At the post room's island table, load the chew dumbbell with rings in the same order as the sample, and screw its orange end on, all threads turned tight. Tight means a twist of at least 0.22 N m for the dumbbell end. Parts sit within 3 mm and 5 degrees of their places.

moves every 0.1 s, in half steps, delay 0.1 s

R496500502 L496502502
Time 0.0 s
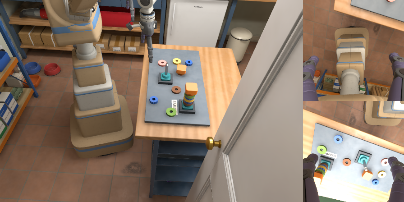C548 R500653458500600500474500597126t500426646i500574647e459567424 L475656548500600500527500404126t500575646i500426647e454578596

B500498497
B502493489
B504485478
B505477467
R500504496 B505470457
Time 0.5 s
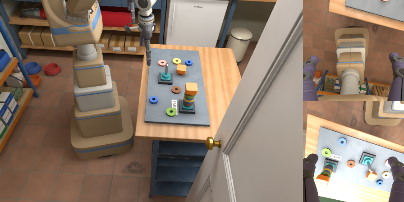C548 R498652453500600499477501597126t500426646i500574647e457567420 L477656543500600500523500403126t500575646i500426647e458578592

L498500496 B506465448
B508460441
B508455435
B508450428
B509448425
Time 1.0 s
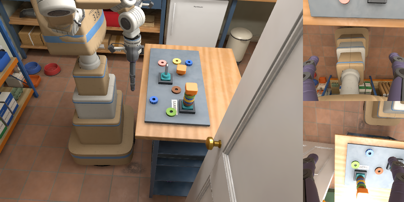C548 R485653411500600500500500600126t500426646i500574647e440567392 L485656504500600500500500400126t500575646i500426647e476578560

B509446421
B509447423
B509446422
B508448425
B508451429
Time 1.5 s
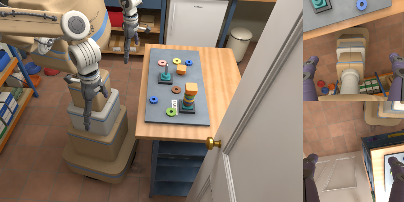C548 R455653366500600500529500596126t500426646i500574647e407567361 L482656454500600500471500404126t500575646i500426647e490578511

B508456435
B507461443
B506467452
B505473460
B504480470
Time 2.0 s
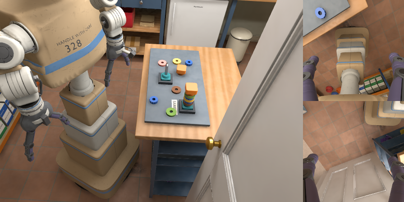C548 R425653338500600500550500587126t500426646i500574647e374567344 L470656419500600500451500413126t500575646i500426647e490578471

B503488482
hold
hold
hold
L498502502
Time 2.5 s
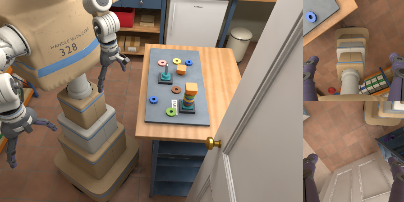C548 R418653334500600500554500584126t500426646i500574647e366567341 L467656412500600500447500415126t500575646i500426647e489578460

hold
hold
hold
L516514515t500495500i500506500e515498511
L535528527t500488500i500512500e531496525
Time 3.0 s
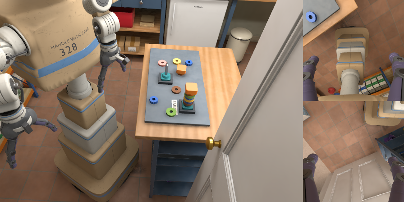C548 R418653334500600500554500584126t500426646i500574647e366567340 L467656412500600500447500415126t500574646i500426647e489578460

L556540539t500488500i500512500e542496536
L569548547t500490500i500511500e555508543
L576554553t500493500i500511500e563522544
L578558554t500495500i500511500
L580558554t500495500i500511500
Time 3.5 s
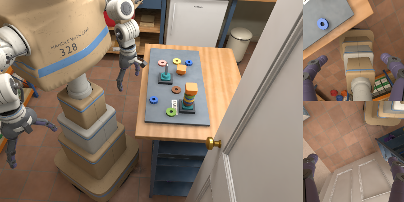C548 R418653334500600500554500584126t500426646i500574647e365567341 L482666422500600500447500415099t500559646i500443647e501580470

L580558554t500494500i500504500
L576556553t500493500i500504500
L576556553t500497500i500501500
L578556552t500498500i500512499
L578556552i500502500
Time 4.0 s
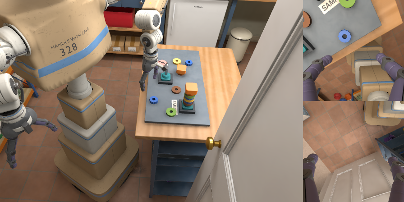C548 R418653334500600500554500584126t500426646i500574647e365567340 L504682436499600500447500415081t500550646i500452647e516589484

L578556552t500497500
L577556550t500497500i500496500
L575556551
L575558551
L573558549
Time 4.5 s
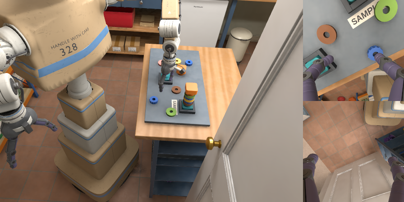C548 R418653334500600500554500584126t500426646i500574647e365567340 L528699452499600500447500415076t500547646i500454647e523599496

L569554545e513550531
L556546537
L539534528
L518518514
hold
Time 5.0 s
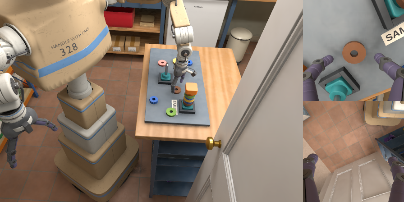C548 R418653334500600500554500584126t500426646i500574647e365567340 L543711462499600500447500415076t500547646i500454647e526610503

L498502502
hold
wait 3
L496502500
hold
L498502500
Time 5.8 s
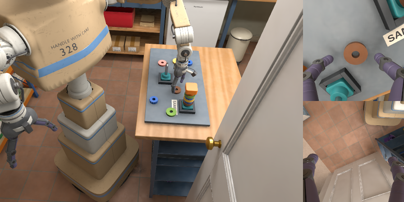C548 R418653334500600500554500584126t500426646i500574647e365567340 L543711462500600500447500415076t500547646i500454647e526610503

hold
hold
L498504502
L498508500
L498510500
L498512502
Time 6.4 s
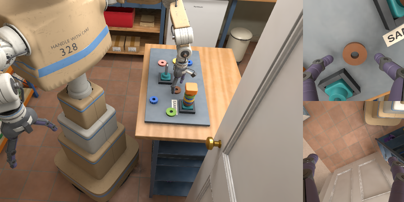C548 R418653334500600500554500584126t500426646i500574647e365567340 L543712462500600500447500415076t500547646i500454647e526611503

L498512502
L498512502
L498510502
L498510502
L498510500
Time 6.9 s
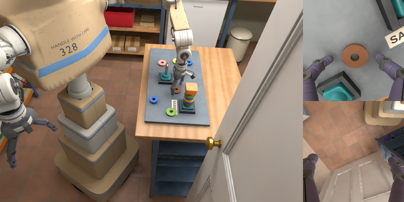C548 R418653334500600500554500584126t500426646i500574647e365567340 L543715462500600500447500415076t500547646i500454647e526612502

L498508500
L498508502
L500508502
L500508502
L498502502
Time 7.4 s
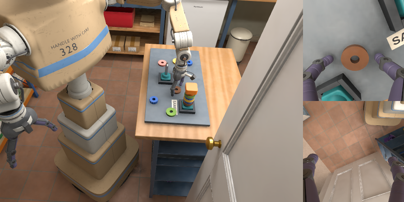C548 R418653334500600500554500584126t500426646i500574647e365567340 L543717462500600500447500415076t500547646i500454646e526614501

hold
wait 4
L498500500t500496500i500505501
L498498500i500505500
Lt500496500i500505500
Lt500496500i500505500
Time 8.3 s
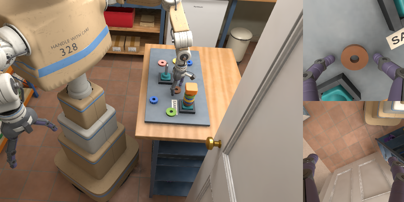C548 R418653334500600500554500584126t500426646i500574647e365567340 L542716462500600500447500415069t500544646i500458647e526614502

Lt500496500i500505500
Lt500496500i500505500
Lt500495500i500505500
Lt500495500i500505500
Lt500495500i500505500
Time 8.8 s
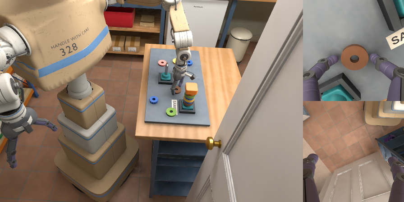C548 R418653334500600500554500584126t500426646i500574647e365567340 L542716462500600500447500415056t500537646i500465647e526614502

Lt500495500i500505500
Lt500495500i500505500
Lt500498499i500503499
Lt500494498i500510498
Lt500489497i500517496
Lt500487497i500519495
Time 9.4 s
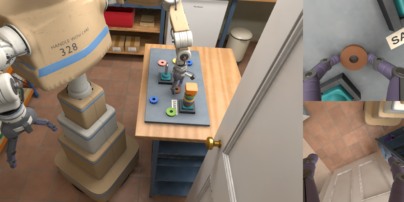C548 R418653334500600500554500584126t500426646i500574647e365567340 L542716462500600500447500415048t500533646i500469647e526614502

L500498502t500487497i500519495
L500482502
L498460504t500487497
L493438513
L490422523
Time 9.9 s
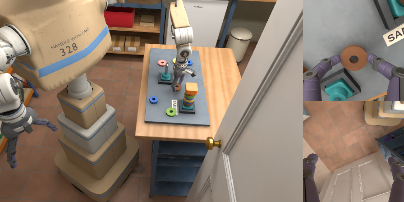C548 R418653334500600500554500584126t500426646i500574647e365567340 L542710462500600500447500415046t500532646i500470646e526611503

L487412531
L482410538
L478420542
L473430547
L463454552
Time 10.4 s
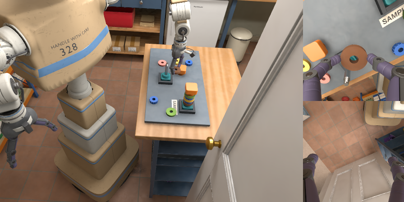C548 R418653334500600500554500584126t500426646i500574647e365567340 L538687471501600499447500415046t500532646i500470646e524596517

L459482552
L460498546
L469506533
L482508520
hold
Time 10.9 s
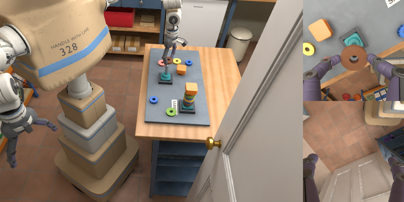C548 R418653334500600500554500584126t500426646i500574647e366567340 L529683482500600500447500415046t500532646i500470646e522594531

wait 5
L498502502
hold
hold
hold
L498506498
L496512496e501498494
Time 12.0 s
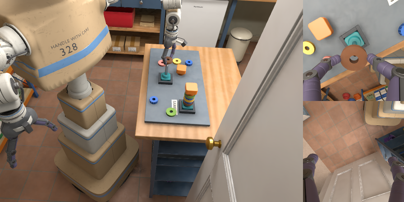C548 R418653334500600500554500584126t500426646i500574647e366567340 L529684483500600500447500415046t500532646i500470646e521594531

L496518498
L498524500
L498528502
L498530502
L498540502
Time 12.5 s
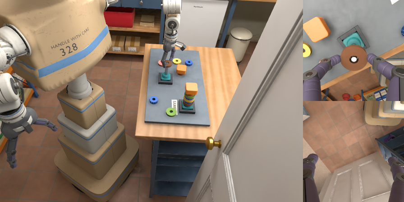C548 R418653334500600500554500584126t500426646i500574647e365567341 L528690482500600500447500415046t500532646i500470646e522596530

L498552500
L498558500
L498556500e508540499
L498544502e506536499
L498530502
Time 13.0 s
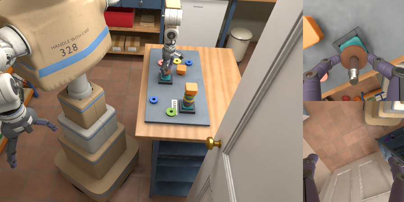C548 R418653334500600500554500584126t500426646i500574647e365567341 L528703482500600500447500415046t500532646i500470646e525604527

L500514500
hold
hold
hold
L498502502t500493499i500510498
L498504502t500499500i500501500
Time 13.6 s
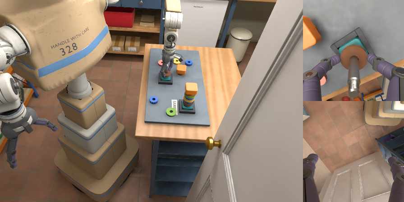C548 R418653334500600500554500584126t500426646i500574647e366567340 L528706482500600500447500415046t500532646i500470646e525607527

Lt500502500i500498500
L498500500t500504500i500496500
L498486502t500510500i500489500
L498466502
L500448500t500505500i500493500
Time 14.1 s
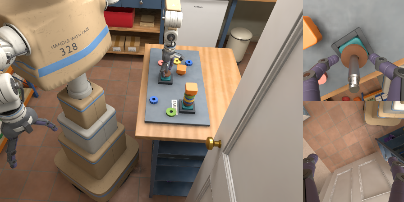C548 R418653334500600500554500584126t500426646i500574647e366567340 L528704482500600500447500415061t500540646i500462647e525607527

L505440493
L512454483500502500500
L519476468
L513500446
L497520430
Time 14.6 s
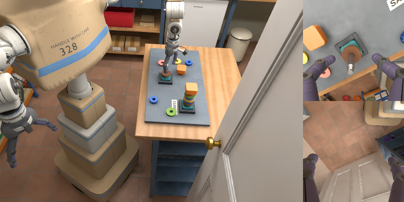C548 R418653334500600500554500584126t500426646i500574647e366567340 L532692477500600500446500416068t500543646i500458647e524600526

L476530422
L456536422
L446536425
L440538424
L443538429e486522419
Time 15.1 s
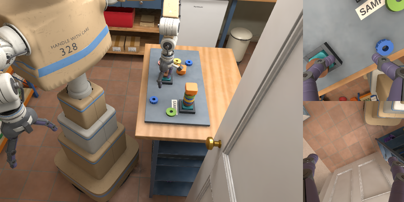C548 R418653334500600500554500584126t500426646i500574647e366567340 L523701456500600500446500416068t500543646i500458647e526605504

L445536435498498500500
L459530450
L472524467
L484514485
L494506499
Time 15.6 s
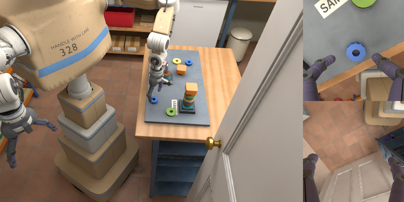C548 R418653334500600500554500584126t500426646i500574647e365567341 L512709441500600500447500415068t500543646i500458647e522611487

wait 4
L500500502
hold
hold
hold
L500516502t500495500i500505500
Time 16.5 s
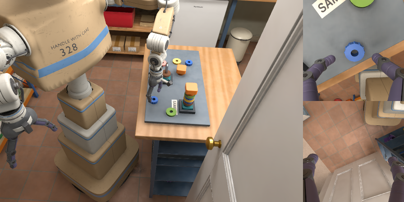C548 R418653334500600500554500584126t500426646i500574647e365567341 L512709441500600500447500415068t500543646i500458647e522611486

L500532502
L500536502t500495500i500505500
L500532504500500498500t500495500i500505500
L500518502t500495500i500505500
Lt500495500i500505500
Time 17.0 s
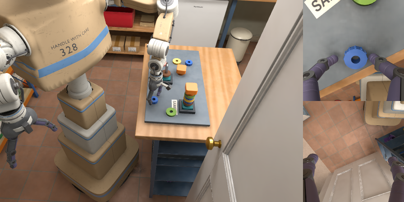C548 R418653334500600500554500584126t500426646i500574647e365567341 L512716442500600500447500415055t500536646i500464647e521616485

Lt500495500i500505500
Lt500495500i500505500
Lt500495500i500505500
Lt500495500i500505500
Lt500495500i500505500
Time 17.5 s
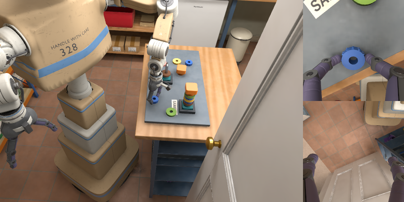C548 R418653334500600500554500584126t500426646i500574647e365567341 L512716441500600500447500415040t500528646i500471647e521616485

Lt500498499i500504499
Lt500494498i500511497
Lt500489497i500518495
Lt500488497i500518495
L498498502t500487496i500518495
L498482504t500487496
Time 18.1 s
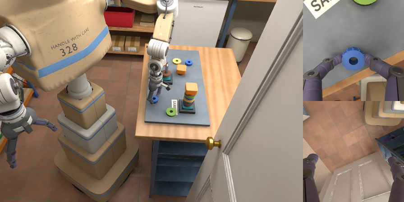C548 R418653334500600500554500584126t500426646i500574647e365567341 L512716441500600500447500415036t500526646i500473646e521616485

L501464508
L508446523
L518436542
L524432556
L527436564
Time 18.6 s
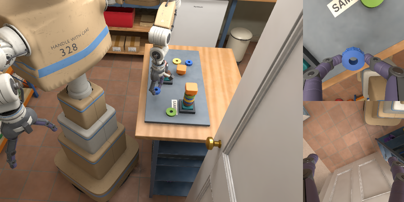C548 R418653334500600500554500584126t500426646i500574647e365567341 L515703448501600499447500415036t500526646i500473646e523608492

L529438569
L531440571
L532444573
L530450575e490458575
L528470578e485462570
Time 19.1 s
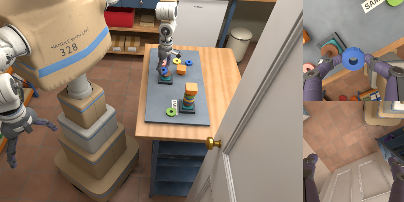C548 R418653334500600500554500584126t500426646i500574647e365567341 L523686467501600499447499415036t500526646i500473646e525597514

L526486576
L521498564
L513506547
L506506523
L501502508502500500500
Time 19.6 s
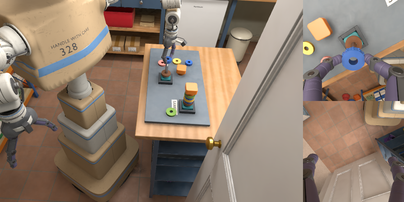C548 R418653334500600500554500584126t500426646i500574647e366567340 L528683483500600499447499415036t500526646i500473646e521594531

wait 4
L498502500
hold
L498502500
hold
hold
L498506496
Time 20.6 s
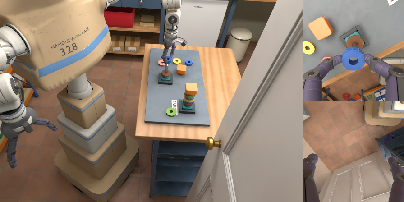C548 R418653334500600500554500584126t500426646i500574647e366567340 L529683483500600500447500415036t500526646i500473646e521594531

L497512494
L498518496
L498522498
L498524500
L498526502
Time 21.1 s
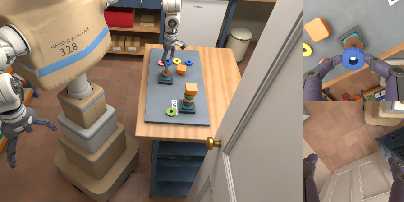C548 R418653334500600500554500584126t500426646i500574647e366567340 L528687482500600500447500415036t500526646i500473646e522595530

L498536502
L498544500
L498548500
L498548502
L498538502
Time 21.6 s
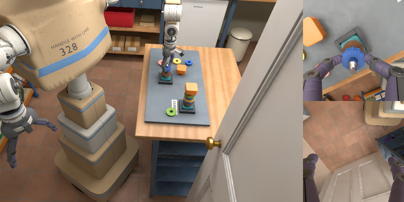C548 R418653334500600500554500584126t500426646i500574647e366567340 L528697482500600500447500415036t500526646i500473646e524601528

L498524502
L498512500
L498504500498500500500
hold
hold
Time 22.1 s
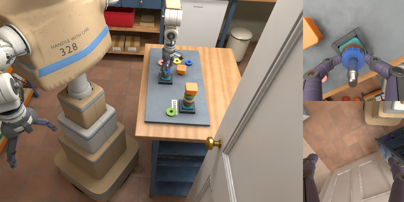C548 R418653334500600500554500584126t500426646i500574647e365567340 L528703482500600500447500415036t500526646i500473646e525605527

L498502502t500494499i500509498
L498504502t500501500i500501500
Lt500502500i500498500
L498500500t500504500i500496500
L498488500t500510500i500490500
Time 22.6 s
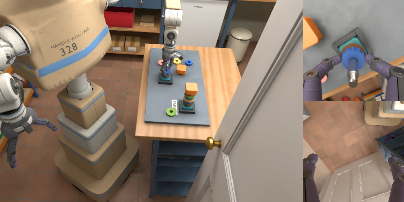C548 R418653334500600500554500584126t500426646i500574647e366567340 L528703482500600500447500415040t500528646i500471647e525605527

L498472502t500519500i500481500
L497458506t500515500i500485500
L493452513
L485464530500498500500
L481484550502496500500i500499500
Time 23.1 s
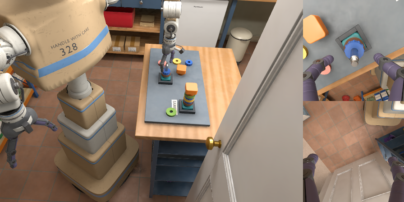C548 R418653334500600500554500584126t500426646i500574647e366567340 L527693484500600499447499415075t500546646i500454647e523600531

L487506572502492502500
L501522584500488502500
L525534584500486500500
L544540576500484500500
L557540571500484500500
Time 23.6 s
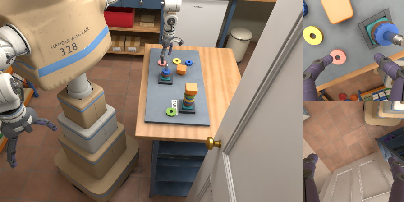C548 R418653334500600500554500584126t500426646i500574647e366567340 L529697503500600499456499410076t500546646i500454647e517605548

L563540568502484498500
L561538564502484498500
L554536557500486498500
L543532546500490498500e498522504
L527524531502494498500e500522498
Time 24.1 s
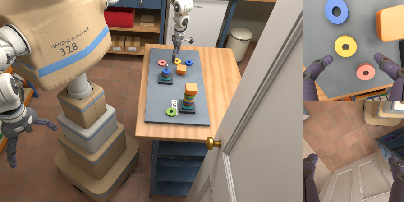C548 R418653334500600500554500584126t500426646i500574647e366567340 L545707521499600500469499405076t500546646i500454647e514611555

L514512515e500510498
hold
hold
L498502500
L498504500t500495500i500505500
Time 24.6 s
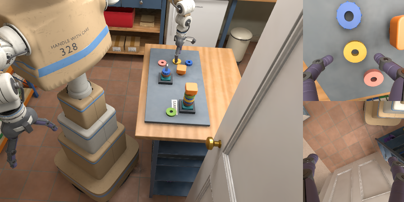C548 R418653334500600500554500584126t500426646i500574647e366567340 L548709524500600500471500404076t500546646i500454647e514613555

L498516498
L498528498t500495500i500505500
L498532500t500495500i500505500
L498528500498500500500t500495500i500505500
L498518500t500495500i500505500
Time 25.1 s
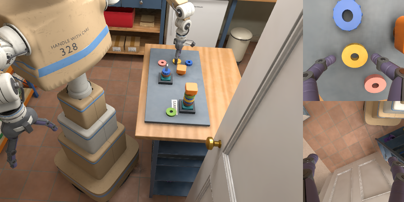C548 R418653334500600500554500584126t500426646i500574647e366567340 L548715523500600500471500404063t500539646i500460647e515615553

Lt500495500i500505500
Lt500495500i500505500
Lt500495500i500505500
Lt500495500i500505500
L498502500t500499500i500501500
Lt500495499i500508498
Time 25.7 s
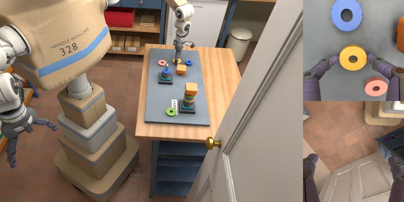C548 R418653334500600500554500584126t500426646i500574647e366567340 L547716523500600500471500404050t500532646i500466647e515616553

Lt500491498i500515497
Lt500488497i500519495
Lt500488497
Lt500487497i500519496
L498498500
L498482498i500518496
L496462496500496500500t500487497
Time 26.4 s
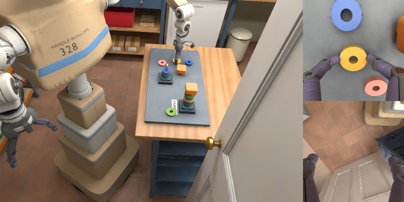C548 R418653334500600500554500584126t500426646i500574647e366567340 L547716523500600500471500404046t500531646i500469646e515616553

L490448483500488500500
L483442468500482500500
L477442454500474500500
L472442447500468500500
L470446443500466502500
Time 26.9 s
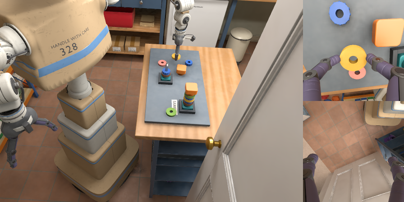C548 R418653334500600500554500584126t500426646i500574647e366567340 L544701515501600499487499401046t500531646i500469646e514611555

L470446441500466502500e515464470
L470446439500464502500e516452462
L470450441500464502500e514452460
L468458439500466502500e514454456
L468468441500468500500e513460448
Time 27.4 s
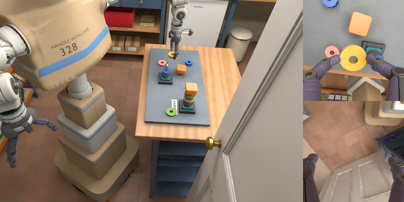C548 R418653334500600500554500584126t500426646i500574647e366567341 L536686498500600499519499402046t500531646i500469646e517602546

L470480443500472500500e513470450
L470494447500476502500e513484452
L475506456500482502500e512494461
L483508468498488500500
L490506483498494500500
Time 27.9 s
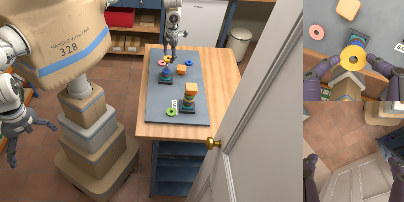C548 R418653334500600500554500584126t500426646i500574647e366567340 L529683484500600500541500409046t500531646i500469646e521595534

hold
hold
L498500502
L498502502
L502506500
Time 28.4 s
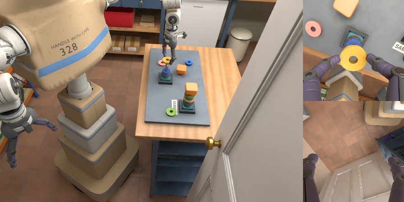C548 R418653334500600500554500584126t500426646i500574647e366567340 L528683483500600500542500409046t500531646i500469646e522595532

L504512500
L502518500
L500524500
L498526502
L498530502
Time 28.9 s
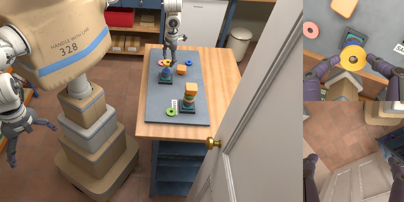C548 R418653334500600500554500584126t500426646i500574647e366567340 L529688482500600500542500409046t500531646i500469646e522597531

L498540502
L498548500t500487497i500519495
L498542500t500488497i500517496
L498530500
L496516500
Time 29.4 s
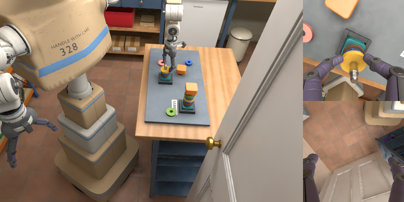C548 R418653334500600500554500584126t500426646i500574647e366567340 L530698483500600500542500409035t500526645i500474646e524603529

L494508501500500500500
hold
hold
L498502500
hold
hold
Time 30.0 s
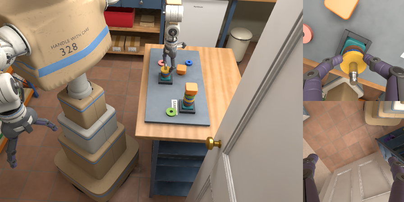C548 R418653334500600500554500584126t500426646i500574647e366567340 L530698483500600500542500409035t500525645i500474646e524603529

hold
L498502500
hold
hold
hold
L498502500
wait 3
Lt500492498i500514496
Lt500497499i500505499
Lt500501500i500499500
Lt500503500i500497500
Lt500505500i500496500
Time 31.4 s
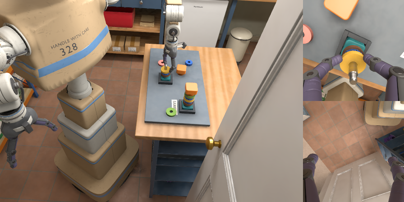C548 R418653334500600500554500584126t500426646i500574647e366567340 L530698483500600500542500409038t500526645i500472646e524603529

Lt500517500i500485500
L498500502t500518500i500484500
Lt500511500i500489500
Lt500502500i500497500
Li500501500
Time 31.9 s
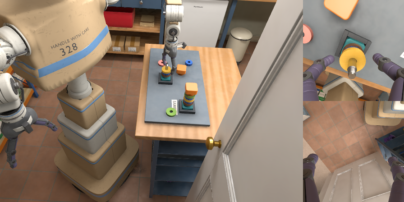C548 R418653334500600500554500584126t500426646i500574647e366567340 L530698483500600500542500409070t500543645i500456646e524603529

Li500502500
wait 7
L496486500
L494472501
L501470506500496500500
L512476517500488500500
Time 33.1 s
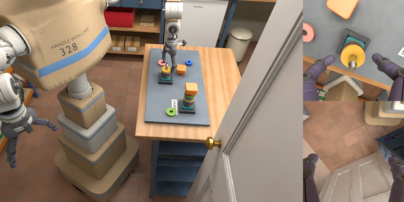C548 R418653334500600500554500584126t500426646i500574647e366567340 L530694483500600500542500409068t500543645i500458646e524601530

L527490529500480500500
L536508541500474500500
L543520548500468500500
L547524551500466500500
L548526553502466500500
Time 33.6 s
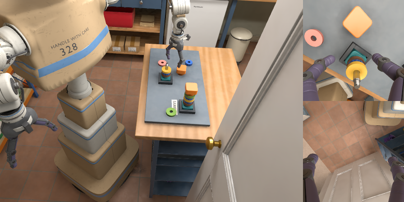C548 R418653334500600500554500584126t500426646i500574647e366567340 L537694491500600500560500420068t500543645i500458646e522602537

L548528553502466498500
L550530553500464498500
L549530551500464498500
L550530553500466498500
L549530551500466498500
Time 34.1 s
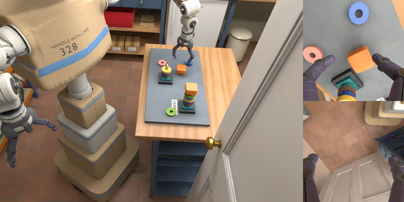C548 R418653334500600500554500584126t500426646i500574647e365567340 L553702507499600500584500447068t500543645i500458646e521608542

L545530550502468498500
L543530548502472498500
L534526537500480498500
L521520524500488500500
L509512513500494500500
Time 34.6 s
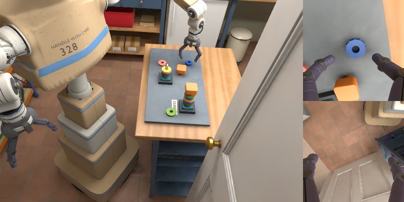C548 R418653334500600500554500584126t500426646i500574647e365567340 L564709519500600500595500469068t500543645i500458646e522613540

L502504504500498498500
hold
hold
hold
L500514498t500495500i500505500
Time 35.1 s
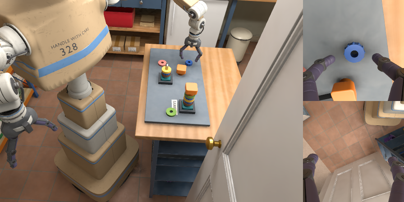C548 R418653334500600500554500584126t500426646i500574647e366567340 L565710520500600500596500471068t500543645i500458646e522614540

L500526498
L500530498t500495500i500505500
L498524500t500495500i500505500
L498514502i500505500
L498506500t500496500i500505500
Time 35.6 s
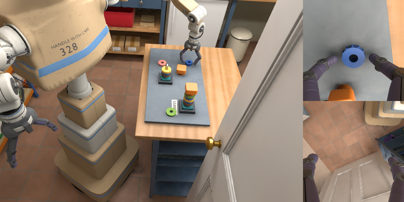C548 R418653334500600500554500584126t500426646i500574647e366567340 L565716520500600500596500471055t500536645i500464646e523617538

Lt500496500i500505500
Lt500496500i500505500
Lt500496500i500505500
Lt500496500i500505500
Lt500496500i500505500
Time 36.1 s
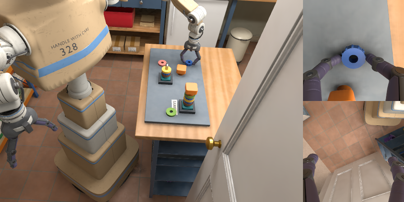C548 R418653334500600500554500584126t500426646i500574647e366567340 L565716519500600500596500471042t500530646i500471646e523617537

Lt500496500i500505500
Li500506499
Lt500493498i500512496
Lt500489497i500518494
L498498500
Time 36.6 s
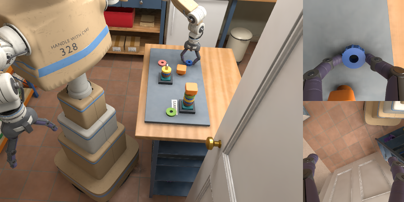C548 R418653334500600500554500584126t500426646i500574647e366567340 L565716519500600500596500471038t500528646i500474646e523617537

L498484500t500487497i500518495
L494466497500498500500i500517495
L483454488502490500500
L472448477500482500500
L462448466500474500500
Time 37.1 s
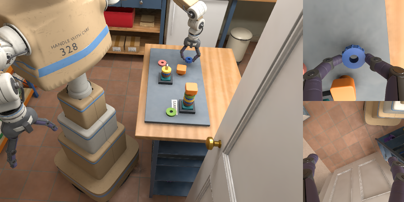C548 R418653334500600500554500584126t500426646i500574647e366567340 L563708517500600500597500476037t500527646i500474646e522614540

L453450456500468500500
L449454453500466502500
L449458453500466502500e500476496
L449458453500466502500e501466490
L447458451500466502500e501460488
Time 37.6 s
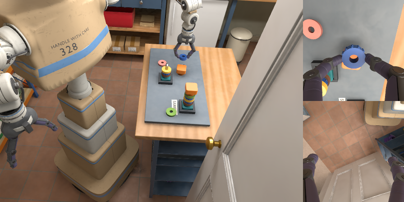C548 R418653334500600500554500584126t500426646i500574647e366567340 L551695505501600500600499506037t500527646i500474646e520608544

L447458451500466502500e502464482
L447460451500466502500e502464480
L449468453498468502500e503472474
L449474453498468500500e503472472
L451484455500472502500e505472467
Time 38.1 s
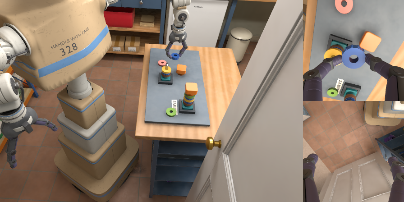C548 R418653334500600500554500584126t500426646i500574647e366567340 L537684491501600500593499536037t500527646i500474646e520598539

L458496460500478502500e507484465
L465504467498482500500e505494473
L472506477498488500500
L483504488500494502500
hold
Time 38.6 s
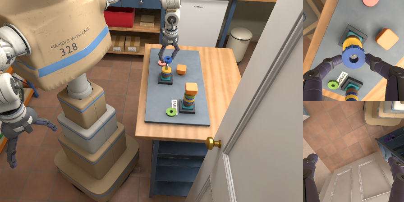C548 R418653334500600500554500584126t500426646i500574647e366567340 L528683482501600500586499551037t500527646i500474646e522594531

hold
L500502502498500500500
hold
hold
L498506500
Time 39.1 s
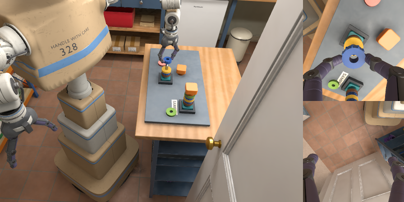C548 R418653334500600500554500584126t500426646i500574647e366567340 L528683482500600500586500552037t500527646i500474646e522594531

L498512500
L500518500
L500520500
L498522500
L498524502
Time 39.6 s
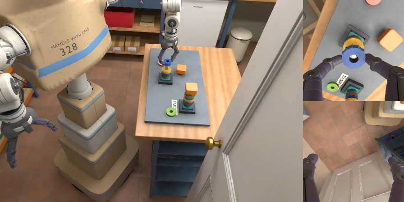C548 R418653334500600500554500584126t500426646i500574647e366567340 L528687482500600500586500552037t500527646i500474646e522596530

L498532502
L498536502
L498532500
L498522500
L498512502
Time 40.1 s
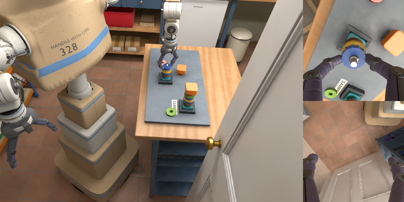C548 R418653334500600500554500584126t500426646i500574647e366567340 L528695482500600500586500552037t500527646i500474646e524601529

L498504502
hold
hold
L498504500t500494498i500509498
Lt500501500i500501500
Lt500502500i500498500
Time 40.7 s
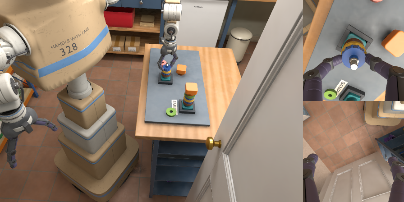C548 R418653334500600500554500584126t500426646i500574647e366567340 L528696482500600500586500552037t500528646i500474646e524601528

L498500502t500504500i500496500
L498486502t500510500i500489500
L498472498t500518500i500482500
L499472488500494500500t500514500
L502482476500488500500
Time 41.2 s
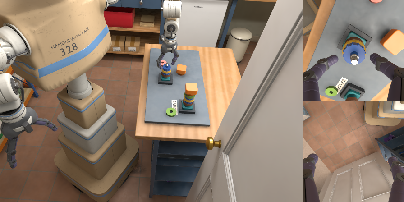C548 R418653334500600500554500584126t500426646i500574647e366567340 L528693482500600500586500552059t500539646i500463646e524600529

L502496458500480500500
L501508448500474500500e506496443
L502514441500472498500
L502518439500472498500
L501522434498468500500
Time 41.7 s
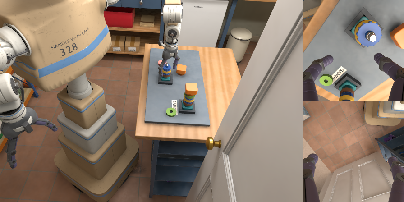C548 R418653334500600500554500584126t500426646i500574647e366567341 L529692468500600501572499569076t500546646i500454646e525598517

L503524429498466500500
L503526427500466500500
L503526429500466498500
L503526427498466498500
L503526427498466498500
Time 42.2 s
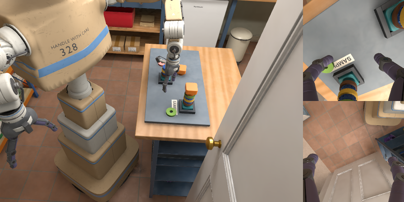C548 R418653334500600500554500584126t500426646i500574647e365567341 L530698450500600501549499587076t500547646i500454646e524605497

L505526427498466498500
L505528427498466498500
L505530431498468498500
L506528439500474498500
L505526451500480498500
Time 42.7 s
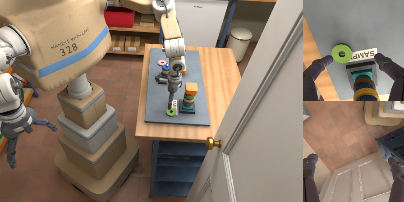C548 R418653334500600500554500584126t500426646i500574647e365567341 L532706428500600500517500599076t500547646i500454646e517613477

L505520467498488498500
L505510485498494498500
L502504496
hold
hold
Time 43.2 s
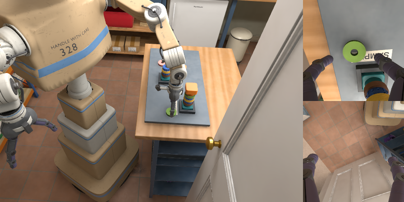C548 R418653334500600500554500584126t500426646i500574647e365567341 L533709422500600500509500600076t500547646i500454646e509619466

hold
hold
hold
L498500504
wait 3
L500516504t500495500i500505500
L501530506
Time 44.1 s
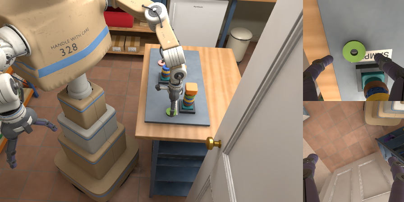C548 R418653334500600500554500584126t500426646i500574647e365567341 L533709422501600500509500600076t500547646i500454646e510619467

L498534504500500502500t500495500i500505500
L498530502t500495500i500505500
L498518502t500495500i500505500
Lt500495500i500505500
Lt500495500i500505500
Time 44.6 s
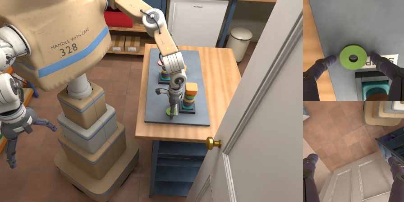C548 R418653334500600500554500584126t500426646i500574647e365567341 L533716422499600500509500600061t500539646i500461646e508624465

L498502502t500495500i500505500
Lt500495500i500505500
Lt500495500i500505500
Lt500495500i500505500
Lt500499500i500501500
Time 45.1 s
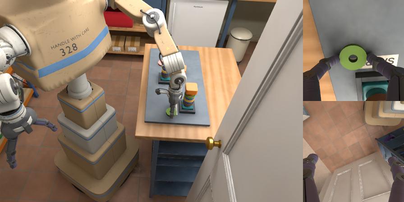C548 R418653334500600500554500584126t500426646i500574647e365567341 L533716422500600500509500600047t500531646i500468646e508624465

Lt500496499i500506499
L498498504t500491498i500514497
L498480504t500488496i500519495
L497462510500496500500t500488497
L495452529500486500500t500487497i500519495
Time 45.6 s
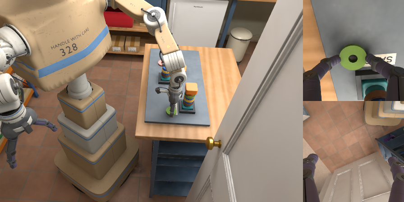C548 R418653334500600500554500584126t500426646i500574647e365567341 L533713422500600500508500600043t500529646i500470646e508623466

L491446549500478500500e551452565
L490446563500472500500e548448576
L491450573500466500500e542450580
L494454579500462502500e532450579
L494458579500462502500e524456576
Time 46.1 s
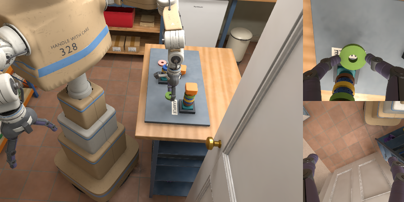C548 R418653334500600500554500584126t500426646i500574647e365567340 L531699437501600499484501599043t500529646i500470646e520610484

L492460583502462502500e518456579
L494460581502462502500e512462575
L494460581502462502500e506462576
L494460581500462502500e500460576
L494466583500464502500e496470577
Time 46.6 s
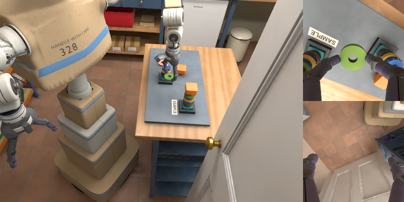C548 R418653334500600500554500584126t500426646i500574647e365567340 L529687458501600500450501587043t500529646i500470646e525598505

L494476581502466502500
L496488575502468502500
L497496569500472500500e488488562
L496504557500480500500
L496506543502488502500
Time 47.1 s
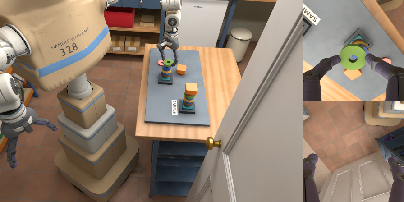C548 R418653334500600500554500584126t500426646i500574647e365567340 L528683478500600499427501569043t500529646i500470646e522593526

L498506522502494502500
hold
L498502502
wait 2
L496506502
L496512502500500498500
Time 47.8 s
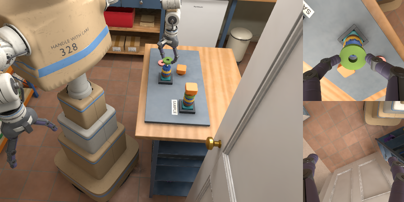C548 R418653334500600500554500584126t500426646i500574647e366567341 L528683482500600500424500565043t500529646i500470646e522594531

L496518500
L498522500
L498524500
L498526502
L498524502
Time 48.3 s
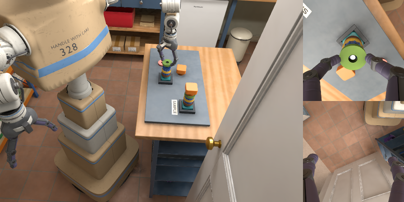C548 R418653334500600500554500584126t500426646i500574647e365567341 L527688482500600500424500565043t500529646i500470646e522597530

L500520502
L498512500
hold
L498502502
hold
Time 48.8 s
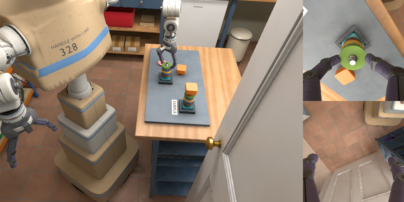C548 R418653334500600500554500584126t500426646i500574647e365567341 L527692483500600500424500565043t500529646i500470646e523599530

Lt500491498i500514497
L498502500t500497499i500505499
Lt500501500i500499500
Lt500503500i500497500
L500500502t500505500i500495500
L500488502500502500500t500518500i500483500
L500476504500504500500i500485500
L507478507498514500500
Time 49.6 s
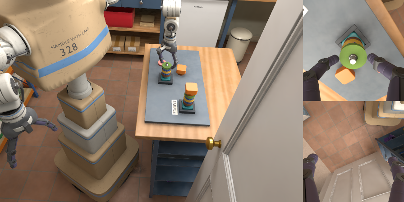C548 R418653334500600500554500584126t500426646i500574647e366567341 L528691483500600500425500566058t500537646i500462647e523598530

L517490512498522500500
L524506518500530500500i500499500e497496506
L526514517502536500500
L526516517500538500500
L526518519500536500500
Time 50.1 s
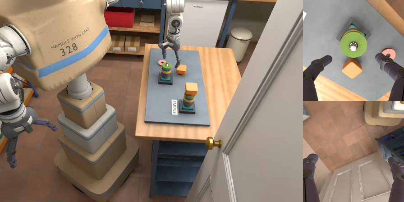C548 R418653334500600500554500584126t500426646i500574647e365567341 L533689486500600500442500581080t500549646i500452646e522597533

L528520519500536498500
L528520517500538498500
L528520519500538500500e503520506
L528520519500538500500
L528522519500536498500
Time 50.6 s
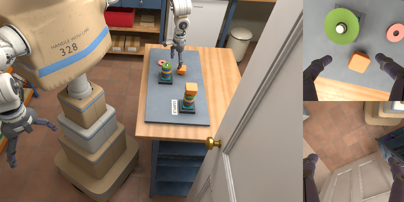C548 R418653334500600500554500584126t500426646i500574647e365567341 L541694491499600500474500596080t500549646i500452646e522601535

L528522519500536498500e502520504
L528524519500536500500e503522506
L526524519500536500500
L522522516500528498500
L517520512500520498500
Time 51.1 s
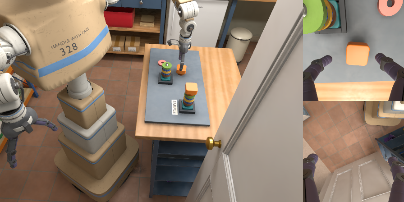C548 R418653334500600500554500584126t500426646i500574647e366567340 L549700496499600500507500600080t500549646i500452646e523605535

L509512507
hold
hold
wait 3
L498502500
L498502498
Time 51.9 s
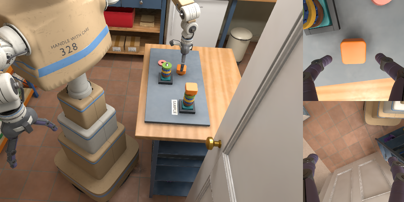C548 R418653334500600500554500584126t500426646i500574647e366567340 L551703497500600500516500599080t500549646i500452646e523606535

hold
hold
hold
L496520502t500495500i500505500
L496538502
L498542502i500505500e503530494
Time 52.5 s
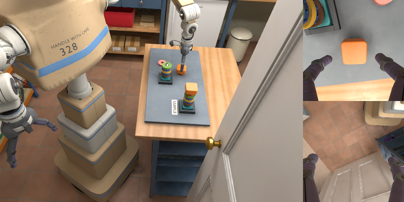C548 R418653334500600500554500584126t500426646i500574647e366567340 L551703497500600500516500599080t500549646i500452646e523607534

L498534500t500497500i500505500e502532498
L498520502t500497500i500505500e500518500
Lt500496500i500505500e498506500
Lt500495500i500505500
Lt500495500i500505500
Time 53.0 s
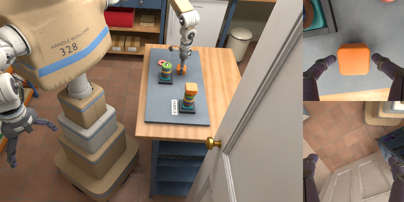C548 R418653334500600500554500584126t500426646i500574647e365567340 L551711497500600500516500599065t500542646i500460646e524613534

Lt500495500i500505500
Lt500495500i500505500
L498502500t500495500i500505500
Lt500495500i500505500
Lt500495499i500507499
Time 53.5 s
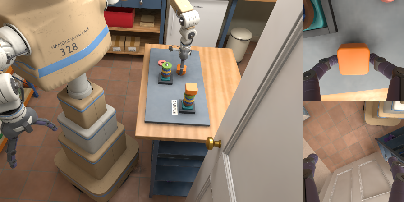C548 R418653334500600500554500584126t500426646i500574647e365567340 L551711497500600500516500599051t500534646i500467647e524613534

Lt500486497i500521495
Lt500478493i500534488
L498498500t500476493i500536487
L498480500t500474492i500536486
L496460500500498500500t500475492
L489440495500490500500
L483426488500480500500e495462507
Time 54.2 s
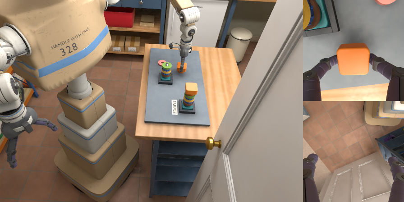C548 R418653334500600500554500584126t500426646i500574647e365567340 L550706497500600500514500599048t500532646i500468646e523611535

L474420485502472500500e494456503
L470420483502468500500e492454503
L468428481500468500500e492456499
L468436481500468502500e491454495
L462448478500470502500e493458491
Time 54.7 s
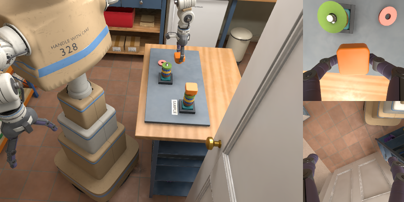C548 R418653334500600500554500584126t500426646i500574647e366567341 L543685492501600500488500599047t500532646i500468646e521600537

L453460475500470500500e493462489
L447480471500472500500e496474484
L447496471500476502500e502488482
L455504474498484502500e504498479
L464508480498484500500
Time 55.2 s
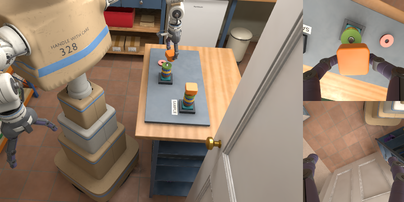C548 R418653334500600500554500584126t500426646i500574647e366567340 L532678485501600501465500594047t500532646i500468646e520591534

L479506488500466500500
L492502499500444502500
L498502502498432502500
L498502502498432500500
L498502502500440500500e500498498
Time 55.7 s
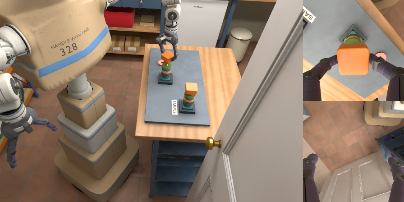C548 R418653334500600500554500584126t500426646i500574647e366567340 L527679482500600500427500568047t500532646i500468646e521592532

L498500500500450500500
L498500500500472500500
hold
hold
hold
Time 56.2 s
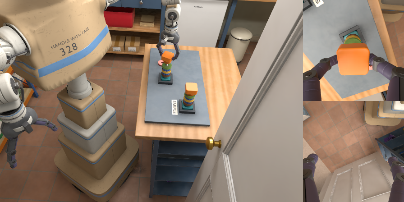C548 R418653334500600500554500584126t500426646i500574647e366567340 L527679482500600500410500544047t500532646i500468646e521592532

L500504502
L500506502500500498500
L500508500
L500508500
L498508500
L498510502
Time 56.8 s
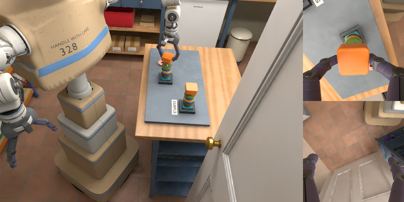C548 R418653334500600500554500584126t500426646i500574647e366567340 L528680482500600500410500544047t500532646i500468646e521593531

L498510502
L498508502
L498508500
L498500502
hold
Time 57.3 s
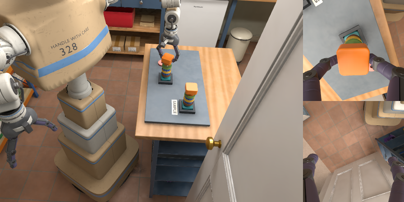C548 R418653334500600500554500584126t500426646i500574647e366567340 L528682482500600500410500544047t500532645i500468646e522594531

hold
hold
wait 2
L498502500500510500500
L498502500500536500500
L498504502500562500500
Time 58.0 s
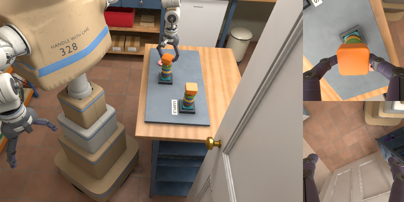C548 R418653334500600500554500584126t500426646i500574647e366567340 L528682482500600500411500546047t500532645i500468646e522594531

L498504502500586500500
L500502500500602500500
L500502500500608500500
L498504500500608500500
L498504500500608500500
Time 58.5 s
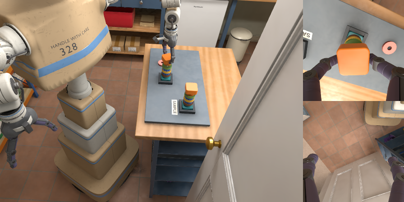C548 R418653334500600500554500584126t500426646i500574647e366567340 L528682482500600500473500596047t500532645i500468646e522594532

L498502500500608500500
L498502500500608500500
L498502500500608500500
L498502500500608498500
L498502500500608498500
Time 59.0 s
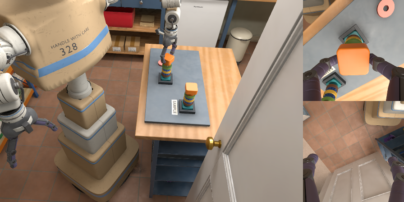C548 R418653334500600500554500584126t500426646i500574647e366567340 L528682482500600500568500574047t500532645i500468646e522594531

L498504502500608500500
L498504502502608500500
L498502500502610500500
L498502500500608500500
L498502500500606500500
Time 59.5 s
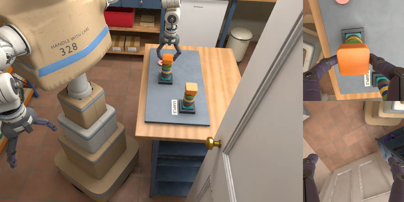C548 R418653334500600500554500584126t500426646i500574647e366567340 L528682482500600500598500480047t500532645i500468646e522594531

L498504502500608500500
L498502500500608500500
L498502500500606500500
L498502500500606500500
L498502502500608500500
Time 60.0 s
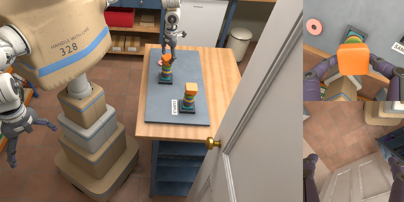C548 R418653334500600500554500584126t500426646i500574647e366567340 L528682482500600500535500406047t500532645i500468646e522594531

L498504502498608500500
L498502500498610500500
L498502500500610500500
L498502500500606500500
L498502500500606500500
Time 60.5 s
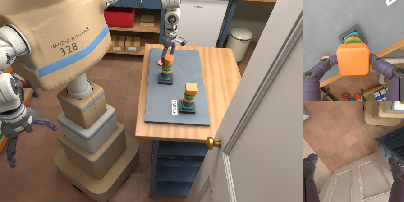C548 R418653334500600500554500584126t500426646i500574647e366567340 L528682482500600500439500421047t500532645i500468646e522593531

L498502502500602500500
L498502502500582500500
L498502500500558500500
L498502500500528500500
hold
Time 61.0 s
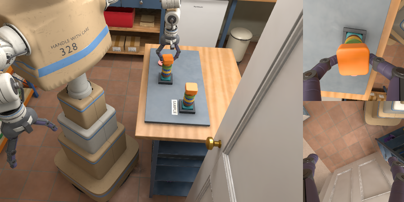C548 R418653334500600500554500584126t500426646i500574647e366567340 L528683482500600500400500490047t500532645i500468646e521593531

L498502502
hold
Lt500485497i500523494
Lt500497500i500504500
L498500500t500502500i500498500
L496500502t500504500i500497500
L496500502500494500500t500508500i500493500
L498500502500480500500t500513500i500486500
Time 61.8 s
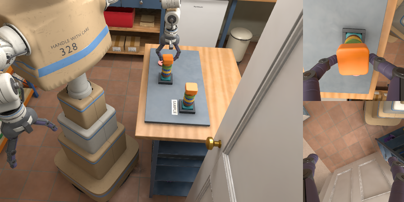C548 R418653334500600500554500584126t500426646i500574647e366567340 L528682482500600500400500494053t500535646i500465647e521593531

L498500500500462500500t500510500i500488500
L498502500500440500500i500493500
L498502502500424500500
L498502502498408500500
L498502500498398498500e500502502
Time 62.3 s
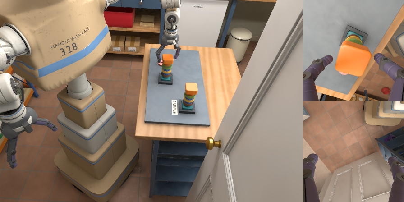C548 R418653334500600500554500584126t500426646i500574647e366567340 L528682482500600500412500452077t500547646i500453647e522594531

L498502502500394498500e497486494
L498500502500394500500
L498500500500392500500
L498502502500394500500e500500498
L498502502500394500500
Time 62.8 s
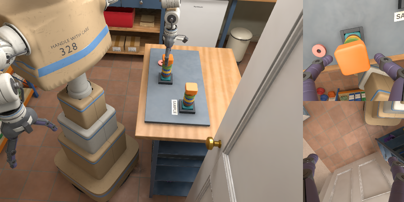C548 R418653334500600500554500584126t500426646i500574647e366567340 L528682482500600500492500400077t500547646i500453647e522594531

L498502500500394500500
L498502500498392500500
L498502502500394498500e498490498
L498502502500394500500
L498500500500392500500e500496498
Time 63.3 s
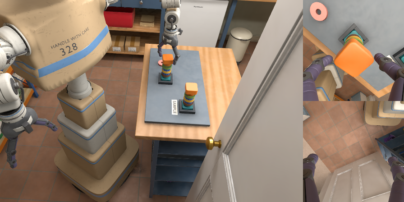C548 R418653334500600500554500584126t500426646i500574647e366567340 L527682482500600500580500440077t500547646i500453647e522594531

L498500502500392500500
L498502502500392500500
L498502500498392500500e500504502
L500502500500392500500
L498500502500396500500e498490496
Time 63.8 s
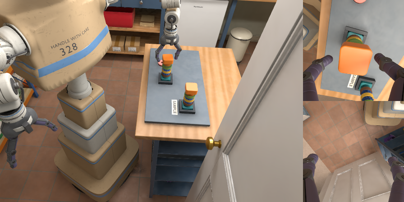C548 R418653334500600500554500584126t500426646i500574647e366567340 L527682482500600500593500536077t500547646i500453647e522594532

L498502502500394500500
L498502500500392500500e500496500
L498502500500400500500
L498500502500416498500
L498500502498438498500
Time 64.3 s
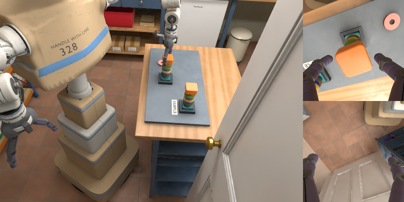C548 R418653334500600500554500584126t500426646i500574647e366567340 L528682482500600500522500598077t500547646i500453647e522594531

L498502502498470500500
hold
hold
Lt500496500i500503500
Lt500495500i500505500
L498502500t500495500
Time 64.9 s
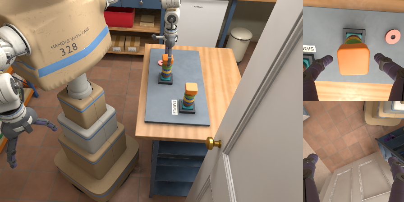C548 R418653334500600500554500584126t500426646i500574647e366567340 L527682482500600500494500600076t500546646i500453647e522595532

Lt500495500i500505500
Lt500495500i500505500
Lt500495500i500505500
Lt500495500i500505500
Lt500495500i500505500
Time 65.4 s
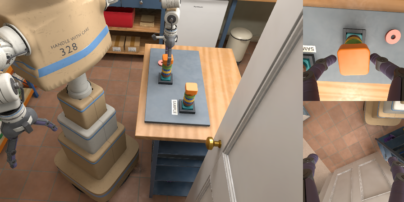C548 R418653334500600500554500584126t500426646i500574647e366567340 L527682482500600500494500600062t500539646i500460647e522595532

Lt500495500i500505500
Lt500501500i500505500
L500502502500502500500t500501500i500505500
L500502500500522500500t500497499i500504499
L498504502500548500500t500486498i500517496
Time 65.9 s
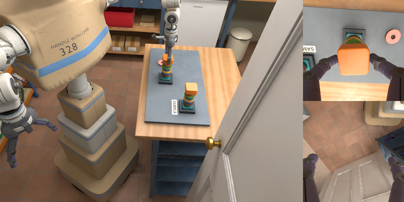C548 R418653334500600500554500584126t500426646i500574647e366567340 L528682482500600500495500600052t500536646i500467647e522595532

L498504502500572500500t500477494i500530490
L498504502500592500500t500474492i500535487
L498504500500600500500
L498504500500602500500t500474492i500536486
L498504500500602500500t500475492
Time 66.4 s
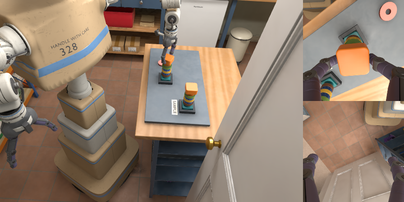C548 R418653334500600500554500584126t500426646i500574647e366567340 L528683482500600500561500580048t500532646i500468646e522595532

L498502500500602498500
L496502500500604498500
L496502500500604500500
L498504500500602500500
L498504500500602500500
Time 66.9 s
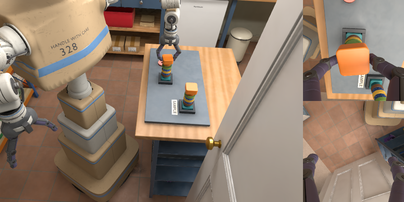C548 R418653334500600500554500584126t500426646i500574647e366567340 L528683482500600500600500496048t500532646i500468646e522595532

L498502500500602500500
L498502500500604500500
L498504500500604500500
L498504500500602500500
L498504502500602500500
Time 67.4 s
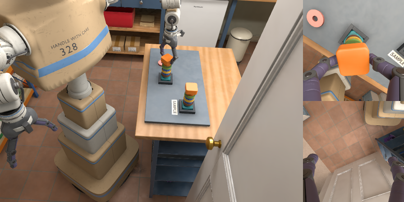C548 R418653334500600500554500584126t500426646i500574647e366567340 L528683482500600500561500421048t500532646i500468646e522594531

L498504502500602498500
L496504500500602498500
L496504500500604500500
L498502502500602500500
L498502502500602500500
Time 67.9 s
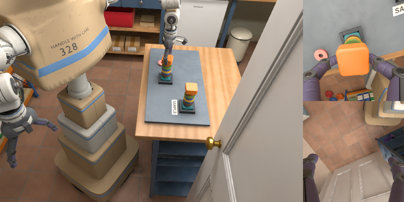C548 R418653334500600500554500584126t500426646i500574647e366567340 L528683482501600500461500408047t500532645i500468646e522594531

L498504502500602500500
L498504500500602500500
L498504500500590500500
L496504502502572500500
L496504502500542500500
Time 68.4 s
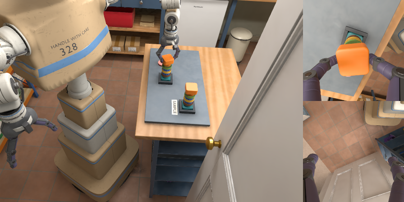C548 R418653334500600500554500584126t500426646i500574647e366567340 L528683482501600500403500475047t500532645i500468646e522594531

hold
hold
L498502502500500500500t500479494i500531490
L498500502t500491498i500514497
Lt500501500i500499500
L498498500500496500500t500503500i500498500
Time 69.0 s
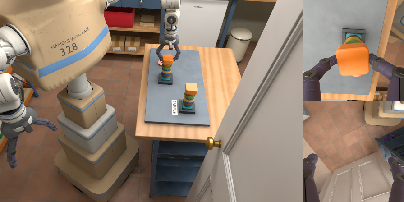C548 R418653334500600500554500584126t500426646i500574647e366567340 L528683482501600500400501494048t500532645i500468646e521594531

L498498500500484500500t500505500i500496500
L498500502500468500500t500514500i500487500
L498502502500446500500t500512500i500486500
L498502502500426500500t500508500i500491500
L498502500500412500500i500497500
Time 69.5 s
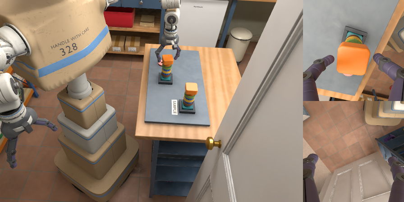C548 R418653334500600500554500584126t500426646i500574647e366567340 L528683482500600500407500464076t500546646i500454647e522594531

L498502500500398500500
L498502502500394500500e498490496
L500500502500396500500i500501500
L498500500500396498500e500496498
L498502500500394498500
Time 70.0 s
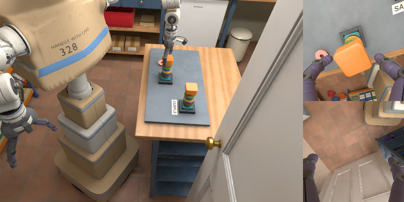C548 R418653334500600500554500584126t500426646i500574647e366567341 L528683482500600500476500403077t500547646i500453647e522594531

L498502502498392500500
L498502502498392500500e500502502
L498502502500392500500
L498502500500396500500e500494496
L498502500500392500500e498490496
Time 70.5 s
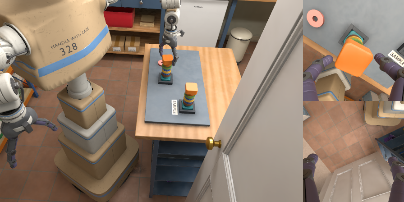C548 R418653334500600500554500584126t500426646i500574647e366567340 L528683482500600500569500428077t500547646i500454647e522595531

L498500500500392500500
L498500502500392500500
L498502502500392500500e502506502
L498502502500392500500
L498502500500394500500e502504500
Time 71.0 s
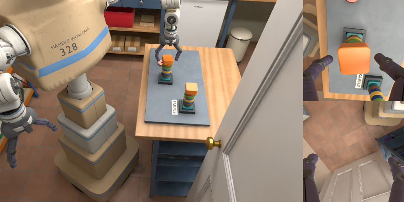C548 R418653334500600500554500584126t500426646i500574647e366567341 L528683482500600500598500520077t500547646i500454647e522595531

L498502502500394500500e498490498
L498500502498392498500
L498500500498394498500e498496500
L498502500500396500500
L500502500500410500500
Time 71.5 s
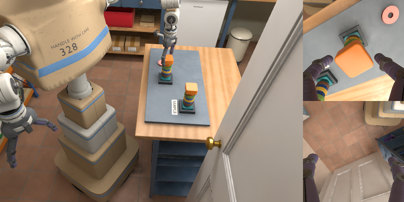C548 R418653334500600500554500584126t500426646i500574647e366567340 L527683482501600500535500594077t500547646i500454647e522594531

L498502502500432500500
L498502502498462500500
L498502502498488500500
L498502502500498500500
hold
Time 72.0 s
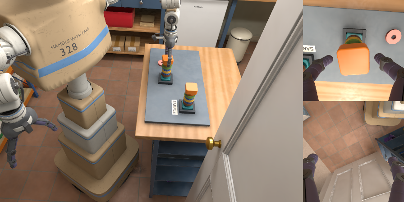C548 R418653334500600500554500584126t500426646i500574647e366567341 L528683482501600500494500600077t500547646i500454647e522595532

Lt500495500i500505500
hold
Li500505500
Lt500495500i500505500
Lt500495500i500505500
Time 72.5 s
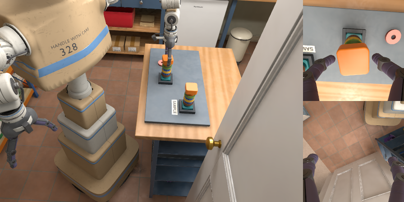C548 R418653334500600500554500584126t500426646i500574647e366567340 L528683482501600500494500600067t500542646i500458647e522595531

Lt500495500i500505500
Lt500495500i500505500
Lt500495500i500505500
Lt500495500i500505500
Lt500501500i500505500
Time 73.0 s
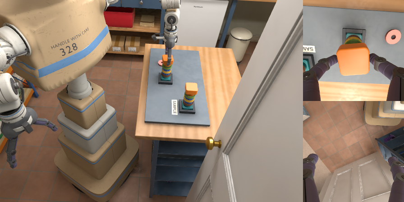C548 R418653334500600500554500584126t500426646i500574647e366567340 L528683482501600500494500600053t500535646i500465647e522595531

L498502500500504500500t500499500i500501500
L498504500500528500500t500490498i500514497
L498504502500554500500t500480495i500526492
L498504502500578500500t500474492i500535487
L498504500500594500500
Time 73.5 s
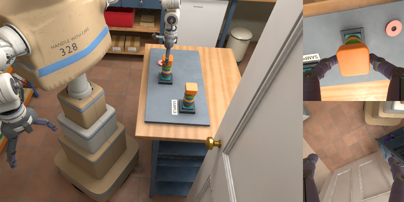C548 R418653334500600500554500584126t500426646i500574647e366567340 L528683482500600500522500598048t500533645i500468646e522595531

L498504500500600500500t500474492i500535487
L498504500500602500500
L498504500500604500500
L498504500500600500500
L498502500500602500500
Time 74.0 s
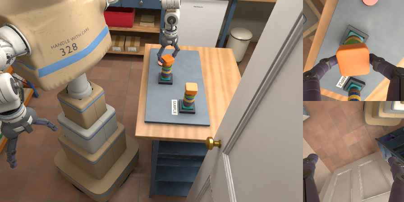C548 R418653334500600500554500584126t500426646i500574647e366567340 L528684482500600500588500547048t500533645i500468646e522595531

L498504500500602500500
L498504500500602500500
L498502500500604500500
L498504500500600500500
L498504500500602500500
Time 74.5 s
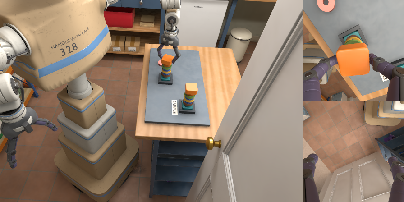C548 R418653334500600500554500584126t500426646i500574647e366567340 L528684482500600500589500455048t500532645i500468646e522595531

L496502500500604500500
L496502500500604500500
L498504500500602500500
L498504502500602500500
L498502502500602500500
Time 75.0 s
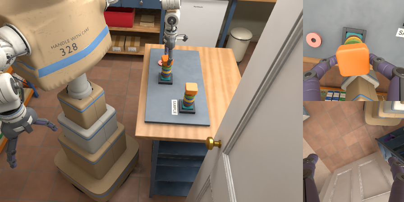C548 R418653334500600500554500584126t500426646i500574647e366567340 L528684482500600500504500400048t500532645i500468646e522595531

L498502502500602500500
L498502500500602500500
L498504500500604500500
L498502502500602500500
L498502502500598500500
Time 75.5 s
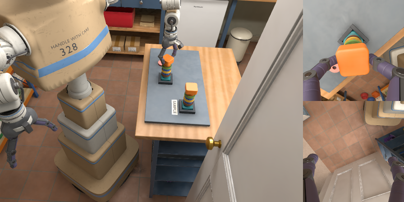C548 R418653334500600500554500584126t500426646i500574647e366567340 L528684482500600500426500433048t500532645i500468646e522595531

L498504502500584500500
L498502502500566500500
L498502502500536500500
L498502502500512500500
hold
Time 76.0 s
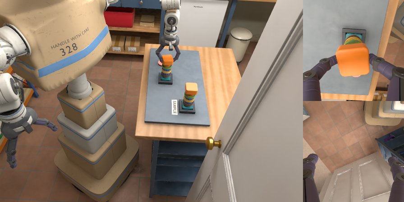C548 R418653334500600500554500584126t500426646i500574647e365567340 L528684482500600500400500493048t500532645i500468646e522594531

hold
Lt500487497i500519495
L498500500t500499500i500501500
Lt500502500i500498500
L498498500500498500500t500504500i500497500
L498498502500486500500t500511500i500491500
L498500502500468500500t500513500i500486500
L498502502500446500500i500489500
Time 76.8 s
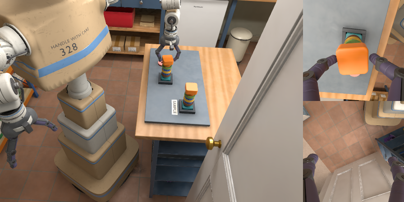C548 R418653334500600500554500584126t500426646i500574647e365567341 L528684482500600500401500486063t500540646i500461646e522594531

L498502500498428498500t500504500i500495500
L498502500498412498500
L498502502500400500500
L498502502500394500500e500494496
L498500500500392500500e497484494
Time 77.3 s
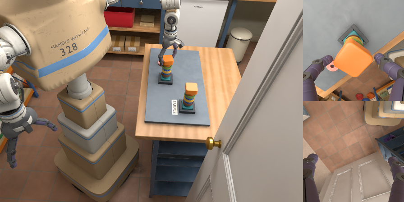C548 R418653334500600500554500584126t500426646i500574647e366567341 L528684482500600500440500420077t500547646i500453646e522596531

L498500500500394500500
L498502502500392500500
L498502502498390500500e498500502
L498502502498394498500
L498500500500392500500
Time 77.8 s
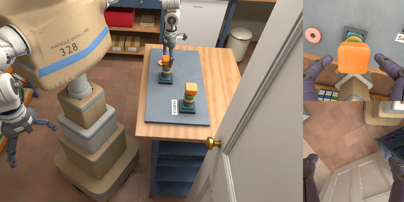C548 R418653334500600500554500584126t500426646i500574647e365567341 L528684482500600500536500407077t500547646i500453646e522595531

L498502500500394500500e500492496
L498502500500392500500
L498500502500392500500
L498502502500392500500e502504500
L500502502500394500500
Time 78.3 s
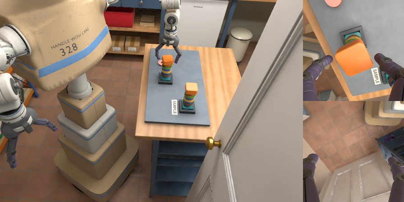C548 R418653334500600500554500584126t500426646i500574647e365567341 L527684482500600500596500471077t500547646i500453646e522595531

L498502500500394500500
L498502500498394500500e500502500
L498500502500394500500e496484498
L498500502500394500500
L498502502500394498500
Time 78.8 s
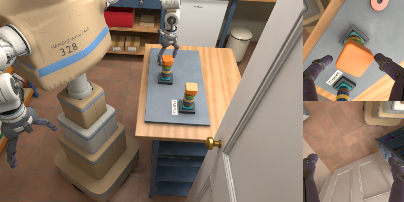C548 R418653334500600500554500584126t500426646i500574647e366567340 L528684482500600500569500572077t500547646i500453646e522594531

L498502502500398500500
L498502500498408500500e500502500
L498502500500430500500
L498500502500460500500
hold
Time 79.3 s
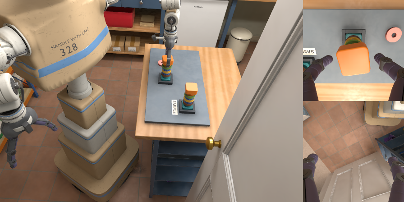C548 R418653334500600500554500584126t500426646i500574647e365567341 L527684482500600500496500600077t500547646i500453646e522595531

hold
hold
Lt500494500i500505500
L498504500
Lt500494500i500505500
Lt500495500i500505500
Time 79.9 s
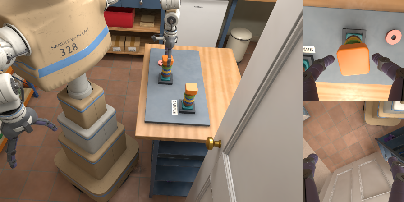C548 R418653334500600500554500584126t500426646i500574647e365567341 L527684482500600500494500600069t500542646i500457646e522595531

Lt500495500i500505500
Lt500496500i500505500
Lt500495500i500505500
Lt500496500i500505500
Lt500499500i500505500
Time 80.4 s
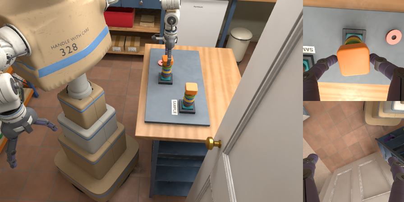C548 R418653334500600500554500584126t500426646i500574647e365567341 L527684482500600500494500600055t500535646i500464646e522595531

Lt500501500i500505500
L500502500500514500500i500505500
L500502502500540500500t500496499i500506499
L498504502500568500500t500485497i500518495
L498504502500590500500t500476494i500530490
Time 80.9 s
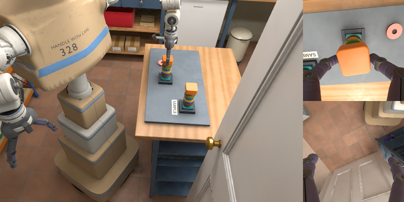C548 R418653334500600500554500584126t500426646i500574647e365567341 L528684482500600500514500599051t500535645i500468646e522595531

L498504502500602500500t500474493i500534488
L498504500500604500500i500535487
L498504500500606500500
L498504500500606500500
L498504500500604500500
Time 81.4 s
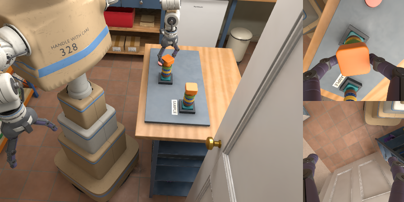C548 R418653334500600500554500584126t500426646i500574647e366567341 L528684482500600500589500545048t500533645i500469646e522596531

L498502500500604500500
L498502500500606500500
L498504500500606500500
L498504500500606500500
L498502500500604500500
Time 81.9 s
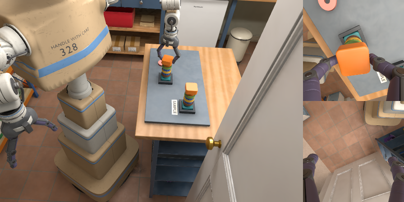C548 R418653334500600500554500584126t500426646i500574647e366567341 L528684482500600500587500451048t500533645i500468646e522595531

L496504500500608500500
L496504500500608500500
L498502500500606500500
L498502500500604500500
L498504500500596500500
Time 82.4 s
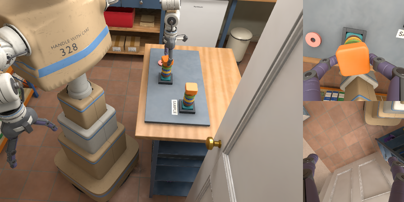C548 R418653334500600500554500584126t500426646i500574647e365567341 L528684482500600500516500401048t500533645i500468646e522595531

L496504502500578500500
L496502502500560500500
L498502500500546500500
L498504500500538500500
L498504500500536500500
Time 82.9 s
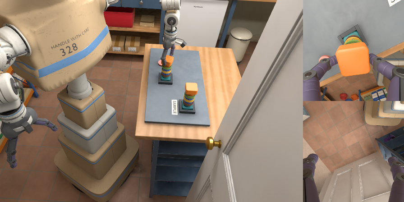C548 R418653334500600500554500584126t500426646i500574647e365567341 L528685482500600500447500415048t500533645i500468646e522595531

L498502502500534500500
L498502502500534500500
L498504500500536500500
L498504500500536500500
L496504500500534500500
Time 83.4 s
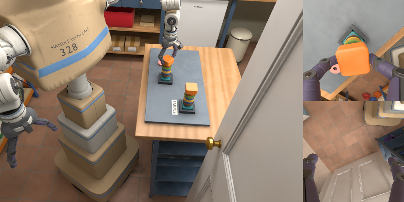C548 R418653334500600500554500584126t500426646i500574647e365567341 L528685482500600500424500435048t500533645i500468646e522595531

L496504500500534500500
L498502500500536500500
L498504502500536500500
L498504502500530500500
L496502500500522500500
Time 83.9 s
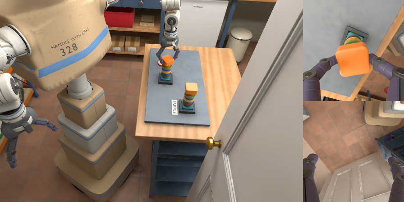C548 R418653334500600500554500584126t500426646i500574647e365567341 L528685482500600500407500462048t500533645i500468646e522595531

L498502502500496500500
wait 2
L498502500
hold
Lt500481495i500527492
L498500502t500494499i500510499
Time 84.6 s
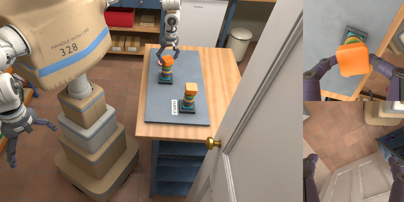C548 R418653334500600500554500584126t500426646i500574647e365567341 L528685482500600500406500465049t500533645i500468646e522595531

Lt500501500i500499500
L498500500t500503500i500497500
Lt500505500i500496500
Lt500517500i500484500
L498498502t500518500i500480499
L498484502t500513500i500485500
L498466502i500494500
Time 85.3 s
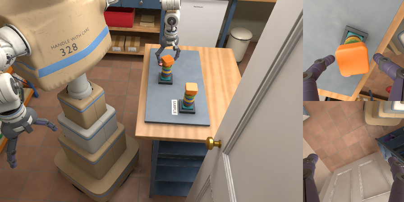C548 R418653334500600500554500584126t500426646i500574647e365567341 L528684482500600500406500465071t500545646i500457647e522594531

L498452500e488468505
L498444498e484456500
L495434494e477442494
L490432485e475438487
L483438470
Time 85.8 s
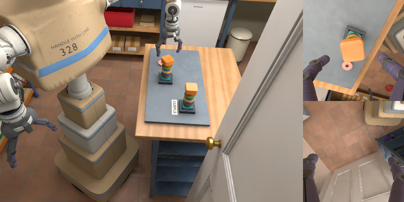C548 R418653334500600500554500584126t500426646i500574647e366567341 L527670482500600500406500465090t500554646i500447647e518585532

L475450454
L470466445
L470480443
L475490452
L480496466
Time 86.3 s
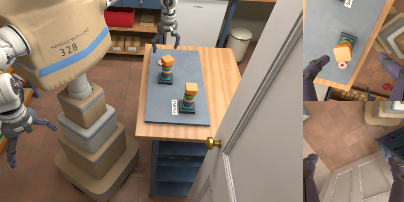C548 R418653334500600500554500584126t500426646i500574647e366567341 L521658469501600500406501465090t500554646i500447647e515575521

L490500485
L498502496
hold
L498502502
hold
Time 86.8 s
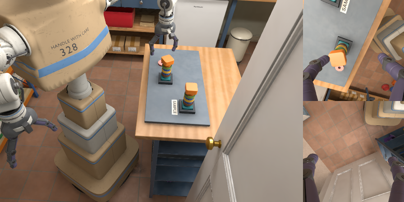C548 R418653334500600500554500584126t500426646i500574647e365567341 L519657464500600500406500465090t500554646i500447647e514574516

hold
hold
hold
hold
hold
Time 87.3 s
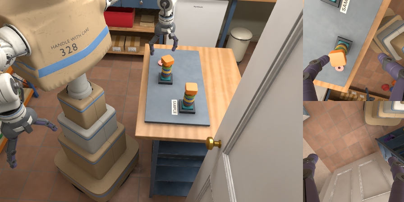C548 R418653334500600500554500584126t500426646i500574647e365567341 L519657464500600500406500465090t500554646i500447647e514574516

done
